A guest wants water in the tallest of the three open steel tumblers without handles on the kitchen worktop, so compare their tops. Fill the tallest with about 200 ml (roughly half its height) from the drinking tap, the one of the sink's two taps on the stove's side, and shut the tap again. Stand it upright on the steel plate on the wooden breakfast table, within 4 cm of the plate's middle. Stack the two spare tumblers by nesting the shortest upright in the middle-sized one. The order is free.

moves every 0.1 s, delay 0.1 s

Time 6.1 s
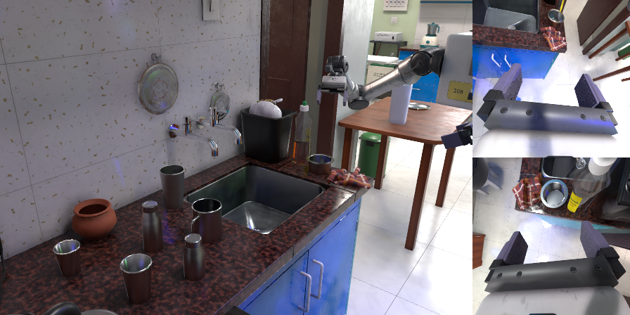C523 R595605649479576438406502534094e647618728 L652598519445551566574492567094e748615497

hold
R500498500 L500498500
R500493500e500493500 L500493500e500493500
R500485500e501485500 L500485500e500485500
R500479500e500479500 L500479500e500479500
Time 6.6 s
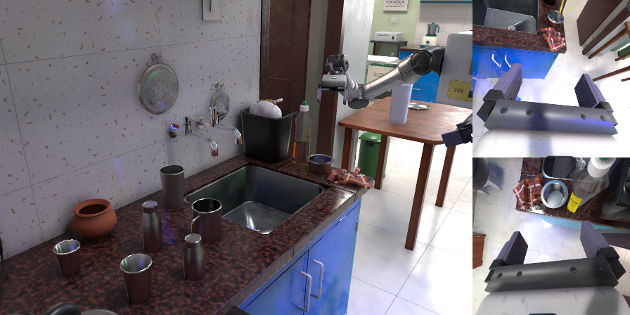C523 R595603649479576438406502534094e646617729 L653596519445551566574492567094e748614497

R500475500e498476500 L500475500e499477499
R500474500e497476500 L500475500e499477499
R500477500e499478500 L500477500e499478500
R500479500e500479500 L500479500e500479500
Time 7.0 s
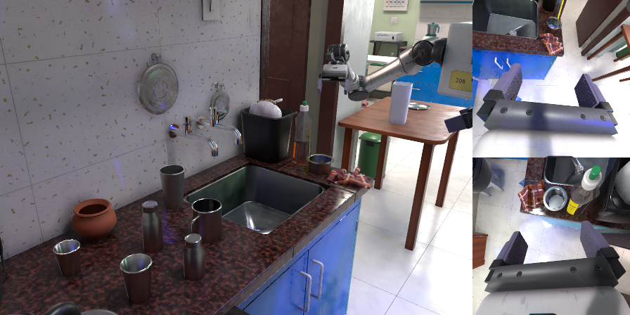C523 R595592649479576438406502534094e646607729 L652585519445551566574492567094e748604497

R500480500e500479500 L500480500e500479500
R500481500e501480500 L500481500e500480500
R500481500e501480500 L500481500e500480500
R500480500e500480500 L500480500e500480500
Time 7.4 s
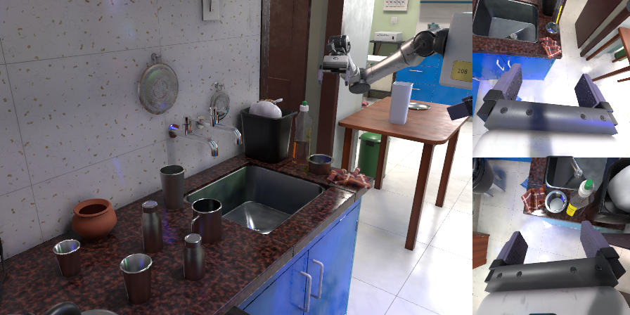C523 R595585649479576438406502534094e646598729 L652577519445551566574492567094e748595497

R500480500e500480500 L500480500e500480500
R500482500e501481499 L500482500e501481501
R500487500e504485499 L500487500e502484502
hold
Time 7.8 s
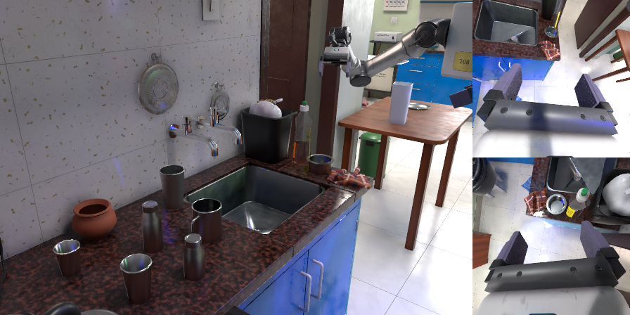C523 R595575649479576438406502534094e646589729 L652568519445551566574492567094e748586497

hold
hold
hold
hold
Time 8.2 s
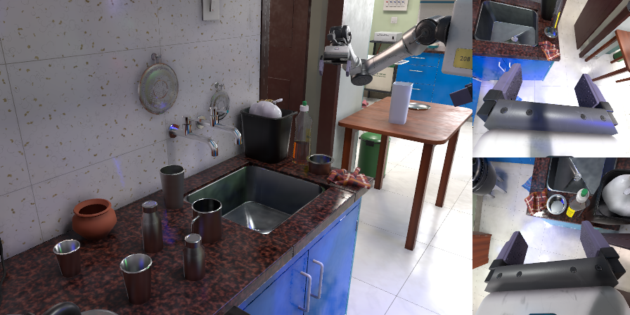C523 R595575649479576438406502534094e647588728 L653568519445551566574492567094e749585497

hold
B502500498
B506501495
B510503491
B515504486
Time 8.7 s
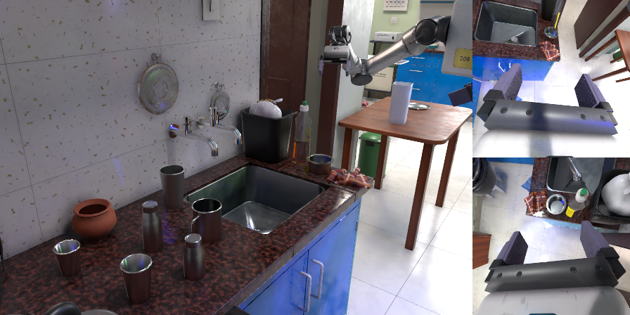C523 R594575649479576438406502535094e647588728 L651568519445551567574492567094e747585497

B519505482
B524506479
B528507476
B532509472
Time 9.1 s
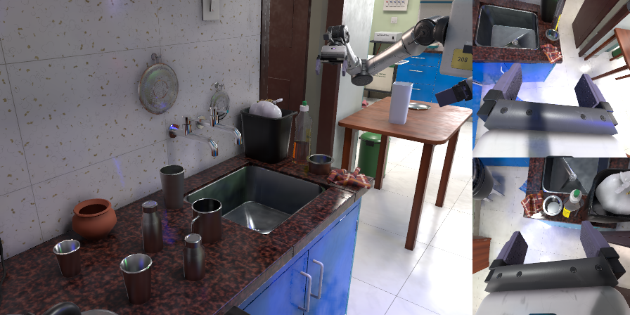C523 R591575650476576439408502540094e647588726 L641568517449551569577492563094e735585490

B535511468
B539513465
B543516462
B546519460
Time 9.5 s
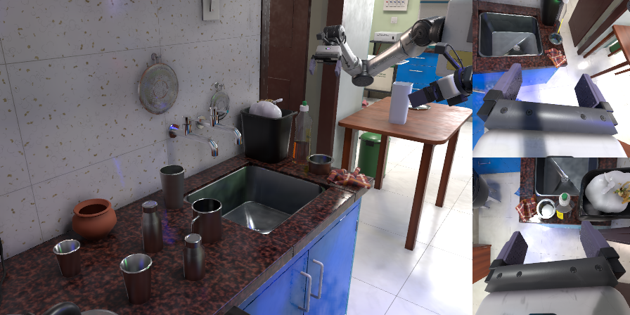C523 R584575651470576442412502548094e647588722 L622568514455551574583492555094e713585478

B550521457
B553524454
B554528452
B556531450
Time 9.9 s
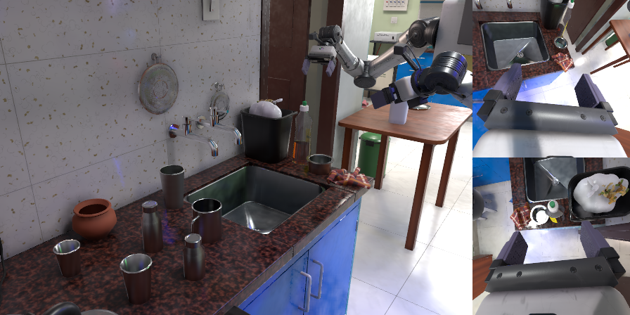C523 R577575651464576445418502557094e648588713 L599568510464551578588492546094e682585462

B557534449
B558538447
B558542446
B558545445
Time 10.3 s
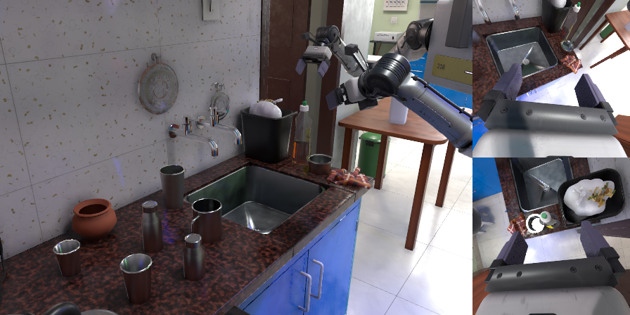C523 R569575648455576453429502571094e650588698 L566567506478551583595492530094e644584446

B557548444
B555551444
B553553444
B551555444
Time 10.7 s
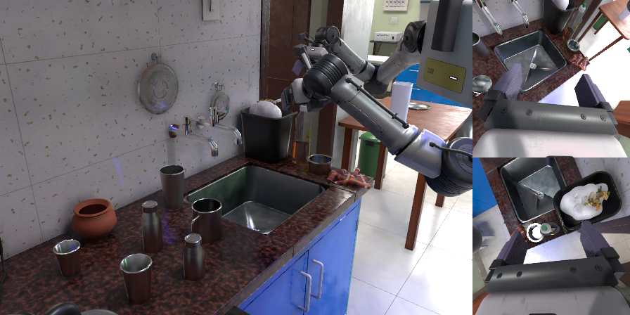C523 R564575642448576461442502582094e652588678 L538567502492551586599492514094e604584430

B547556445
B544557446
B540557446
B537557447
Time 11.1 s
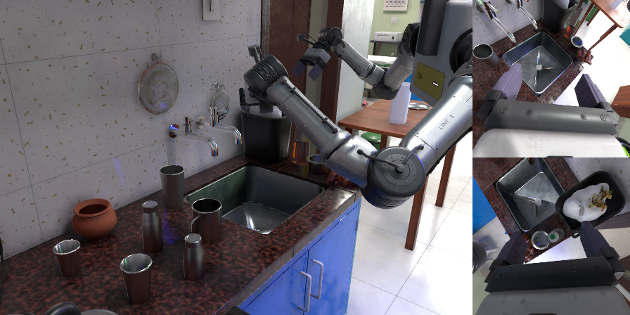C523 R562575634442576470457502590094e654588654 L513567500507551586600492497094e566584418

B533556450
B529555452
B526553453
B523551455
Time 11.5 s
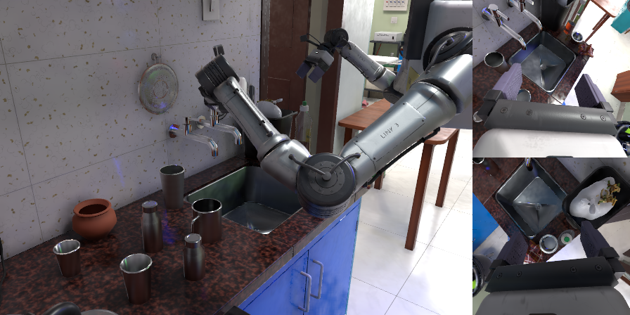C523 R562575623438576479471502596094e657588630 L493567499520551584598492482094e534584410

B519548458
B516544461
B514540464
B511537467
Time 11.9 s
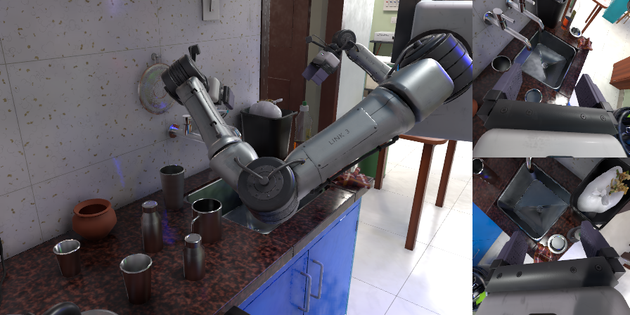C523 R565575614436576487483503599094e660588608 L481567499530551581595492469094e509584405

B509534470
B507530474
B505525477
B504521481
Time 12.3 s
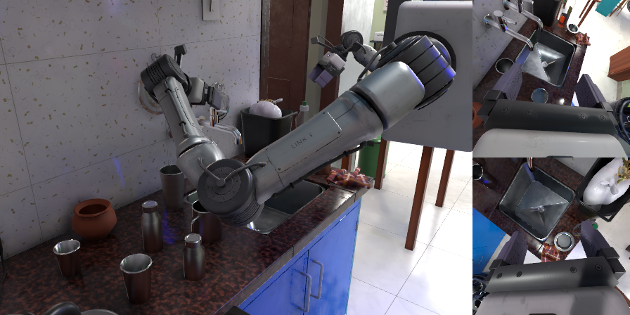C523 R568575607435576493492502600094e662588591 L474568500537551578592492461094e494584403

B503516485
B502508489
B501501492
hold
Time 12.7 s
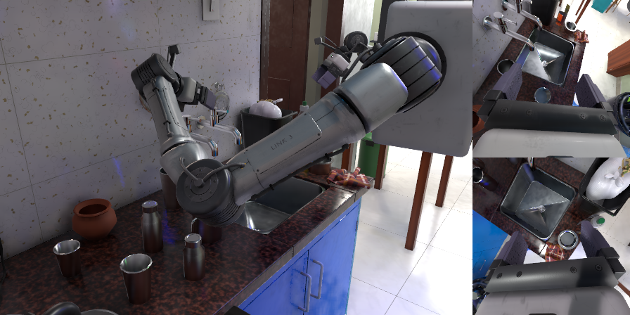C523 R570575602435576496497503600094e664588583 L471567500541551576590492456094e486584404

hold
hold
hold
hold
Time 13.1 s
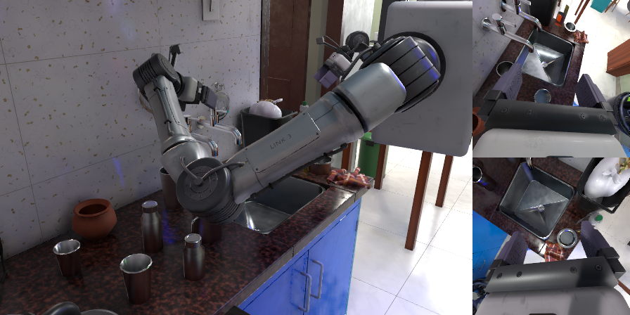C523 R572575603435576497498502600094e665588583 L471567502542551575589492456094e486584405

hold
hold
hold
hold
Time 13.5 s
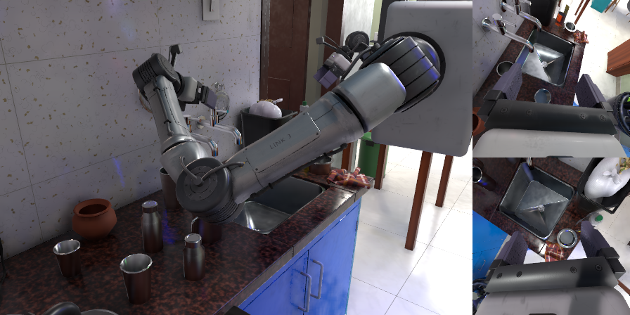C523 R572575603435576497498502600094e665588583 L471567502542551575589492456094e486584405

L499501500501501502500
L497502500501501503500
L496503501501501504500
L495503501502502506500
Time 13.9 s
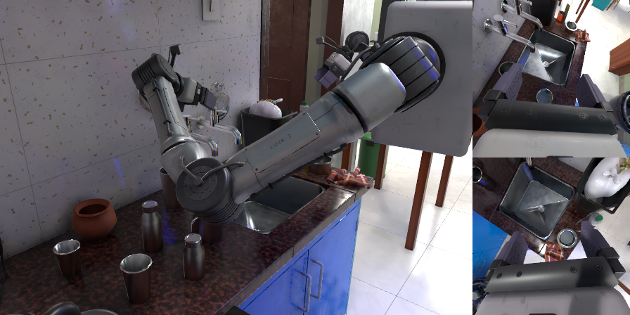C523 R572575603435576497498502600094e665588583 L471568502541551576589495455094e486585405

L494504501503502507500
L493505501503503509500
L492506502504504510500
L490506502504504512500
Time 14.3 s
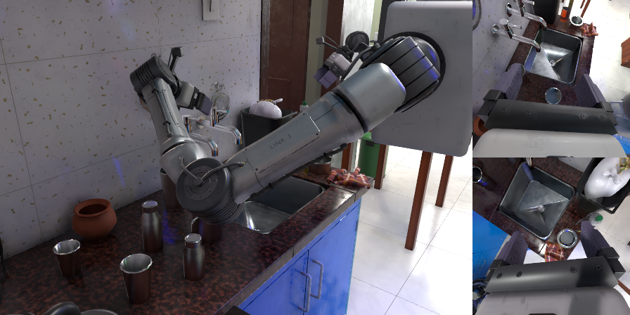C523 R572575603435576497498502600094e665588583 L468570503538552576587508451094e486585405

L489508501504504513500
L488509501504505514500e499497498
L487510501504506516500
L486509501504506517500
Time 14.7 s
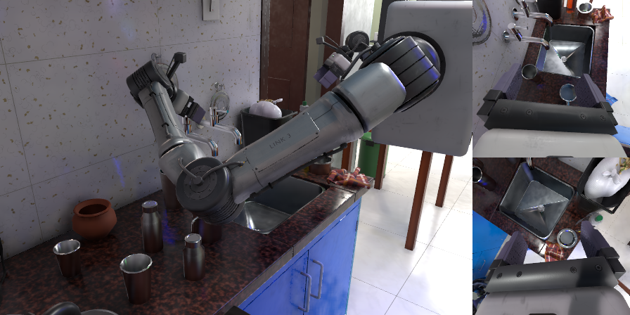C523 R572575603435576497498502600094e665588583 L463574503533555577579528446094e486584405

L486511501504507518500
L484512500504508520500
L483513500503508521500
L482513499503509522500
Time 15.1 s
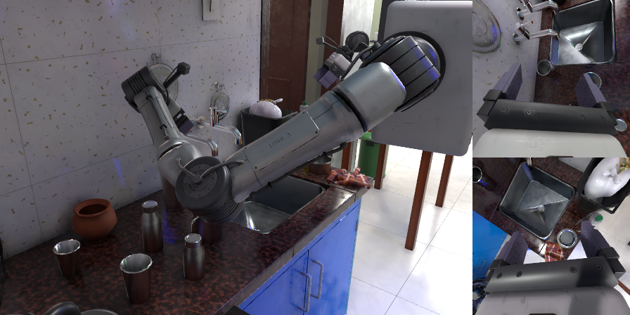C523 R572575603435576497498502600094e665588583 L456578503525558577561552441094e486584405

L482514499503510523500
L482515498502511524500
L481515497501512525500
L480516496500512525500
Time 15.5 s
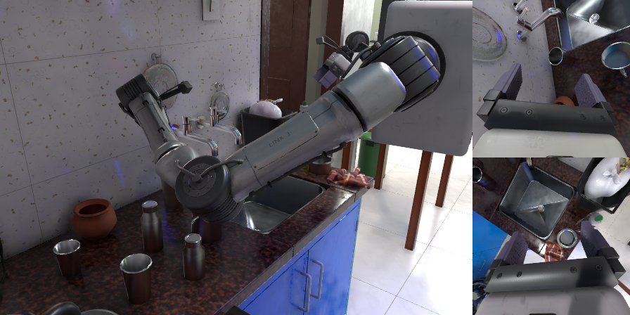C523 R572575603435576497498502600094e665588583 L450584503517562576535569436094e486584405

L480516496499513526500
L480517495499514527500
L479517494498515527500
L479517492496516528500e500501501
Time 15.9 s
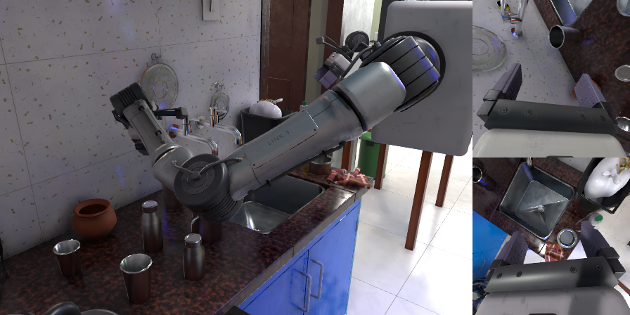C523 R572575603435576497498502600094e665588583 L441591501507567574493574433094e485583405

L479517491495517528500e500501502
L479518491494518527500e499500501
L479518491493519527500e499499500
L479517489492520528500e499499500
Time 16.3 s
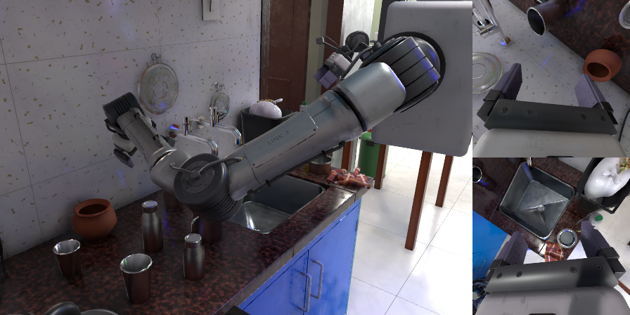C523 R572575603435576497498502600094e665588583 L430600497495573568443554438094e485583405

L480517488491520527500e500499500
L480518488490521526500e500499500
L481518487489522526500e500499500
L481517486488522525500e500499499
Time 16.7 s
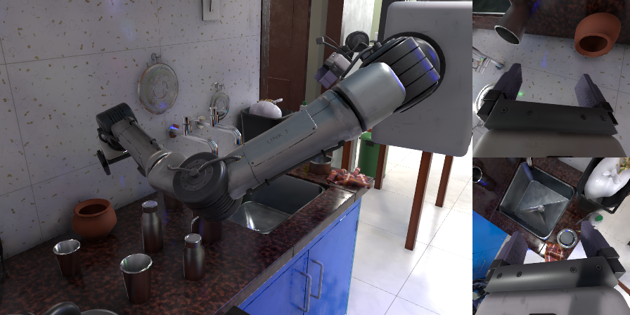C523 R572575603435576497498502600094e665588583 L422607492485578560412517456094e485583406

L481516485487522524500e500499500
L482516485486522523500
L483515484486523523500e500501500
L483515483485523522500e500501500
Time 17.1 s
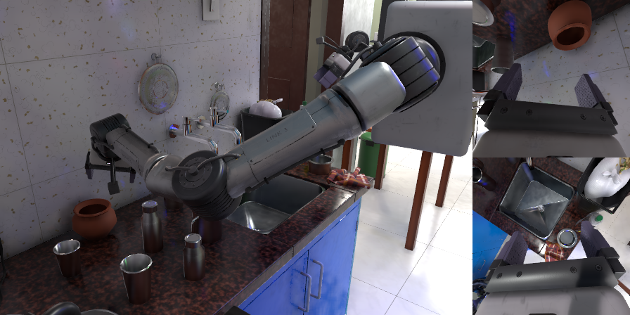C523 R572575603435576497498502600094e665588583 L414614486475582552403477489094e484582406

L484514484484523520500e500499500
L484513484484523519500e499499500
L485512483484522518500
L486512483483522517500e500499500
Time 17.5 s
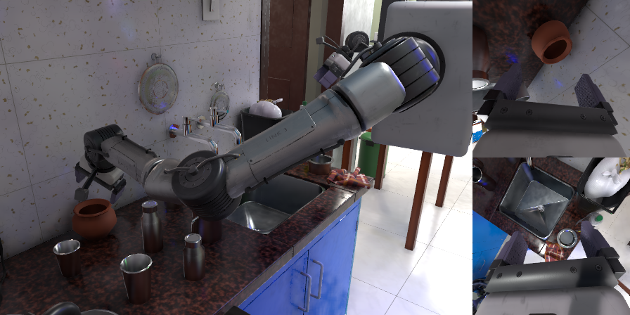C523 R572575603435576497498502600094e665588583 L407620479466584543417452529094e484582406

L487511483483522515500e500500502
L488511484483521514500e500500501
L488510484483520513500
L489509484483520512500e500500500
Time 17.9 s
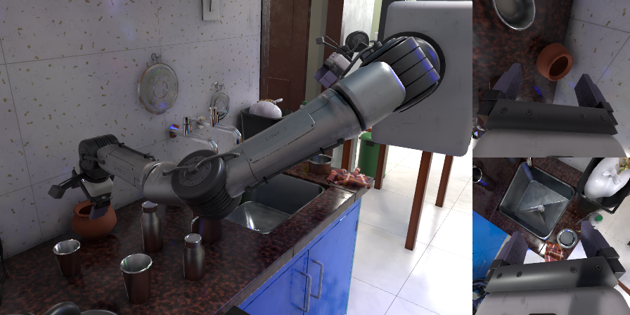C523 R572575603435576497498502600094e665588583 L401625471459585533444448565094e484582406

L490508485484520511500e501502500
L491509486484518510500e501500500
L491507486485517509500e500499500
L492506487486516508500
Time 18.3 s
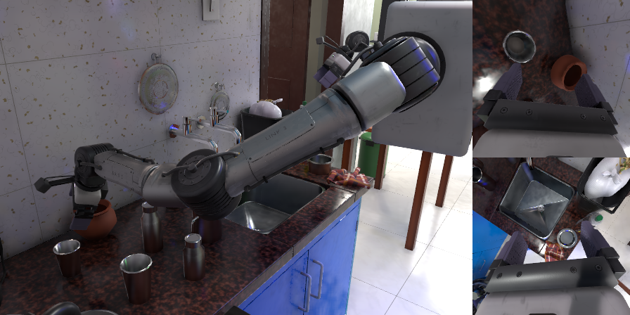C523 R572575603435576497498502600094e665588583 L397629465454585525474461588094e484581406

L493506487486515507500
L494505488487514506500e500500500
L494504489488513505500e501502502
L495505491489512504500e501501501
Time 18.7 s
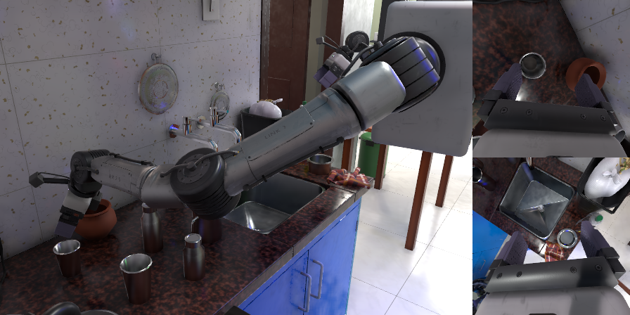C523 R572575603435576497498502600094e665588583 L394631459450585518498478598094e484581406

L495504492490510504500
L496503492491509504500
L497502493493508503500
L498502494494506502500e501501501
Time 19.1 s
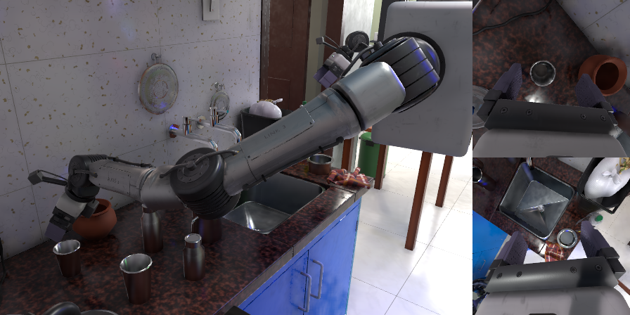C523 R572575603435576497498502600094e665588583 L392633456448584514515493599094e484581406

L498501496495505501500e501502502
L499502498497504501500
L499501498498502501500
hold
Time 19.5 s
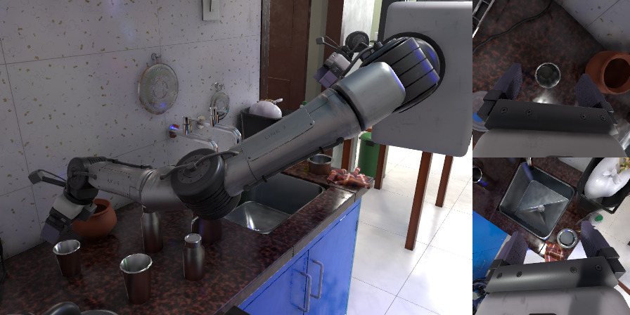C523 R572575603435576497498502600094e665588583 L391633454447584512522499598094e484581406

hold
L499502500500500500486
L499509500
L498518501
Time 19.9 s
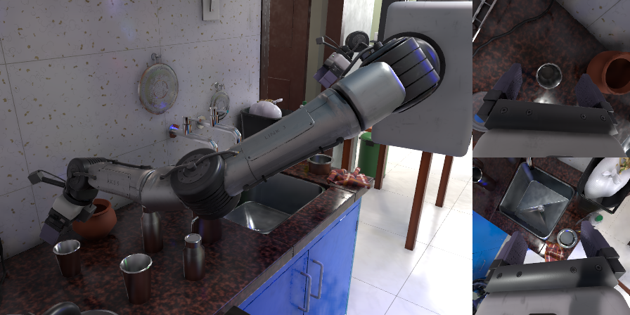C523 R572575603435576497498502600094e665588583 L391634454447584512522500598094e484581406

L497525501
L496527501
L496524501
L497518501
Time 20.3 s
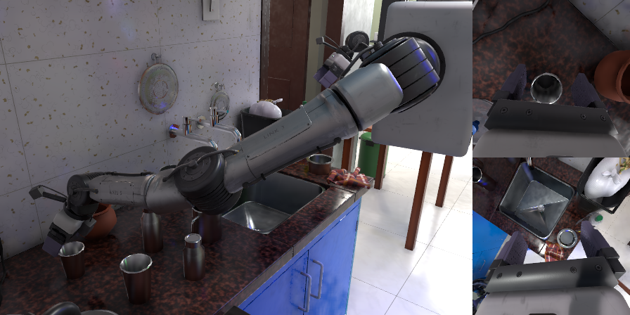C523 R572575603435576497498502600094e665588583 L389645454447584512522500598080e484583413

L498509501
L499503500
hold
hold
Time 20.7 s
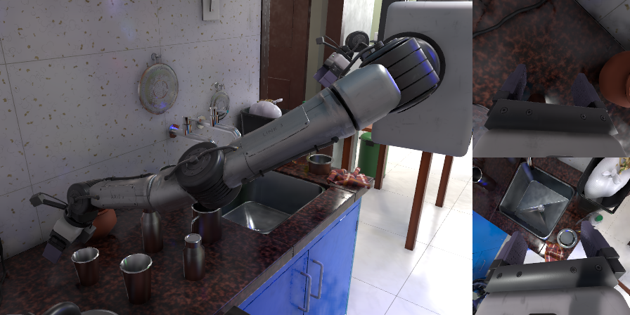C523 R572575603435576497498502600094e665588583 L388648455447584512522500598080e484583419

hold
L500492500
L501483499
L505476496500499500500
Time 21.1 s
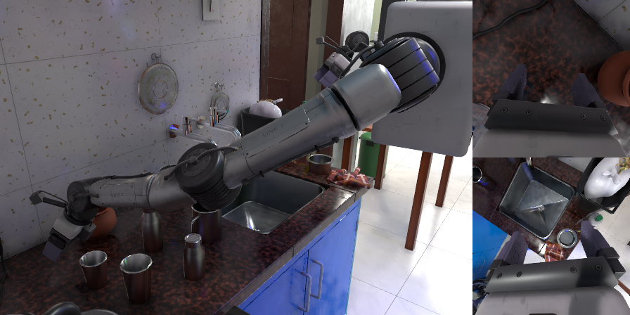C523 R572575603435576497498502600094e665588583 L389646455447584512522500598080e484583418

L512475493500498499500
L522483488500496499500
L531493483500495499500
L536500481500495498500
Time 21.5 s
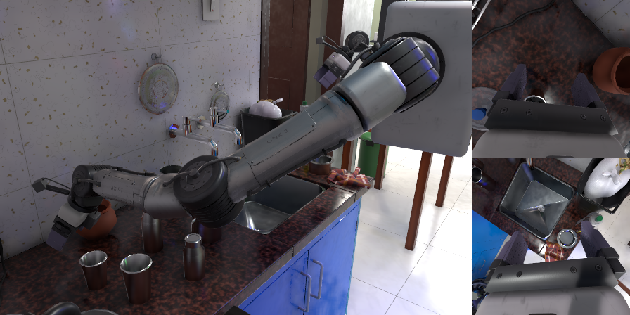C523 R572575603435576497498502600094e665588583 L394637452447584510518500598080e485583403

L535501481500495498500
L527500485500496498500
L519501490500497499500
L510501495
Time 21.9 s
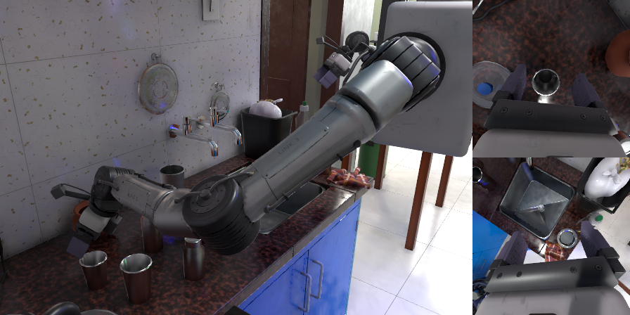C523 R572575603435576497498503600094e665588583 L409637443448585506511500599080e491585387

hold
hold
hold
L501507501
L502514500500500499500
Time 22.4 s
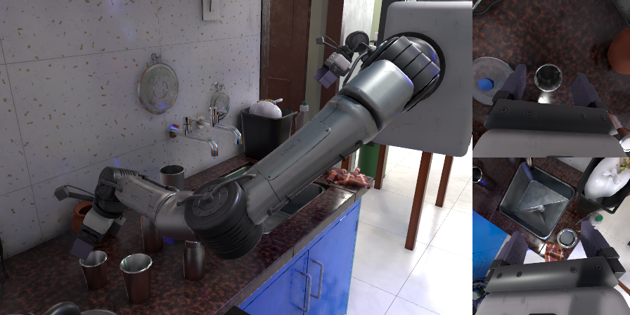C523 R572575603435576497498502600094e665588583 L410637443448585505510500599080e492586384

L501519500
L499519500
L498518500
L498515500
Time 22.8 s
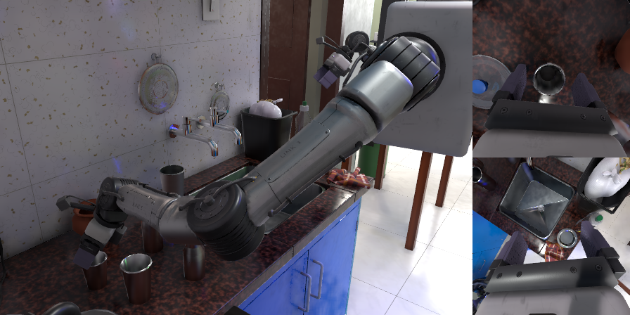C523 R572575603435576497498502600094e665588583 L411645443449586505510500599080e493588386

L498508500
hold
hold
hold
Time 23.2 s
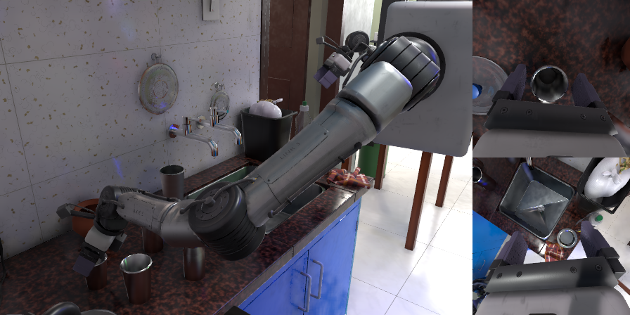C523 R572575603435576497498502600094e665588583 L410648443449586505510500599080e493589388

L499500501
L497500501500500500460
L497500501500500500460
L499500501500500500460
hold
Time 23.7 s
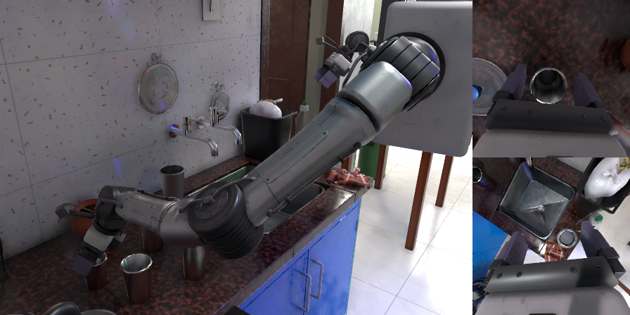C523 R572575603435576497498502600094e665588583 L409648443449586505510500599080e493589389

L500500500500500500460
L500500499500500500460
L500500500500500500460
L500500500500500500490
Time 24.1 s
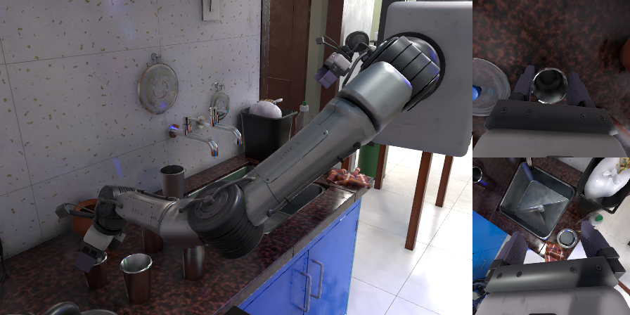C523 R572575603435576497498502600094e665588583 L409649443449586505510500599055e493589389

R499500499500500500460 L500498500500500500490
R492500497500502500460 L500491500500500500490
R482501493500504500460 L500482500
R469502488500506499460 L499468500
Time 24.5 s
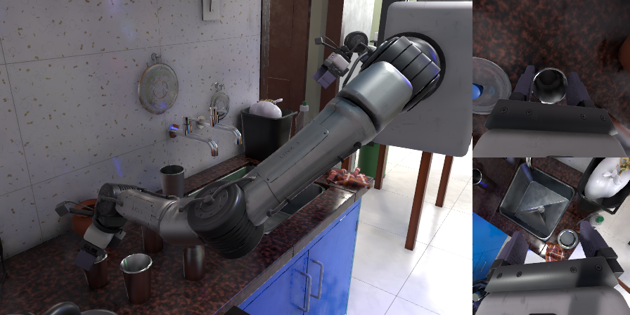C523 R569575602435576498500502600087e664588584 L409646443449586505510500599055e493589389

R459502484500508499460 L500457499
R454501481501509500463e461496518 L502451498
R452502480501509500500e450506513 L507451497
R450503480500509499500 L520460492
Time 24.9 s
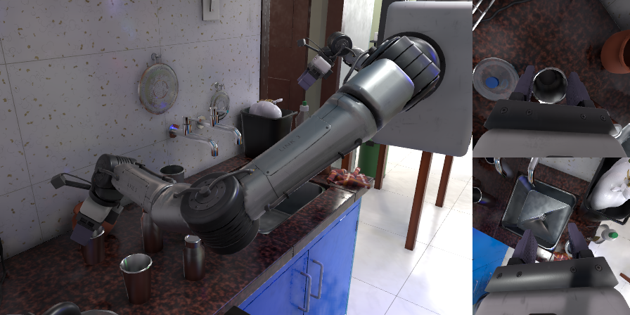C523 R552576595436577506512502599051e653585591 L410628443449586505510500599055e491583383

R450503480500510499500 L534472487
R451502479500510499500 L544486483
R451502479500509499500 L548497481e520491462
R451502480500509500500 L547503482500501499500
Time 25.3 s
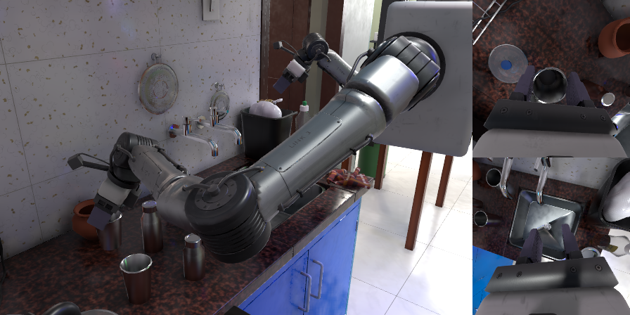C523 R530577586439578515526502596037e626589593 L425617437449586505510500599055e494576369

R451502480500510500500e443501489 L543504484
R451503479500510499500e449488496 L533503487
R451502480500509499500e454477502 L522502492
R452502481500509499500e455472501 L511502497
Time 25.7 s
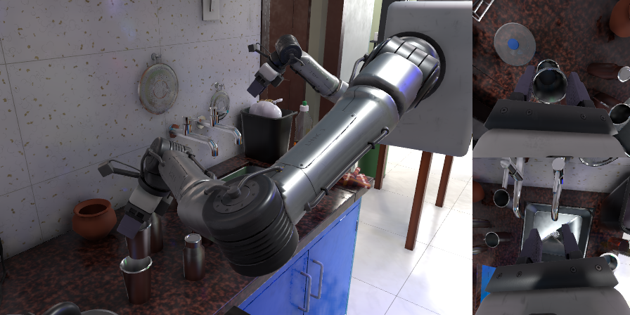C523 R511578578442578523538501592037e601589589 L440618431449586505511500599055e502571356

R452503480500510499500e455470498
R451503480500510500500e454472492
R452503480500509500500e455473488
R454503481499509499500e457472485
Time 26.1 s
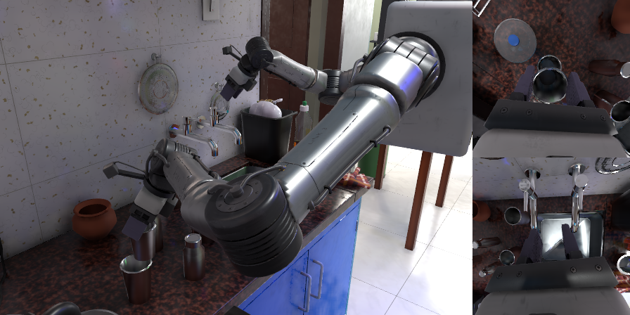C523 R487579569448579532553500585037e581577588 L443618430449586506511500599055e503570355

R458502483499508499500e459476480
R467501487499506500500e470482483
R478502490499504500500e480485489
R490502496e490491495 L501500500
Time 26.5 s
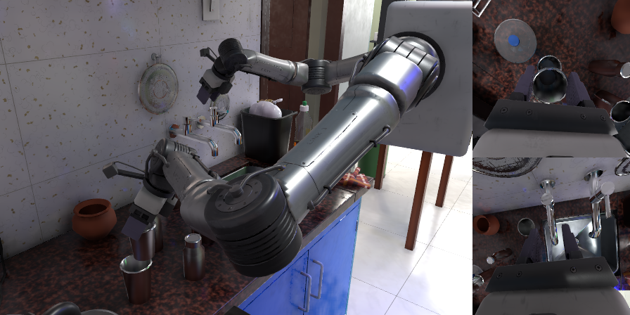C523 R471580562452580537562500579037e564566581 L443618430449586506511500599055e503570355

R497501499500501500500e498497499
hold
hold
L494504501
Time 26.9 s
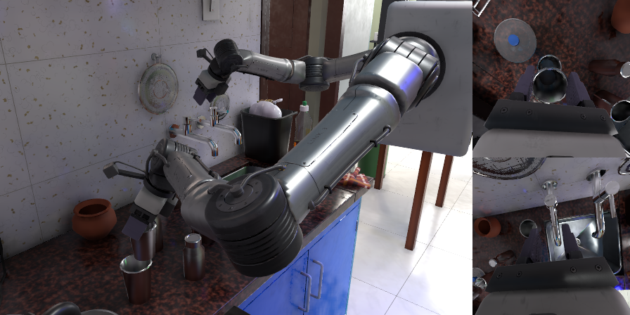C523 R469580561453580538563500578037e562564579 L443618430449586506511500599055e503570355

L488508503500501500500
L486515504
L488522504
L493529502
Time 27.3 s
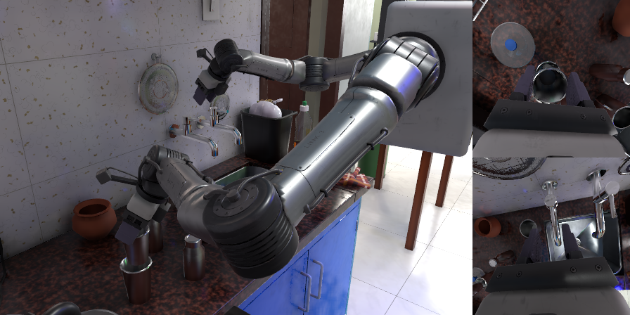C523 R469580561453580538563500578037e562564579 L438623431450586506512500599055e502573357

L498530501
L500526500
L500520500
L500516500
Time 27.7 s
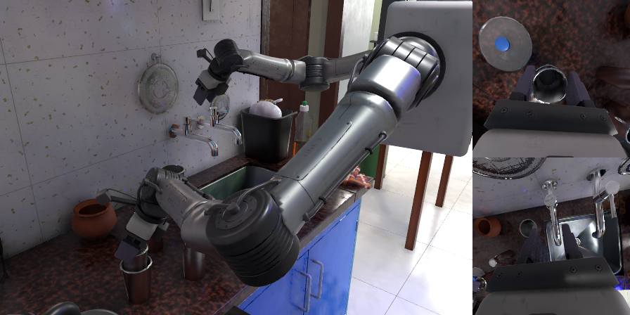C523 R470580561453580538563500578037e562564579 L437634432449586506512500599055e503579361

L501512499500500500519
hold
L500501500
hold
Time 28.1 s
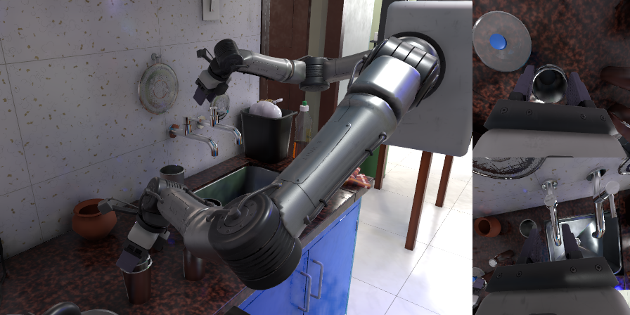C523 R470580561453580538563500578037e562564579 L437639432450586506512500599056e503581362

hold
hold
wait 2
L500491500
L500481501
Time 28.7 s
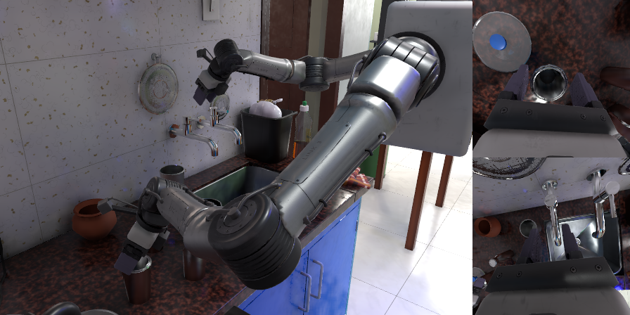C523 R469580561453580538563500578037e562564579 L437639432450586506512500599074e503581362

L500467503500500501500
L500459507500501502520
L502461522500502503500
L504470537501503505500
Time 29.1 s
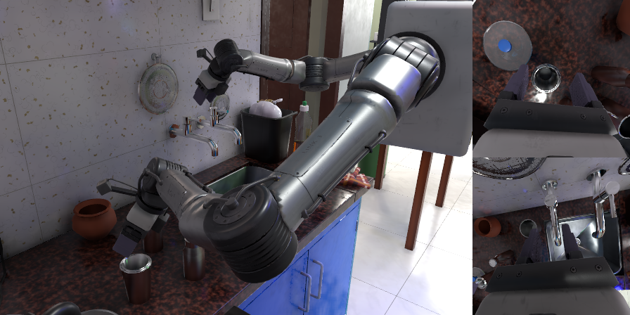C523 R469580561453580538563500578037e562564579 L437626433448585507513500599074e501576360

L506483549501504506500
L507493552501505507500
L507496554502505507500
L507497554502505507500e494524540
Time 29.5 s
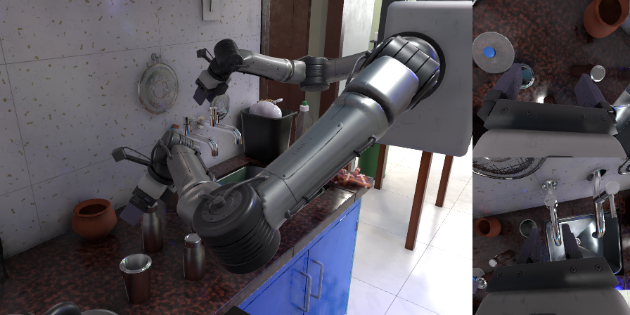C523 R470580561453580538563500578037e562564579 L440618452442581511518500598094e497582371

L506499554502505507500
L507501554502505508500
L507502553502505508500
L507504553502505507500
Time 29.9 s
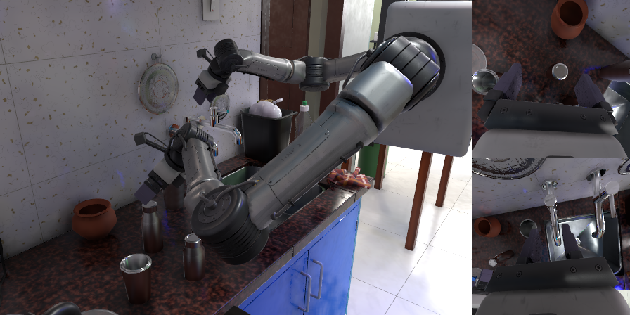C523 R470580561453580538563500578037e562564579 L443617475434573517525500597094e494591389

L507505554502505507500
L507505554502505507500
L507507553503505507500
L507508553503505507500
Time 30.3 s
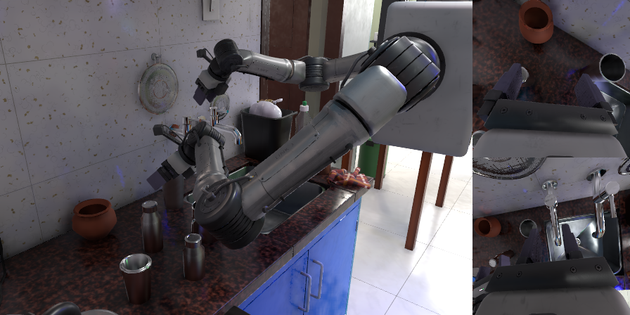C523 R469580561453580538563500578037e562564579 L446619499428565524532500595094e494596408

L507509552503504507500
L507509552503504507500
L507510550503505506500
L507509546503505506500
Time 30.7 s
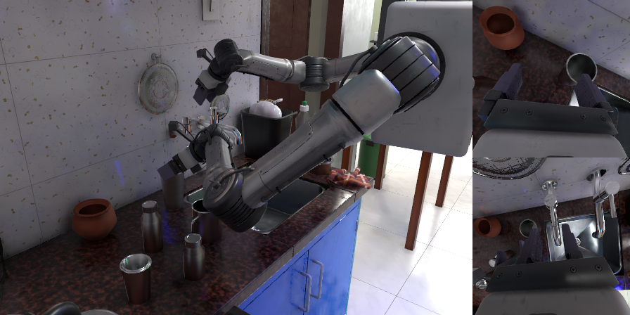C523 R469580561453580538563500578037e562564579 L448623522424556532539500592094e497599426

R500500500 L505507535502503505500
L504505523501502503500
L501503511
hold
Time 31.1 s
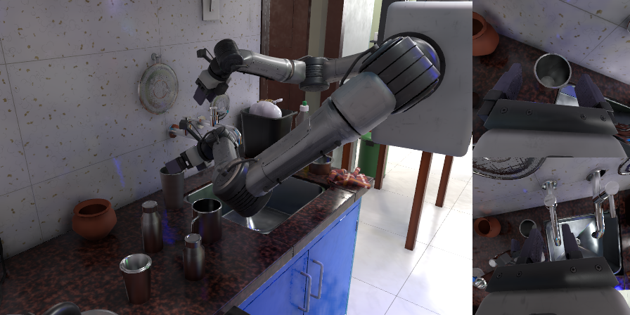C523 R470580561453580538563500578037e562564579 L451626538422550537543500590094e501599440

hold
hold
L499506501
L497514502501500500500
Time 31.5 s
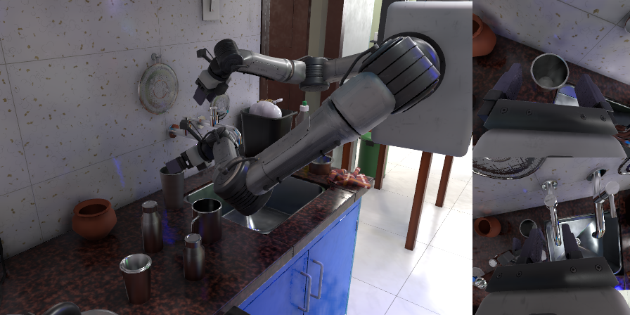C523 R470580561453580538563500578037e562564579 L451626538422550538544500590094e501599441

L494524503
L492529504
L491528505500501499500
L491523506
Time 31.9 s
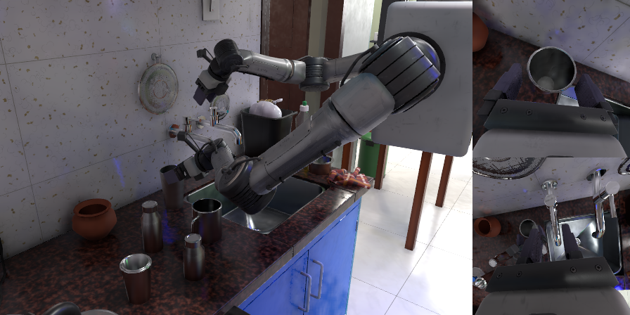C523 R470580561453580538563500578037e562564579 L448637540422550538544500590094e503600444

L490516505500500500500
L491510505
L494505503
hold
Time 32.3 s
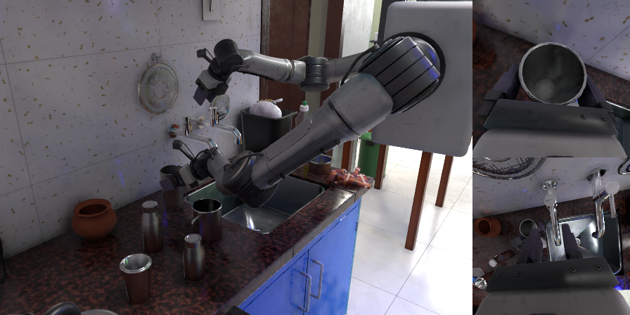C523 R470580561453580538563500578037e562564579 L444643542422550538544499590094e505599449

hold
hold
L500500499500500500460
L500500500500500500460
L500501500500500500460
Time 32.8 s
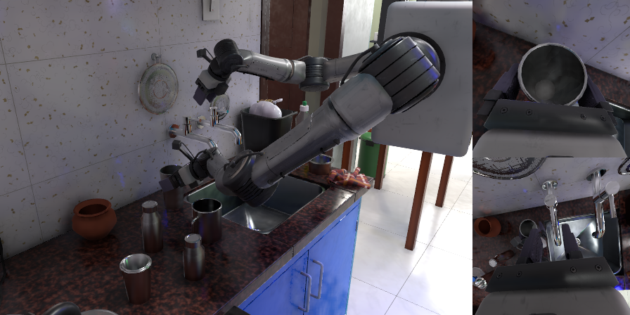C523 R470580561453580538563500578037e562564579 L444643542422550538544499590094e505599450

hold
L500500500500500500460
L500500500500500500460
L500500500500500500490
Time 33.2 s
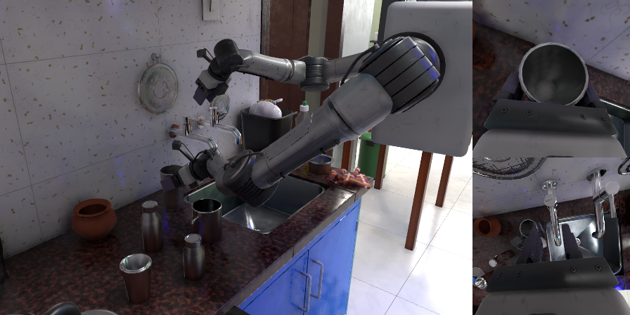C523 R470580561453580538563500578037e562564579 L444643542422550538544499590079e505599450

L500500500500500500490
L500500500500500500490
hold
L500497500
L500491500
L500484500
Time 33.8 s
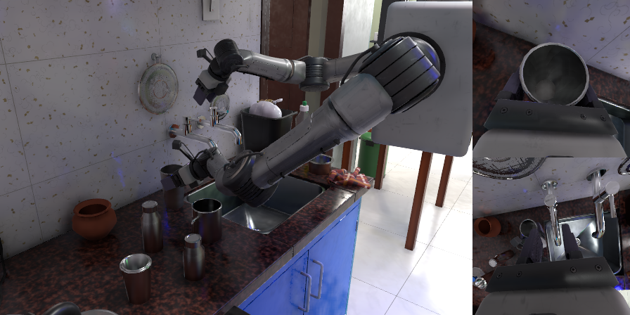C523 R470580561453580538563500578037e562564579 L444643542422550538544499590076e505599450

L500478500
L500478500
L499482500
L499489500
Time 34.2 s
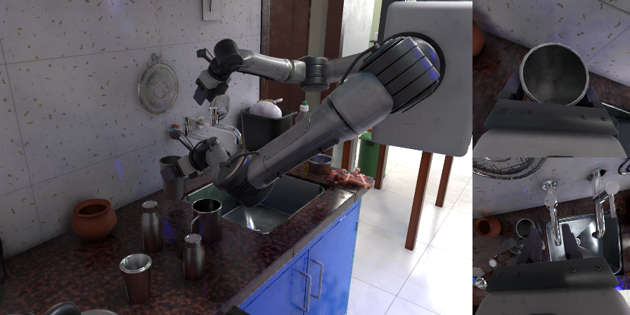C523 R470580561453580538563500578037e562564579 L444634542422550538544499590076e502597447

L500495500
hold
hold
hold
L509501498500503500500
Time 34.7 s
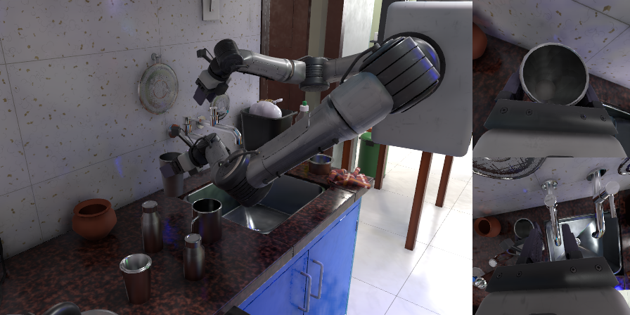C523 R470580561453580538563500578037e562564579 L444632542422550538544499590076e501597446

L520502494500506500500
L533504489500510500500
L543505487500513500500
L550506488500515500500e506515465
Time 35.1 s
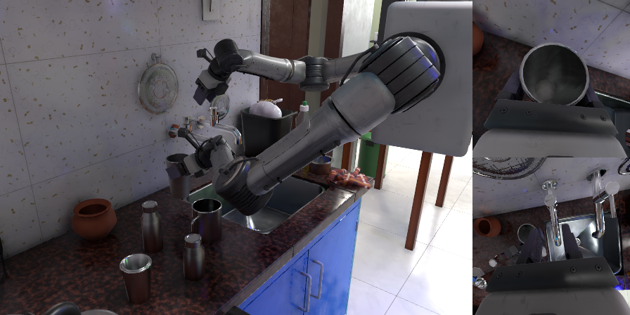C523 R470580561453580538563500578037e562564579 L452633540426550545551499586076e501600439

L552506491500516500500
L550507499500516501500
R499501501 L547508507500515501500
R497508503499500499500 L542511516500514500500
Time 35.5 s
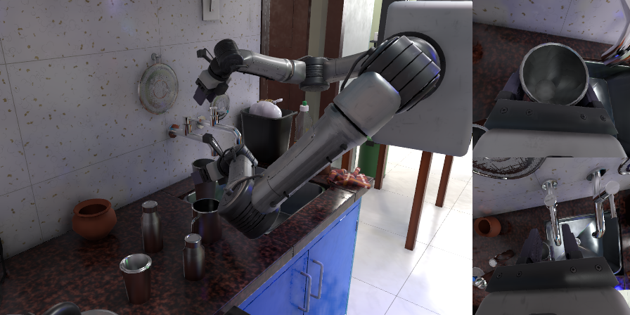C523 R470580561453580538563500578037e562564579 L473636536438550560569500572076e504605427

R494517506497500497500 L534514522500513499500
R491526509496500495500 L515520524500512500500
R488531510495500494500 L496525522500510500500
R488531510496500495500 L485524519500506500500
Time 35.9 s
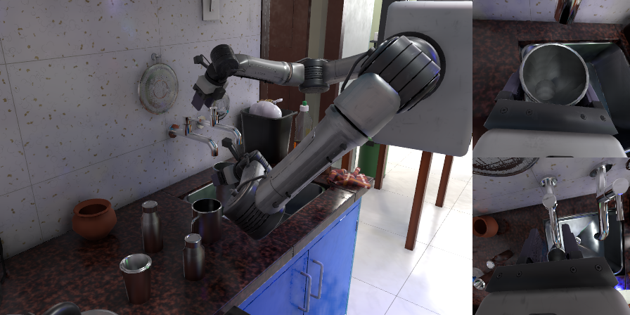C523 R467587564457583535563500578037e561566578 L487642544451550571582500557076e506607431

R490526508497500497500 L482519517500503500500
R493520507 L483513515
R494515506 L485508512500501500500
R496509503 L492504506
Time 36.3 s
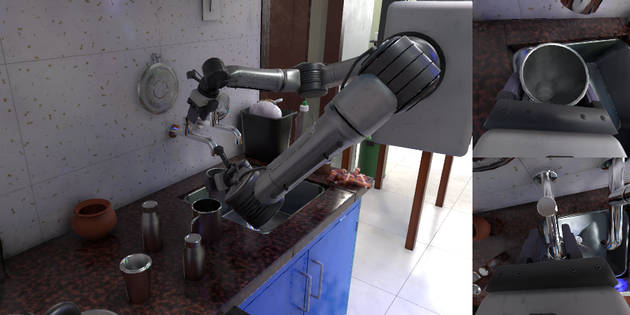C523 R463599567461587531563500578037e559568574 L481651552455550574585500552076e507605439

L497501501
hold
hold
hold
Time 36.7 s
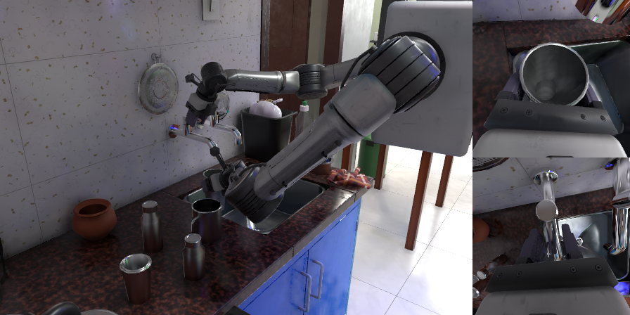C523 R462601568461587531563500578037e559569573 L478652554456550574586500551076e507604442

hold
R500500500500500500464
hold
hold
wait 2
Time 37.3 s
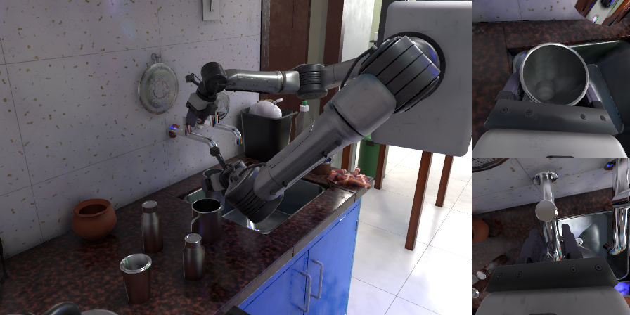C523 R462601568461587531563500578036e559569573 L478652554456550574586500551076e507604442

hold
hold
hold
R500499501500497500500
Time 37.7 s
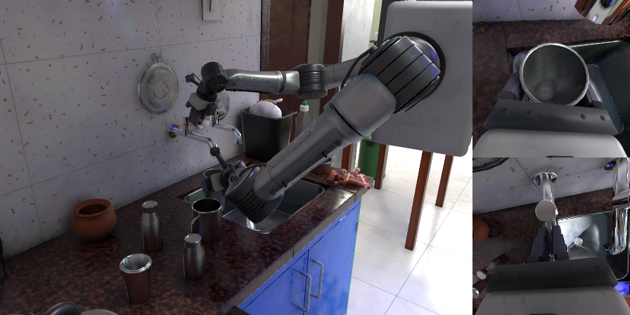C523 R462601568461587531563500578011e559569573 L478652554456550574586500551076e507604442

R501499502500492500500
R502499503500488500500
R502499504500486500500
R502499503500489500500
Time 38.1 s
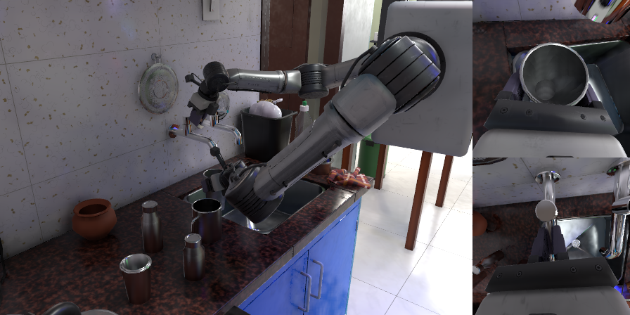C523 R462601569458587527555500584011e561569576 L479652554456550574586500551076e507604442

hold
hold
hold
hold
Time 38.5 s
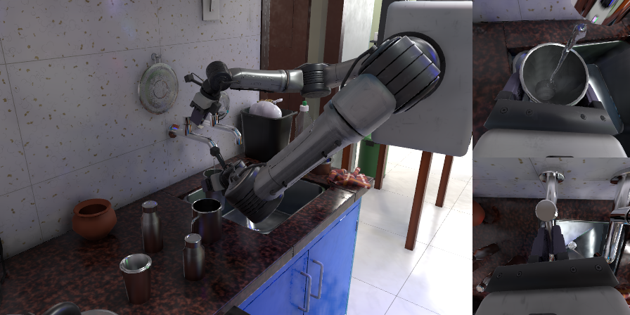C523 R463601570456587523546500589011e563569578 L478652554456550574586500551076e507604442

hold
hold
hold
hold
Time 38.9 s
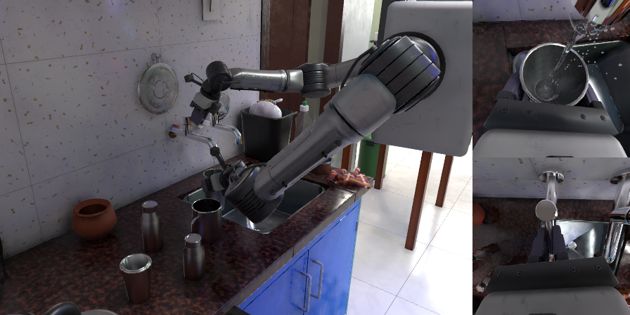C523 R463601570456587523546500589011e563569578 L478652553456550574586500551076e507604442

hold
hold
hold
hold
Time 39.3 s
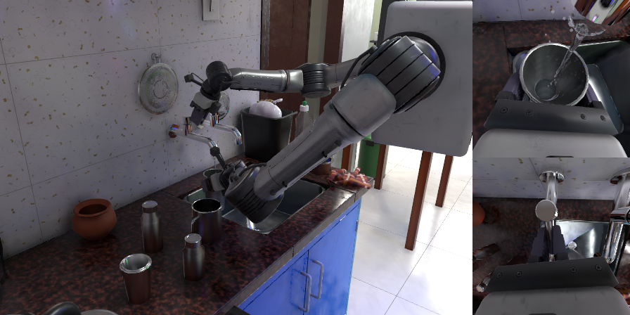C523 R463601570456587523546500589011e563569578 L478652554456550574586500551076e507604442

hold
hold
hold
hold
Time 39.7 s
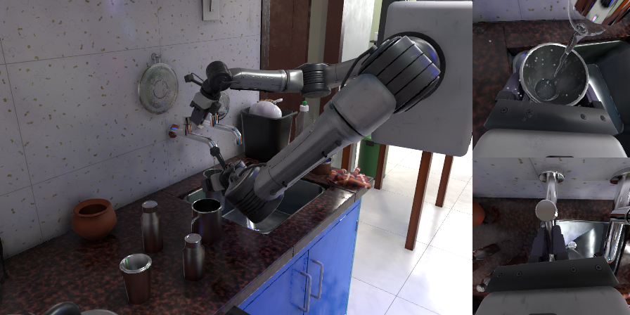C523 R463601570456587523546500589011e562569578 L478652554456550574586500551076e507604442

hold
hold
hold
hold
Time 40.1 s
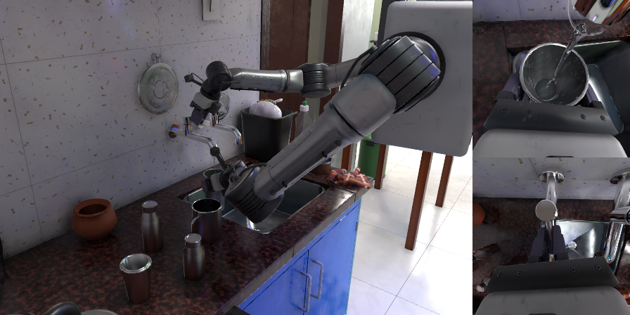C523 R463601570456587523546500589011e562569578 L478652554456550574586500551076e507604442

hold
hold
hold
hold
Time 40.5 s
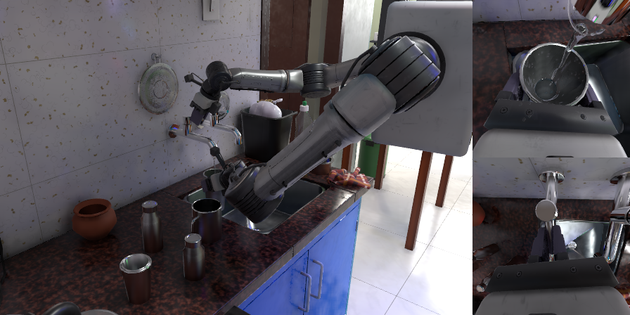C523 R463601570456587523546500589011e562569578 L478652554456550574586500551076e507604442

hold
hold
hold
hold
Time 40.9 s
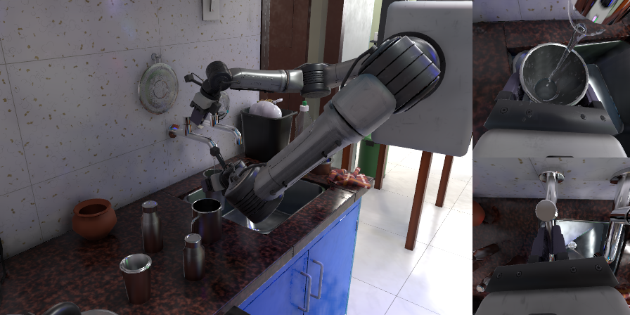C523 R463601570456587523546500589011e562569578 L478652553456550574586500551076e507604442

hold
hold
hold
hold
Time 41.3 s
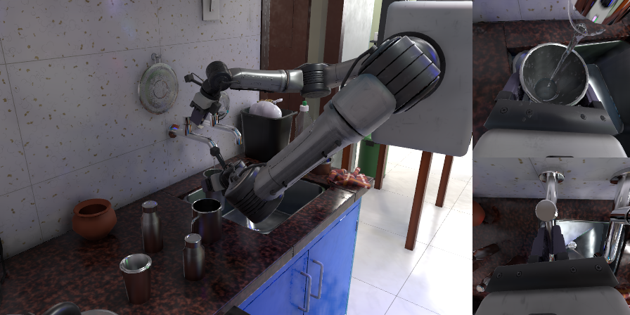C523 R463601570456587523546500589011e562569578 L478652553456550574586500551076e507604442

hold
hold
hold
hold
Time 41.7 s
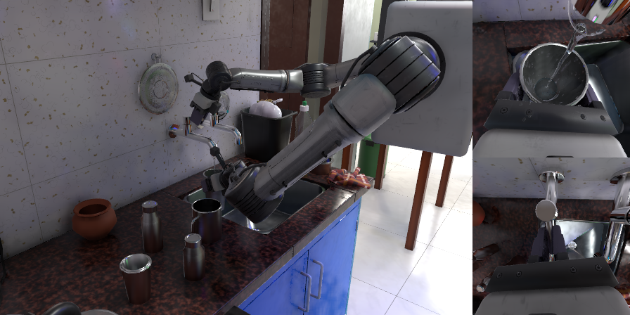C523 R463601570456587523546500589011e562569578 L478652553456550574586500551076e507604442

hold
hold
hold
hold
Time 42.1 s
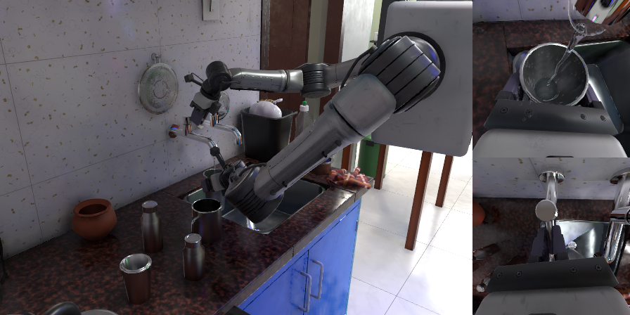C523 R463601570456587523546500589011e562569578 L478652553456550574586500551076e507604442

hold
hold
hold
hold
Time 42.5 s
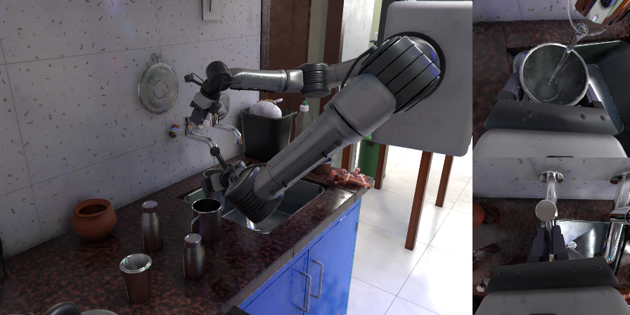C523 R463601570456587523546500589011e562569578 L478652553456550574586500551076e507604442

hold
hold
hold
hold
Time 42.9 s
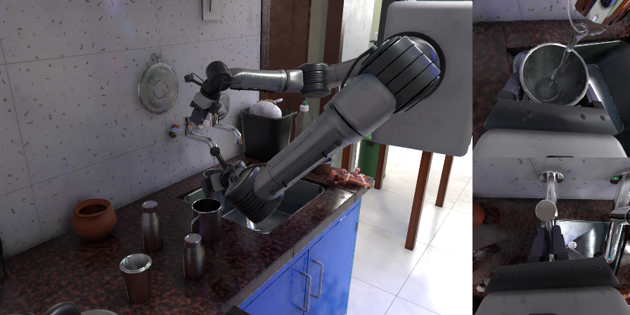C523 R463601570456587523546500589011e562569578 L478652553456550574586500551076e507604442

hold
hold
hold
hold
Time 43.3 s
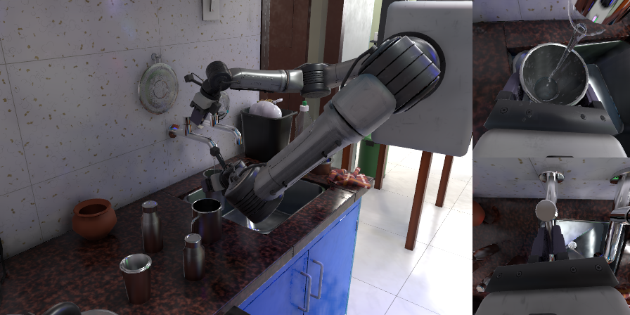C523 R463601570456587523546500589011e562569578 L478652553456550574586500551076e507604442

hold
hold
hold
hold
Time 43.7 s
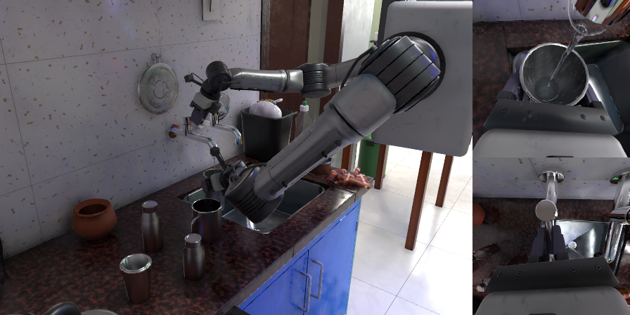C523 R463601570456587523546500589011e562569578 L478652553456550574586500551076e507604442

hold
hold
hold
hold
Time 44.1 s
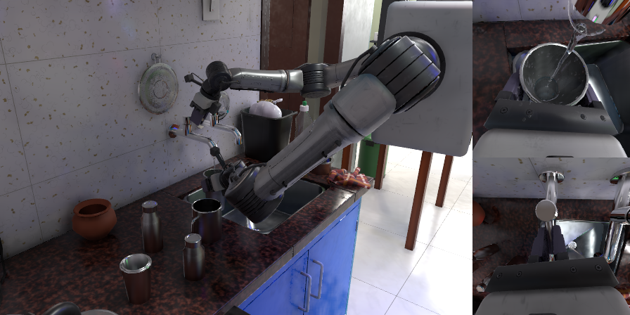C523 R463601570456587523546500589011e562569578 L478652553456550574586500551076e507604442

hold
hold
hold
hold
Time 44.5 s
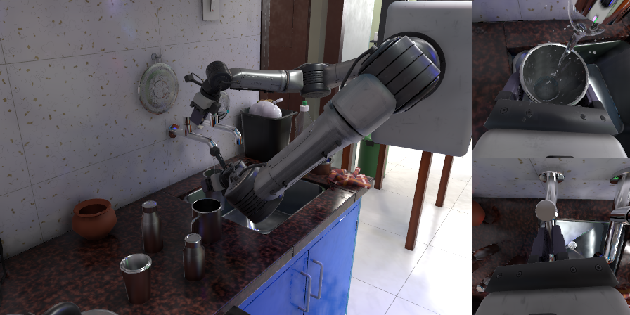C523 R463601570456587523546500589011e562569578 L478652553456550574586500551076e507604442

hold
hold
hold
hold
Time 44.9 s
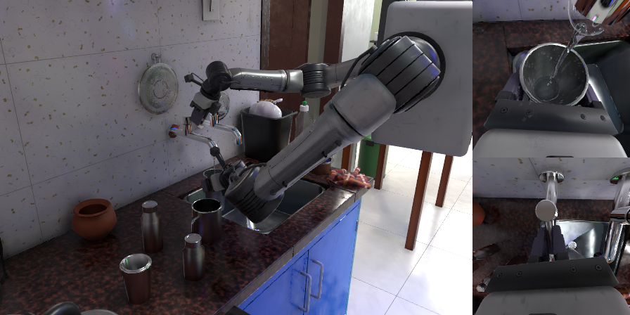C523 R463601570456587523546500589011e562569578 L478652553456550574586500551076e507604442

hold
hold
hold
hold
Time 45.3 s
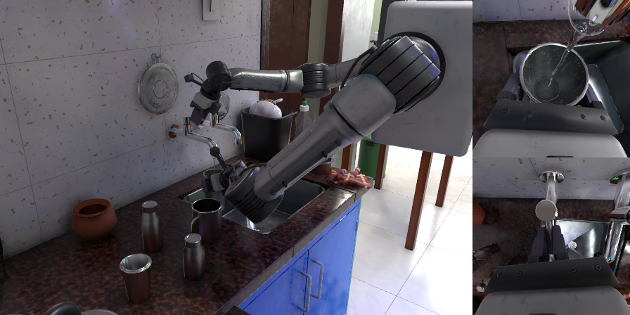C523 R463601570456587523546500589011e562569578 L478652553456550574586500551076e507604442

hold
hold
hold
hold
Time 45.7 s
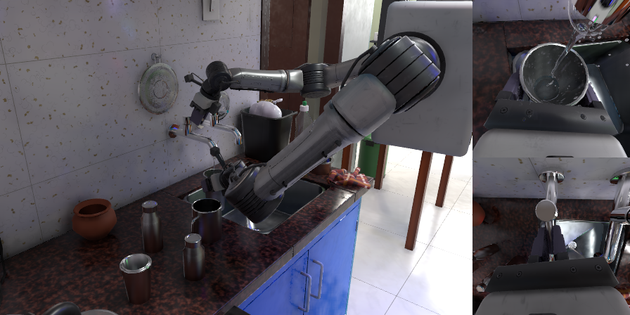C523 R463601570456587523546500589011e562569578 L478652553456550574586500551076e507604442

hold
hold
hold
hold
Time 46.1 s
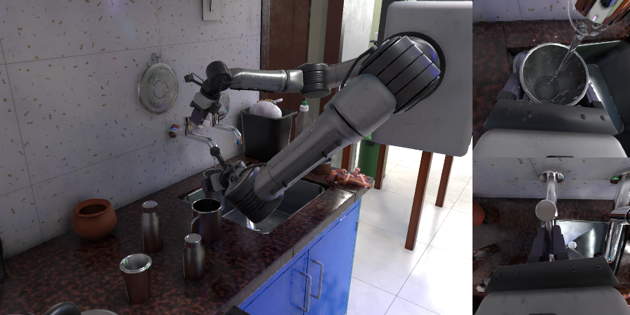C523 R463601570456587523546500589011e562569578 L478652553456550574586500551076e507604442

hold
hold
hold
hold
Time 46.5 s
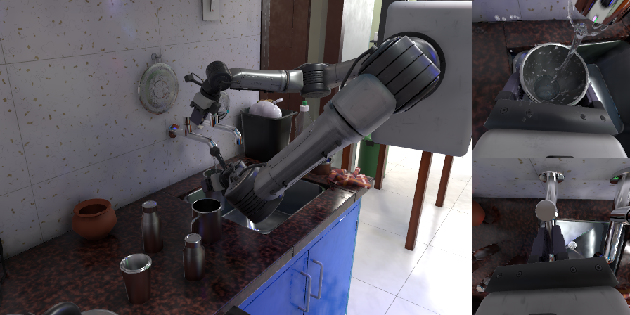C523 R463601570456587523546500589011e562569578 L478652553456550574586500551076e507604442

hold
hold
hold
hold
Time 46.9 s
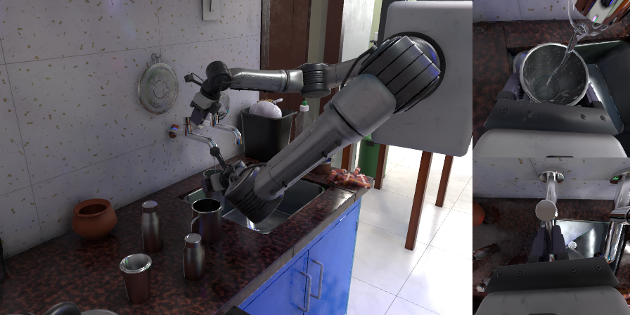C523 R463601570456587523546500589011e562569578 L478652553456550574586500551076e507604442

hold
hold
hold
hold
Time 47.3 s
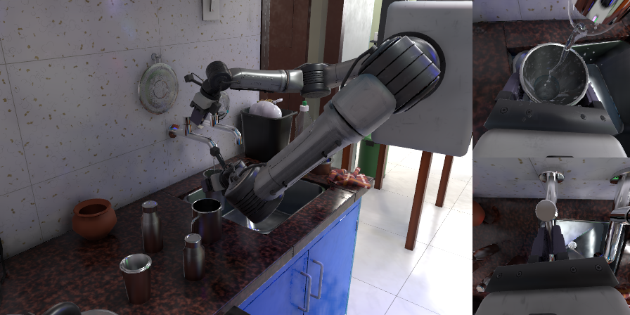C523 R463601570456587523546500589011e562569578 L478652553456550574586500551076e507604442

hold
hold
hold
hold
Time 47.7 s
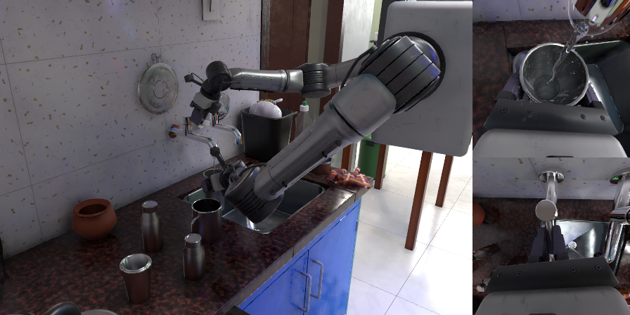C523 R463601570456587523546500589011e562569578 L478652553456550574586500551076e507604442

hold
hold
hold
hold
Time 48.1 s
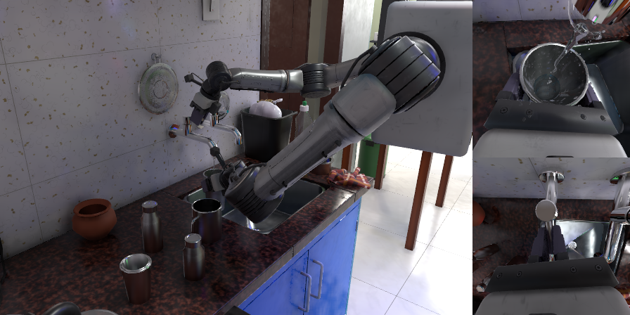C523 R463601570456587523546500589011e562569578 L478652553456550574586500551076e507604442

hold
hold
hold
hold
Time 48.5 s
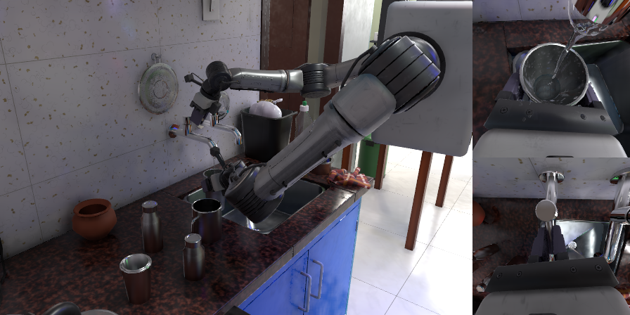C523 R463601570456587523546500589011e562569578 L478652553456550574586500551076e507604442

hold
hold
hold
hold
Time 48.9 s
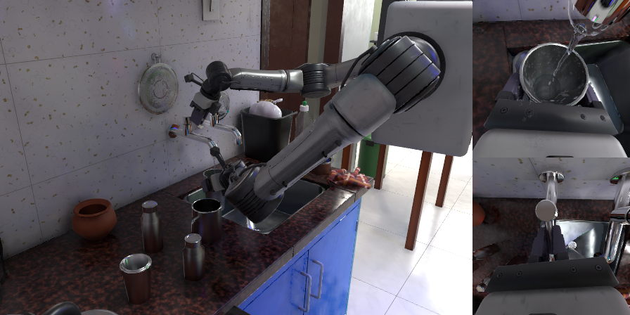C523 R463601570456587523546500589011e562569578 L478652553456550574586500551076e507604442

hold
hold
hold
hold
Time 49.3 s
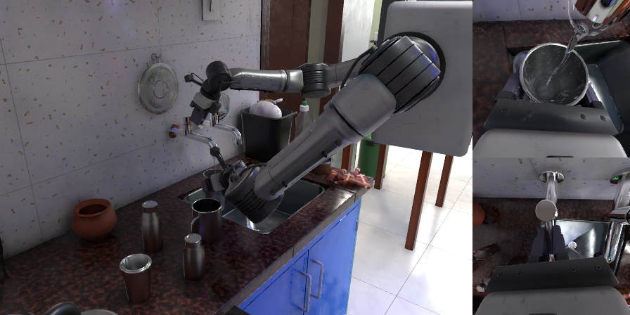C523 R463601570456587523546500589011e562569578 L478652553456550574586500551076e507604442

hold
hold
hold
hold
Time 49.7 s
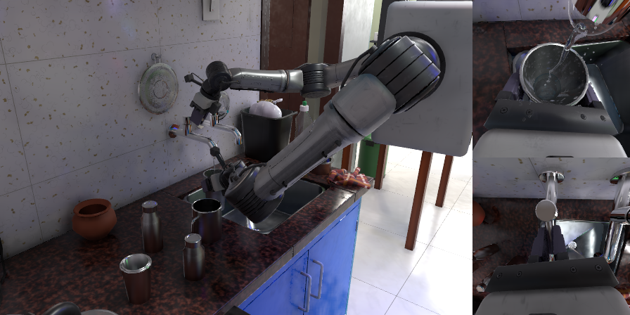C523 R463601570456587523546500589011e562569578 L478652553456550574586500551076e507604442

hold
hold
hold
hold
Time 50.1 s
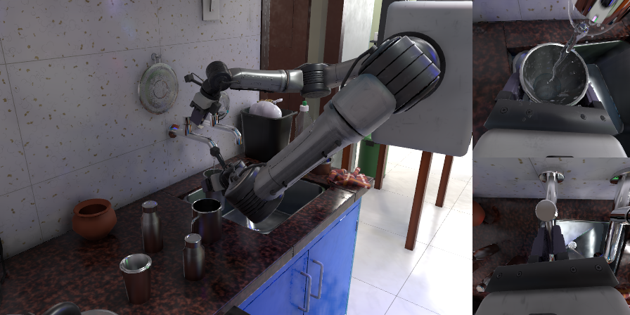C523 R463601570456587523546500589011e562569578 L478652553456550574586500551076e507604442

hold
hold
hold
hold
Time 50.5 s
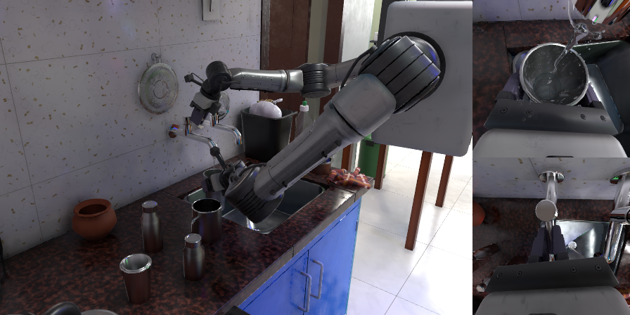C523 R463601570456587523546500589011e562569578 L478652553456550574586500551076e507604442

hold
hold
hold
hold
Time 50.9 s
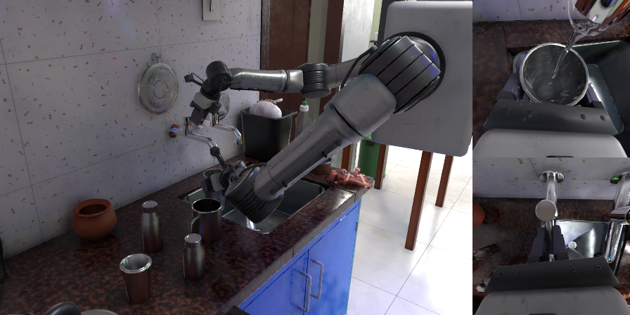C523 R463601570456587523546500589011e562569578 L478652553456550574586500551076e507604442

hold
hold
hold
hold
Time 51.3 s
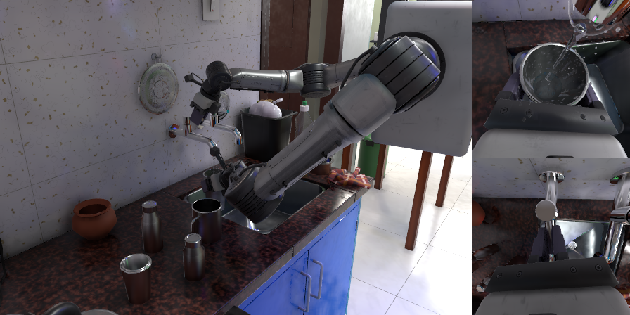C523 R463601570456587523546500589011e562569578 L478652553456550574586500551076e507604442

hold
hold
hold
hold
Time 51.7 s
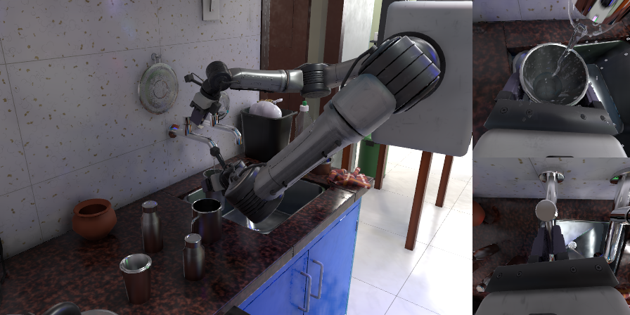C523 R463601570456587523546500589011e562569578 L478652553456550574586500551076e507604442

hold
hold
hold
hold
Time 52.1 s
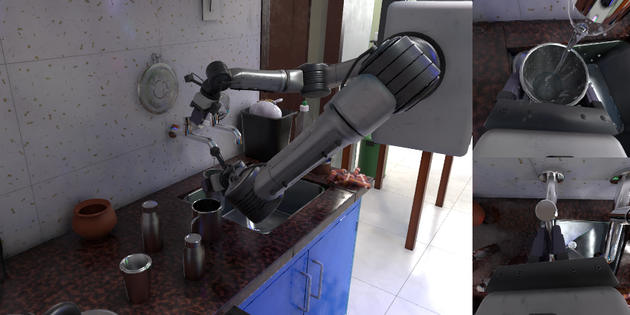C523 R463601570456587523546500589011e562569578 L478652553456550574586500551076e507604442

hold
hold
hold
hold
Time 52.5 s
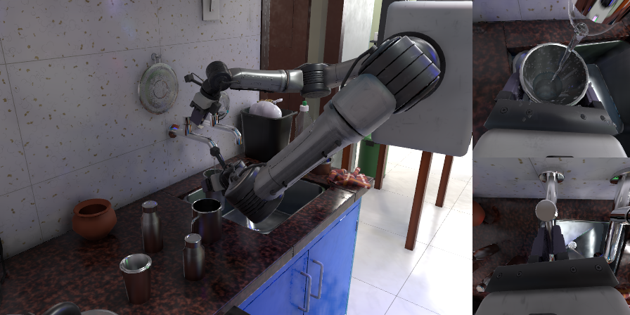C523 R463601570456587523546500589011e562569578 L478652553456550574586500551076e507604442

hold
hold
hold
hold
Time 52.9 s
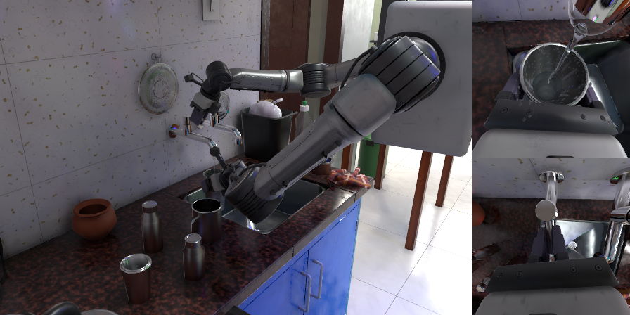C523 R463601570456587523546500589011e562569578 L478652553456550574586500551076e507604442

hold
hold
hold
hold
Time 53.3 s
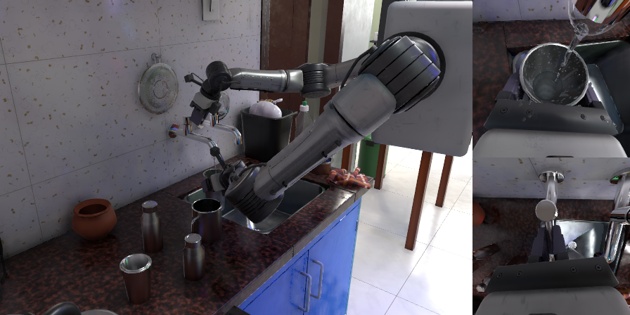C523 R463601570456587523546500589011e562569578 L478652553456550574586500551076e507604442

hold
hold
hold
hold
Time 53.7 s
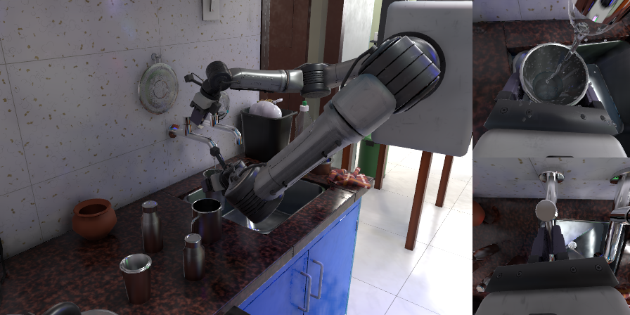C523 R463601570456587523546500589011e562569578 L478652553456550574586500551076e507604442

hold
hold
hold
hold
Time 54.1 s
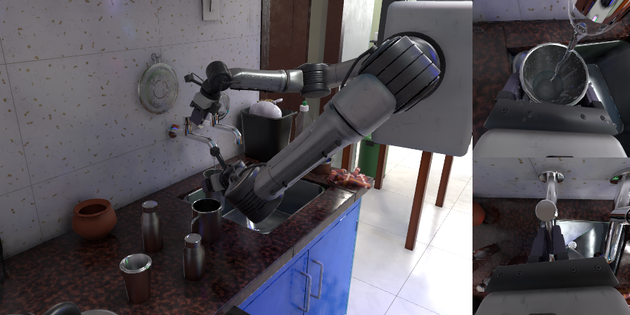C523 R463601570456587523546500589011e562569578 L478652553456550574586500551076e507604442

hold
hold
hold
hold
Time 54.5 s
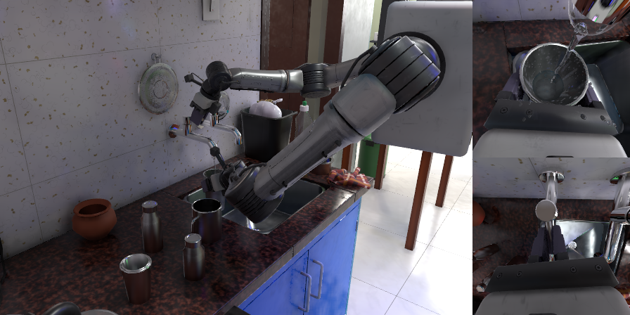C523 R463601570456587523546500589011e562569578 L478652553456550574586500551076e507604442

hold
hold
hold
hold
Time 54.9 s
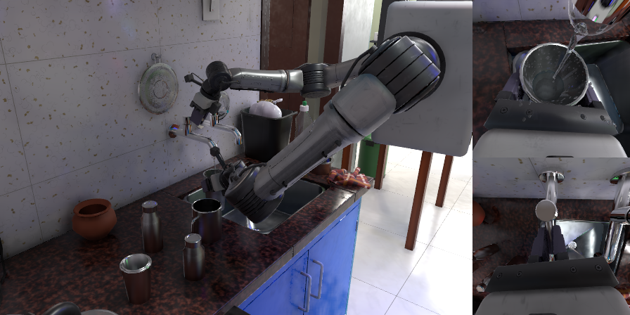C523 R463601570456587523546500589011e562569578 L478652553456550574586500551076e507604442

hold
hold
hold
hold
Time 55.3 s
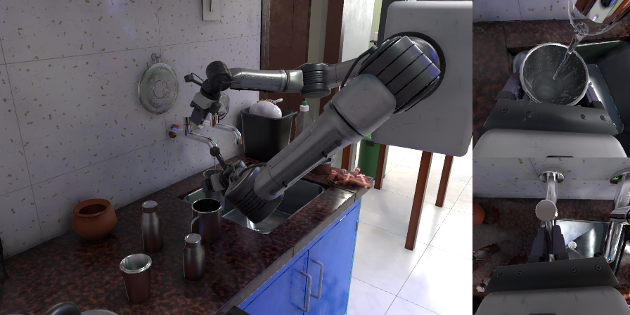C523 R463601570456587523546500589011e562569578 L478652553456550574586500551076e507604442

hold
hold
hold
hold
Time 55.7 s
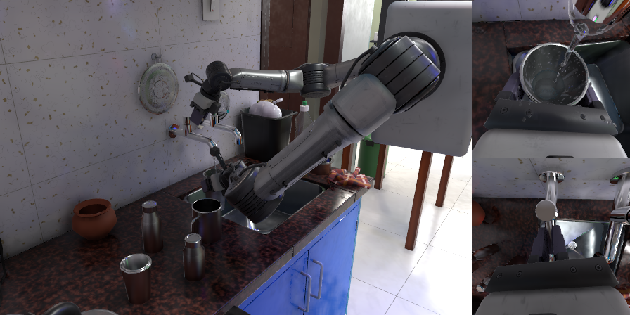C523 R463601570456587523546500589011e562569578 L478652553456550574586500551076e507604442

hold
hold
hold
hold
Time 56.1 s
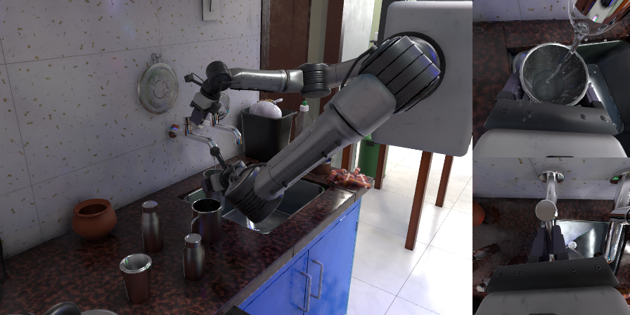C523 R463601570456587523546500589011e562569578 L478652553456550574586500551076e507604442

hold
hold
hold
hold
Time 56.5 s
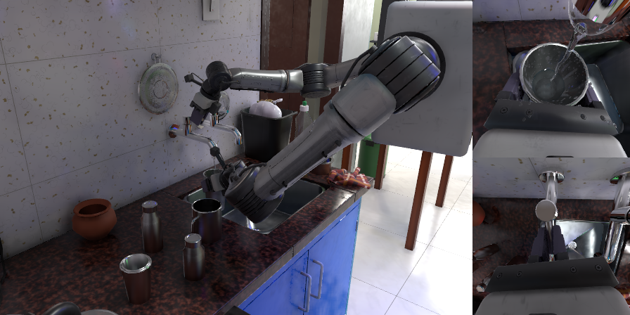C523 R463601570456587523546500589011e562569578 L478652553456550574586500551076e507604442

hold
hold
hold
hold
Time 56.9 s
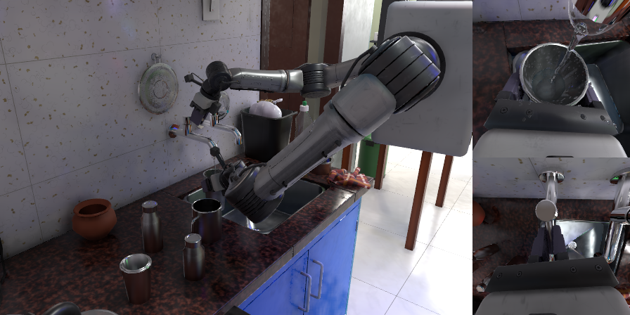C523 R463601570456587523546500589011e562569578 L478652553456550574586500551076e507604442

hold
hold
R499499498500506500500
R497499496500513500500
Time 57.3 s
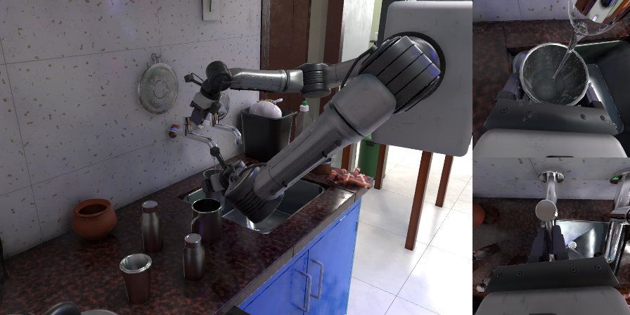C523 R463601570456587523546500589011e562569578 L478652553456550574586500551076e507604442

R497499495500516500500
R497499496500514500500
R498499497500509500500
R499499499500504500525
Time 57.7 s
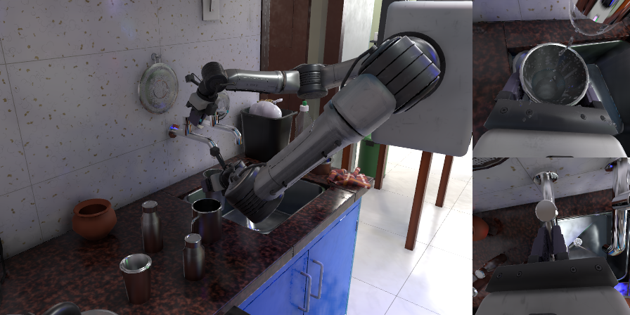C523 R462601568461587531563500577011e559569573 L478652553456550574586500551076e507604442

hold
R499499499
hold
hold
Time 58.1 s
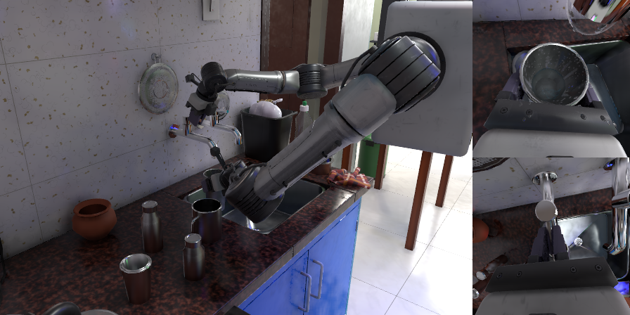C523 R462601568461587532563500577011e558569573 L479652554456550574586500551076e507604442

hold
hold
hold
hold
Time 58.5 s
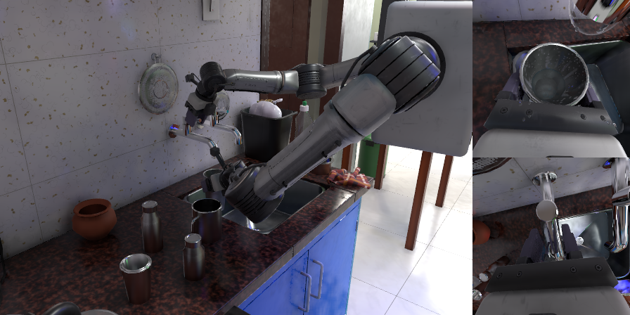C523 R462601568462587533566500575036e558568573 L479652553456550574586500551076e507604442

hold
R502492498 L505498496
R505482496 L510496492
R511470496500499500500 L516493486
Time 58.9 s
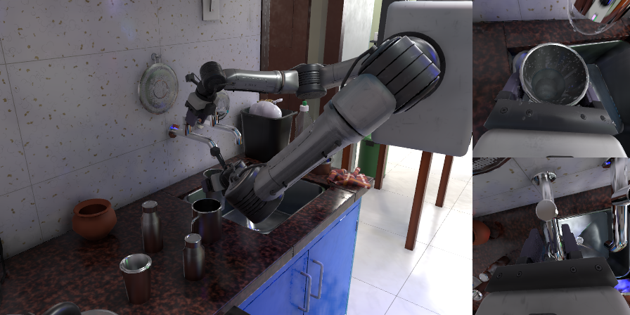C523 R462600568463587533566500575036e558568573 L479651553456550574586500551076e507604441

R517462498500498500500 L519489483
R526462506499497500500 L519481482
R535468515499496499500 L515474483
R540474522500495499500 L510467487e491496484
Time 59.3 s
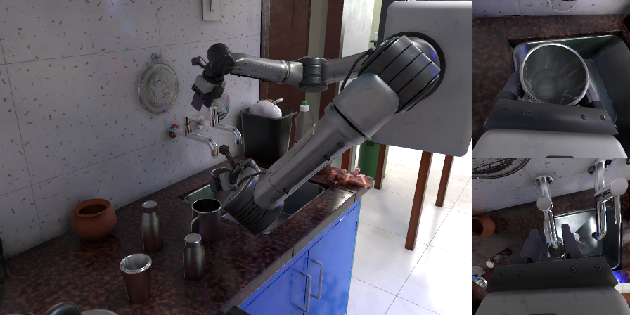C523 R469585567461587531564501577036e562564580 L487647546455550574586500551076e506606432

R541479525500494499500 L506461492
R542482527499493499500 L502455497
R542481528499493499500 L499450499
R542481528500493499500 L497449500500499500500
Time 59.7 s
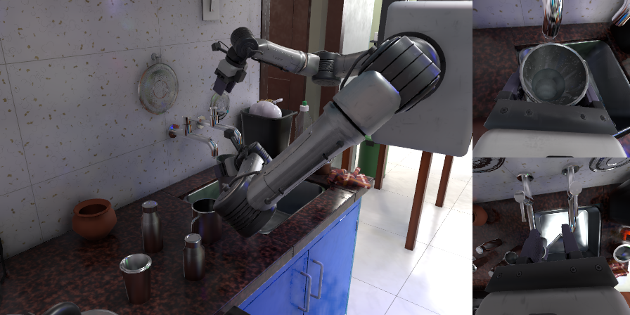C523 R487575577460587528557500582036e577561593 L490631542456550574586500551076e500602426

R542482527500494499500 L498449500
R542482526499494499500 L498449500
R542481526499494499500 L498449499
R540482526499494499500 L498449499e486480506
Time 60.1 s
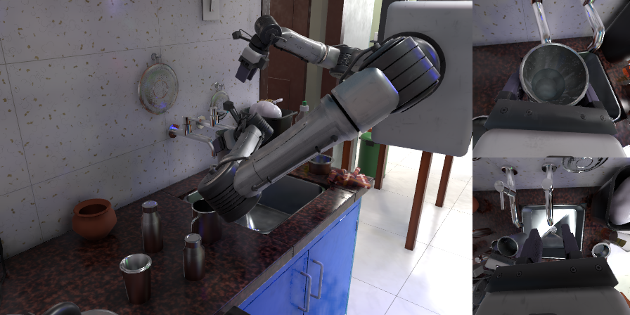C523 R505567589458588523549500587036e596558603 L490609541455550574585500552076e493594428

R536484524500494499500 L498449499e487480508
R528487518500495499500 L499450500e487478509
R519491511 L498451500e487476509
R509496505500499500500 L498456499e489478509
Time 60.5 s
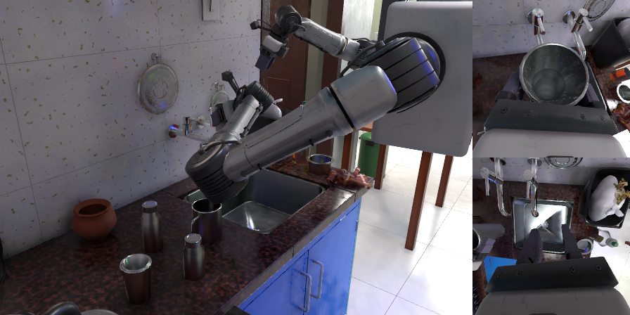C523 R520560598457588520541500591036e612553607 L489588541455550574585500552076e487584431

R502499502 L499463499e491482507
L499473499
L499482500
L500491500
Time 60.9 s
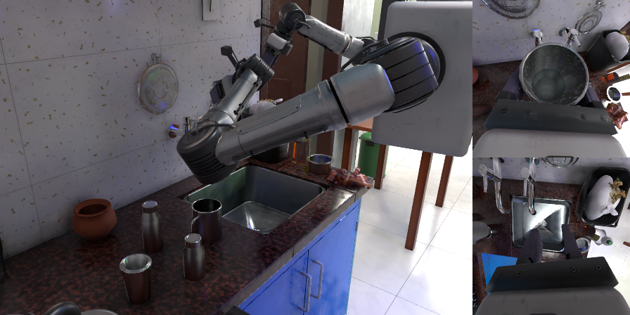C523 R523559600457588519540500591036e615552608 L489572540455550574585500552076e483576434

L500497500
hold
hold
B499499500
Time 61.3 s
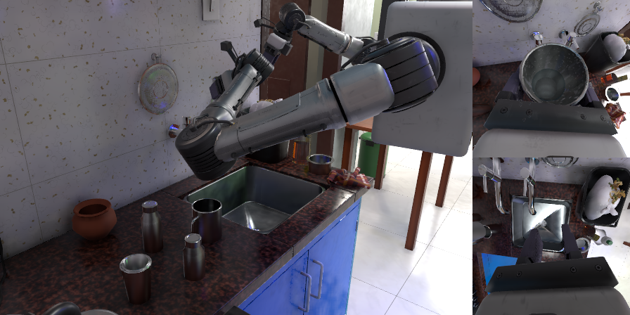C523 R523559600457588519541500591036e615552608 L489569540455550574585500552076e482575435

B499495500
B499490500
B498485499
R501500501 B497480499
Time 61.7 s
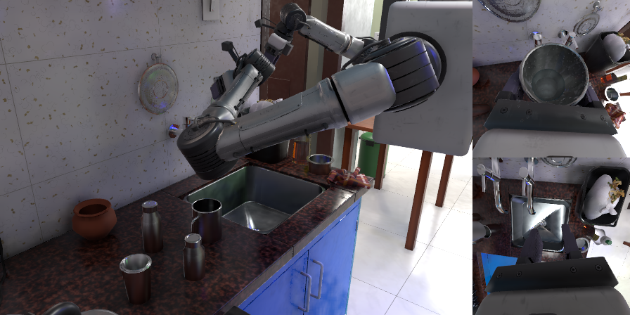C523 R524559601457588519541500591036e616552609 L490569542455550574585500552076e483575436

B496475499
B496470498
B495465498
B494460498
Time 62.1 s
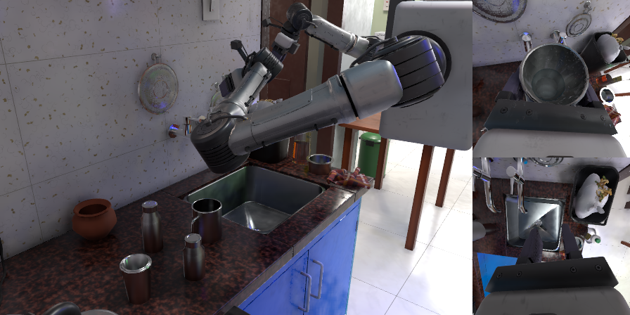C523 R531559610457588519541500591036e624552618 L497570550455550574586500552076e490575445

B494456498
B494452498
B493449497
B492445497
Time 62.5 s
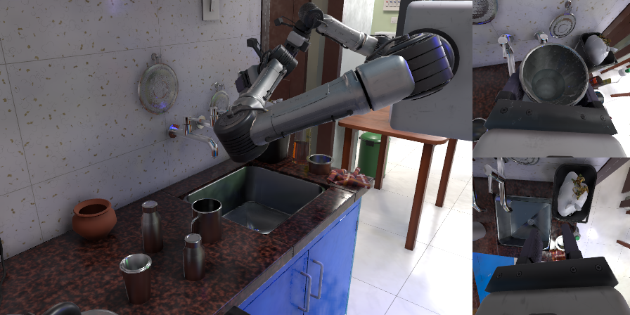C523 R544559625457588520542500591036e636552632 L509569566456550574586500551076e502575460

L501500500 B492441497
B492438497
B492436497
B492433497
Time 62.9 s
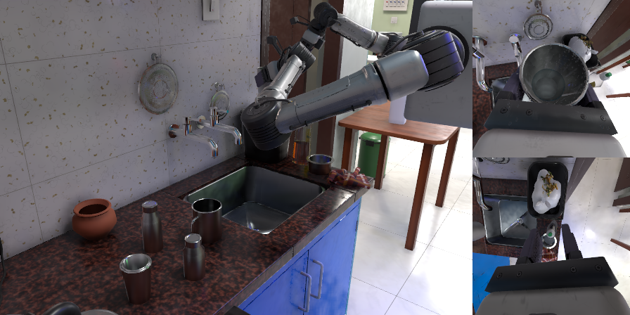C523 R561559645457588520542500591036e654552652 L526569587456550575586500550076e518575481

B492431497
B491429496
B491428496
B492427496
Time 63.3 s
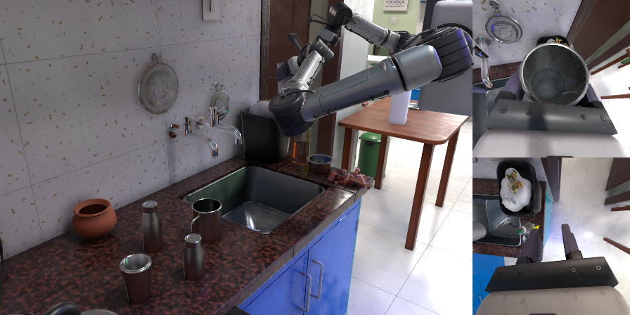C523 R582559670457588520543500590036e674552675 L546569611457550575587500549076e536575505

B492426496
B492425496
B492425497
B492426497
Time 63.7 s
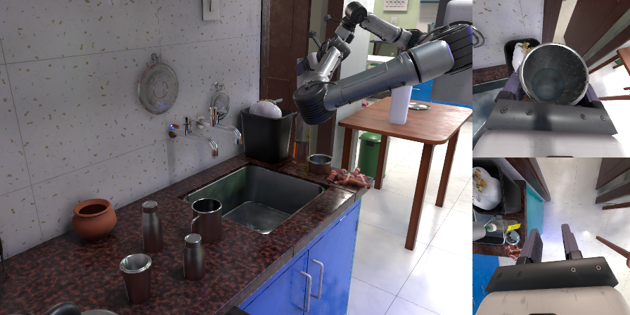C523 R604559696458588521544500590036e696552700 L567570638458550576588500548076e556575532

B493427496
B493428496
B493429496
B494431497
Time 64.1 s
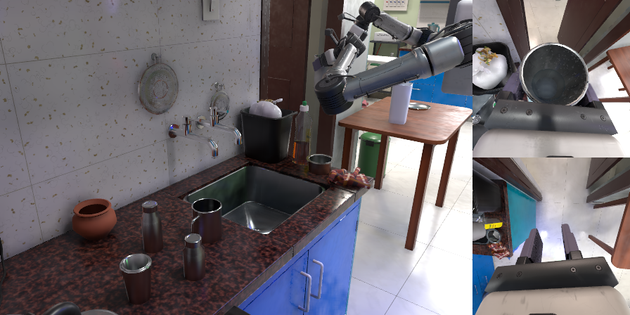C523 R625559721458588521545500589036e718552725 L588569664459550576588500547076e576575558

B494433497
B494436497
B495438497
B495442497
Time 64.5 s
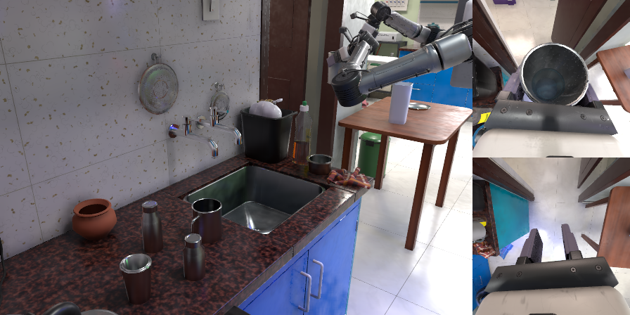C523 R645559745458588522546500589036e738552747 L608570688460550577588500547076e595575582

B495445497
B496448497
B497452498
B497457498
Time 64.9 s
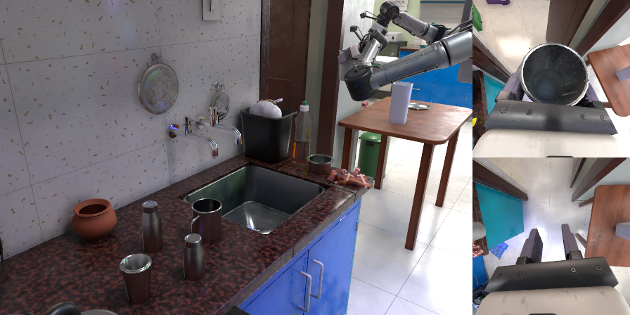C523 R662559764458588522547500588036e755552766 L624570707460550577589500546076e610575602

B497462498
B498466498
B498470498
B498475499
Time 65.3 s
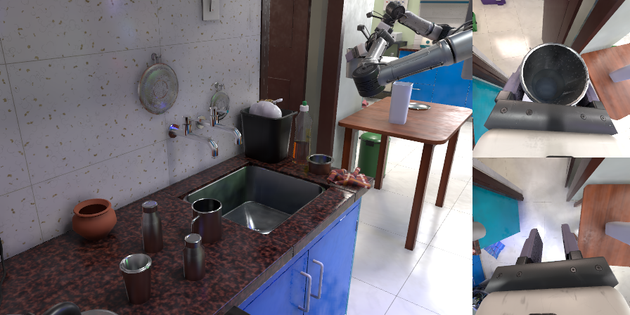C523 R674559778458588522547500588036e766552779 L635570721461550577589500545076e620575617

B499480499
B499485499
B499491500
B500496500
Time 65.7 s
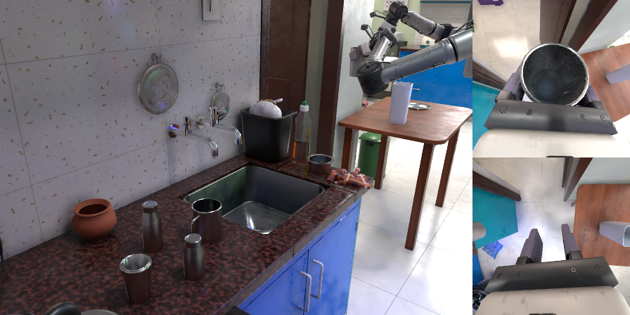C523 R680559786458588523548500588036e773552786 L641569729461550577589500545076e626575624

B500497500
B500494500
B499489499
B499483499
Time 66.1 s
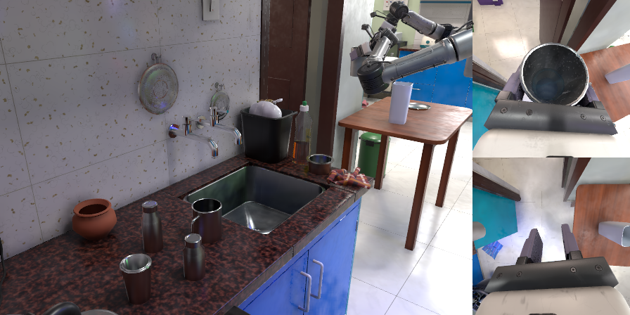C523 R681559787458588522548500588036e774552788 L642570730461550577589500545076e627575626

B499478499
B498472499
B498468498
B498463498
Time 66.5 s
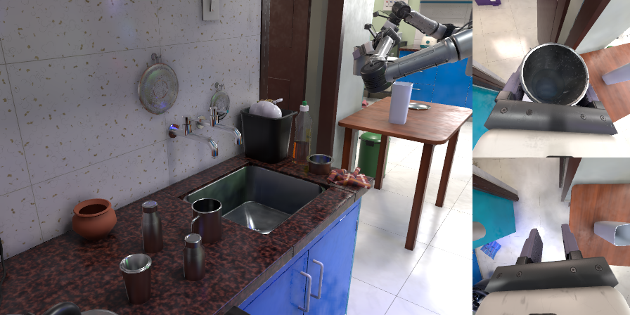C523 R687559794459588523548500588036e780552795 L648569738461550577589500545076e633575633

B497459498
B497455498
B498451497
B498447497
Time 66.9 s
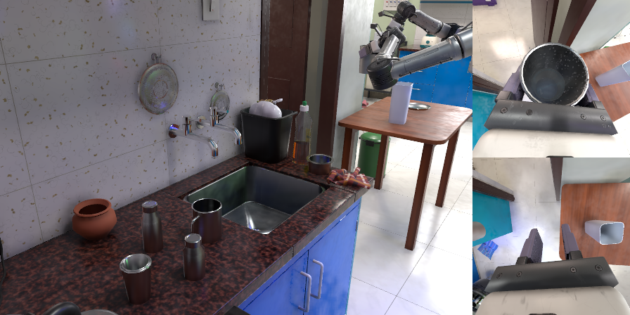C523 R699559808459588523549500587036e792552808 L660570752462550578590500544076e644575647

B497443497
B496440497
B497437497
B498434497
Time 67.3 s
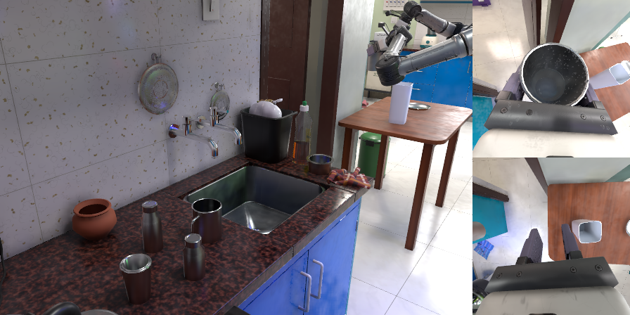C523 R716559828459588523549500587036e809552827 L676570772463550578590500543076e659575667

B497431497
B497429497
B497428496
B497427496
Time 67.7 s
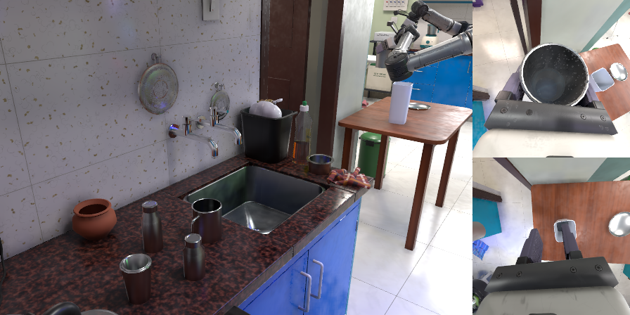C523 R733559848459588524550500587036e829552850 L693569793463550578590500543076e678575692

B498426496
B498425496
B498425496
B498426497
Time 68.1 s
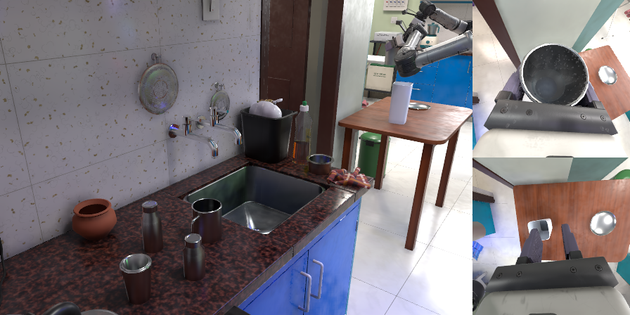C523 R758559877459588524551500586036e851552874 L717569822464550579591500541076e698575718

B498426497
B499427496
B499428496
B499430497
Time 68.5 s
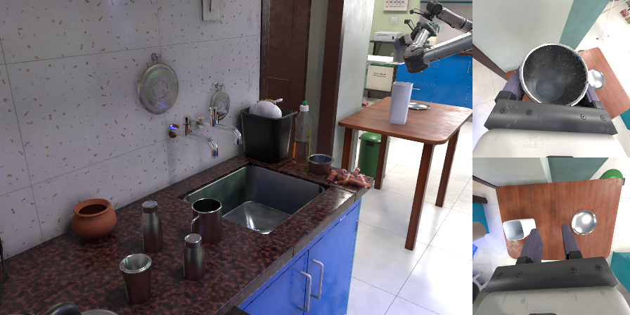C523 R780559903460588525552500585036e872552899 L738570848465550579591500540076e718575744

B500431497
B500434496
B499437496
B499440497
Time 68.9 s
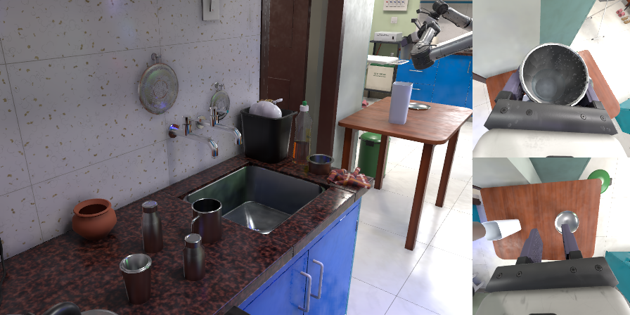C523 R800559927460588525553500585036e893552922 L758569873466550580592500539076e737575769

B500442498
B501446498
B501450497
B500455497
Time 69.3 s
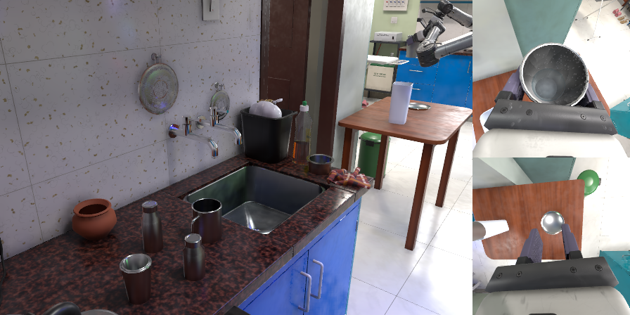C523 R817559947460588525554500584036e910552941 L775569893467550580592500539076e752575790

B500459498
B500463499
B500467499
B501473498
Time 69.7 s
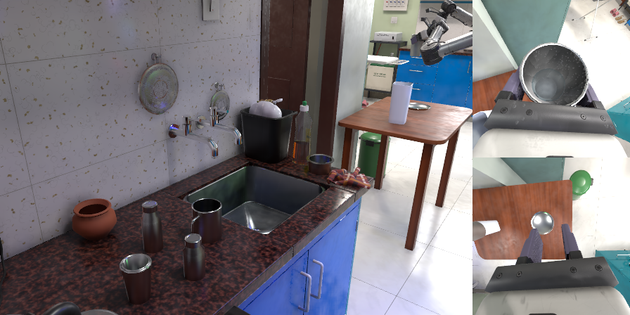C523 R830559961460588526554500584036e922552955 L787569908467550580592500538076e764575805

B501478498
B500483499
B500488500
B500493500
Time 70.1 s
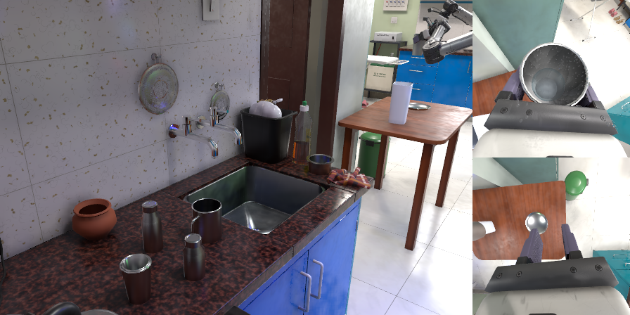C523 R837559970460588526555500584036e929552963 L794569917467550580593500538076e770575813

hold
hold
L502506501
L504514504
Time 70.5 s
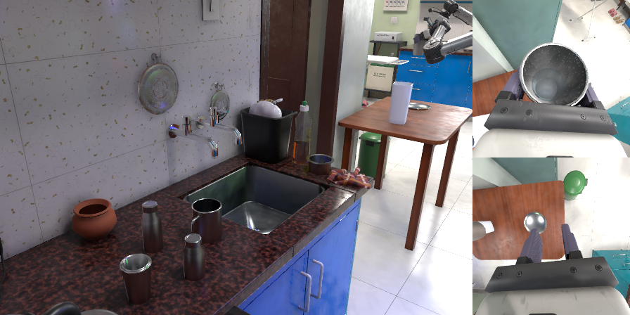C523 R838559971460588526555500584036e930552964 L795570918467550580593500538076e771575814

L508525508
L511533510
L514541512
L515546513
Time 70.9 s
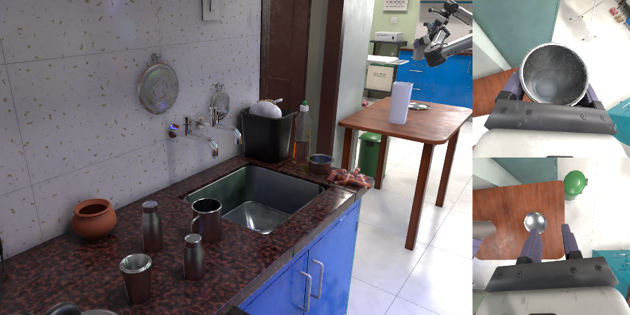C523 R838559971460588526555500584036e930552964 L798580921467550580593500538076e775580815

L516549514
L515549514e523526505
L516548514
L516549513
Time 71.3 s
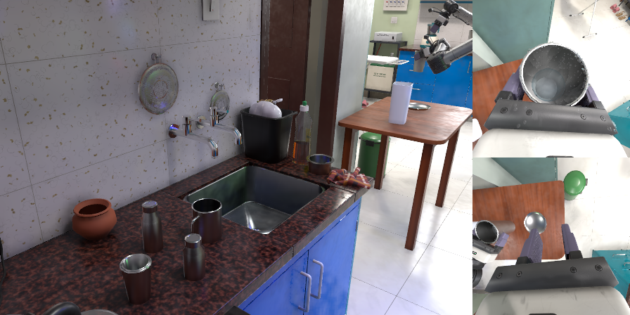C523 R838559971461588526555500584036e930552964 L804600927467550580593500538076e783591818

L515549513
L515549513
L514548512
L511548510
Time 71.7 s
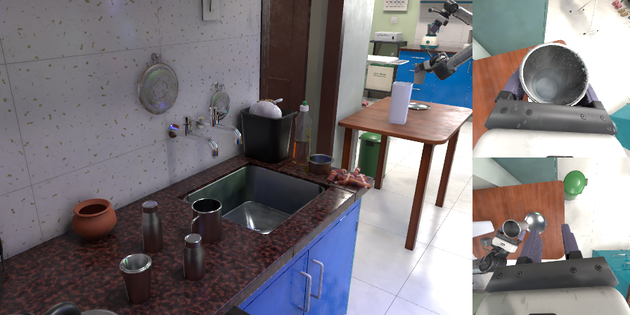C523 R838559971460588526555500584036e930552964 L811622933467550580593500538076e794600820

L507547507
L504545504
L502542501
L500539500
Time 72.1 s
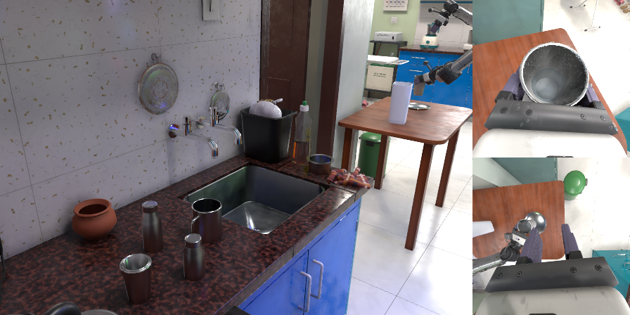C523 R838559971461588526555500584036e930552964 L815642936467550580593500538076e804606823

L500531500
L500524499
L499518500
L499515500
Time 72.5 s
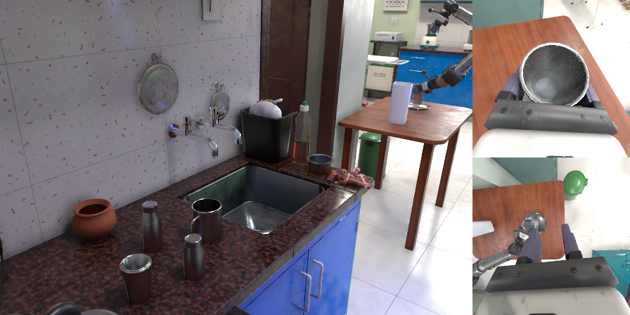C523 R838559971461588526555500584036e930552964 L815657936468550580593500538076e810609823

L500508500
hold
hold
hold
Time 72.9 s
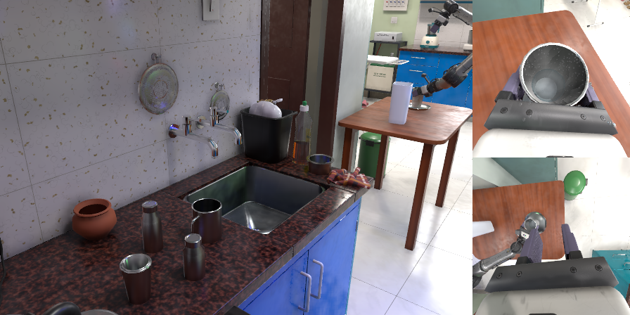C523 R838559971460588526555500584036e930552964 L815661936467550580593500538076e812610824

hold
hold
L500501500
L499503500
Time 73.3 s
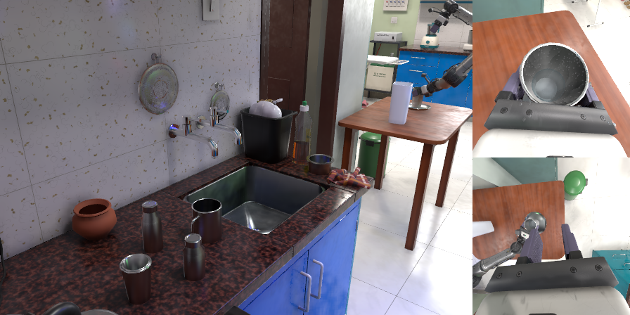C523 R838559971460588526555500584036e930552964 L815661936467550580593500538076e812610824

L500504500
L500503500
L500503500
L500504500
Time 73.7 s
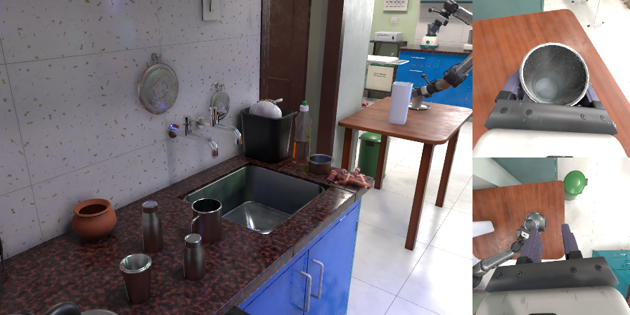C523 R838559971460588526555500584036e930552964 L815662936468550580593500538076e813610824

L500500500
hold
hold
hold
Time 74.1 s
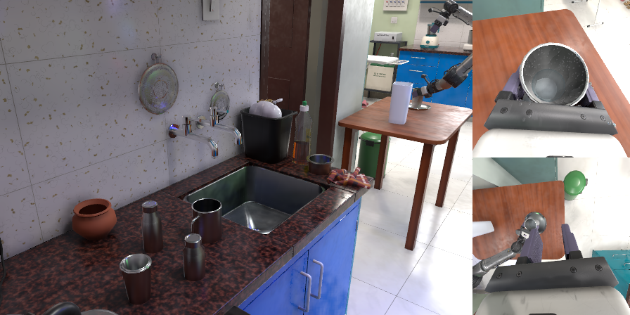C523 R838559971460588526555500584036e930552964 L815662936467550580593500538076e813610824

hold
hold
L500500500500500500518
hold
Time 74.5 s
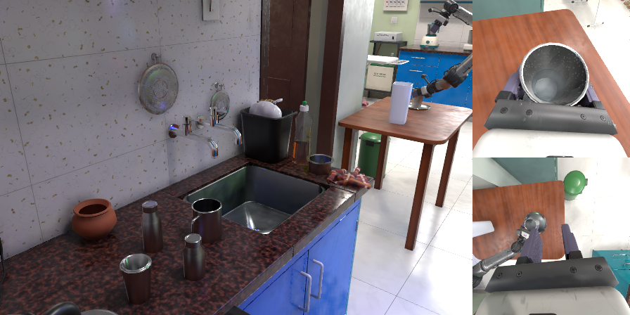C523 R838559971460588526555500584036e930552964 L815662936467550580593500538076e813610824

hold
hold
hold
hold
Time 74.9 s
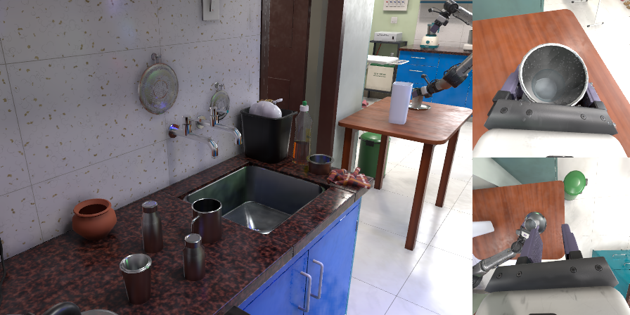C523 R838559971460588526555500584036e930552964 L815662936468550580593500538084e813610824

hold
L502497496
L504492491
L506486484499500500500
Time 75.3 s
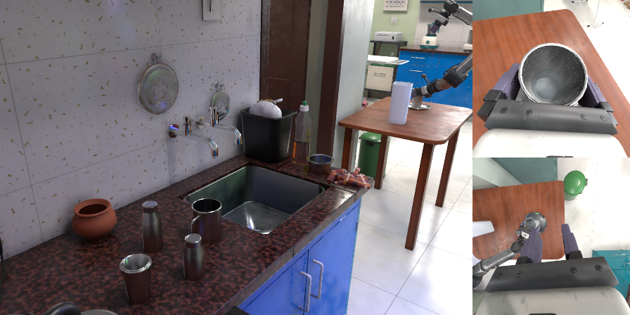C523 R838559971460588526555500584036e930552964 L815662936467550580593500538094e813611824

L507481481
L508476481498500499500
L508472483496500498500
L506465486493500497500
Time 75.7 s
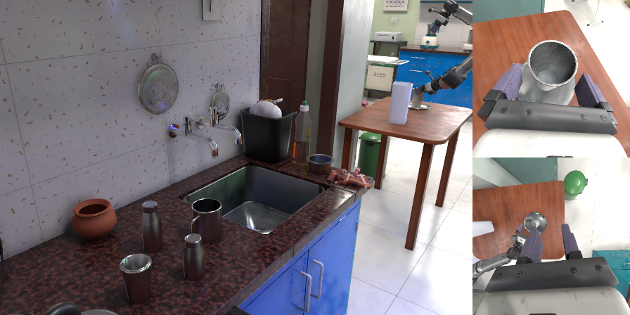C523 R838559971460588526555500584036e930552964 L818654928468552579593500538094e807611816

L504458488490500496500
L503456491489500496500
L504458493490500496500
L504466494491500496500
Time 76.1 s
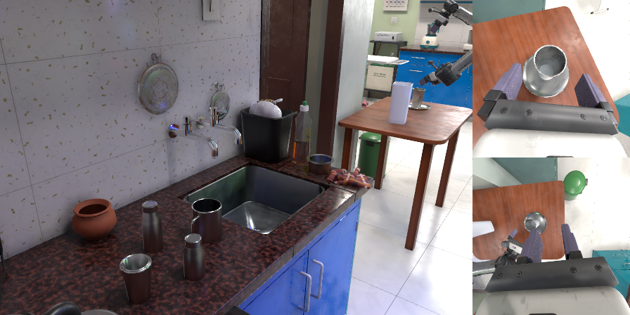C523 R838559971460588526555500584036e930552964 L820637922471563572593500538094e798605816

L502476496494500497500
L500487498497500499500
L500495499
hold
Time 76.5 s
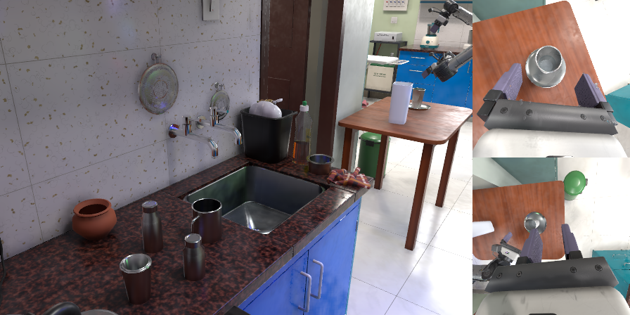C523 R838559971460588526555500584036e930552964 L821626920473570566593500538094e794601819

hold
L500500501
hold
hold
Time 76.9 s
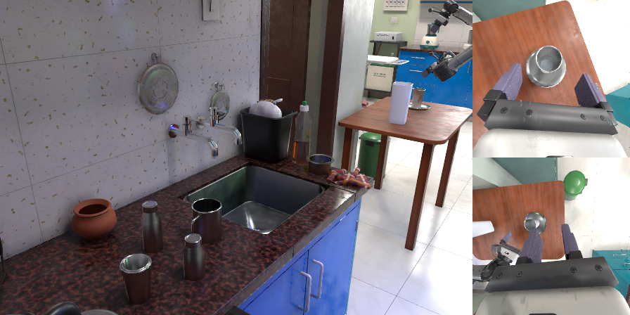C523 R838559971460588526555500584036e930552964 L821626920473571566593500538094e794600819

hold
hold
hold
hold
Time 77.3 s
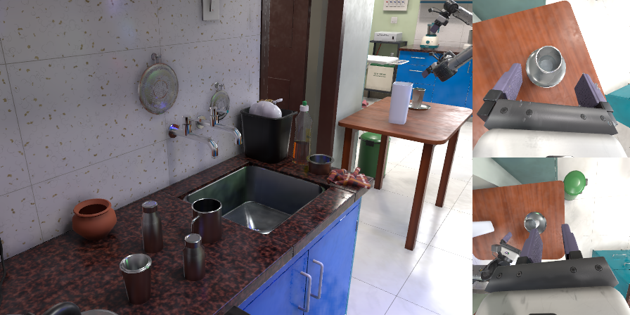C523 R838559971460588526555500584036e930552964 L821626920473571566593500538094e794600819

hold
hold
hold
hold
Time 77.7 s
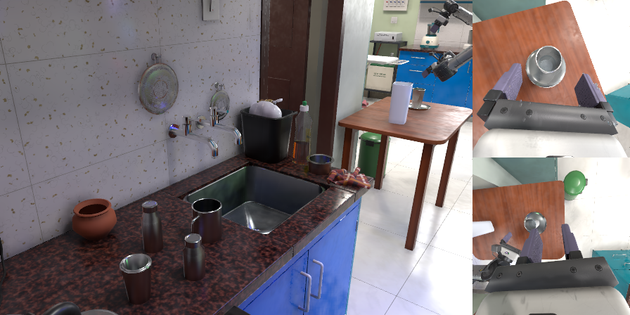C523 R838559971460588526555500584036e930552964 L821626920473571566593500538094e794600819

hold
hold
hold
hold
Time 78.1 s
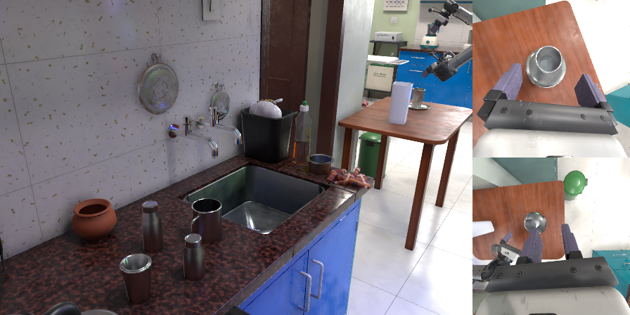C523 R838559971460588526555500584036e930552964 L821626920473571566593500538094e794600819

done
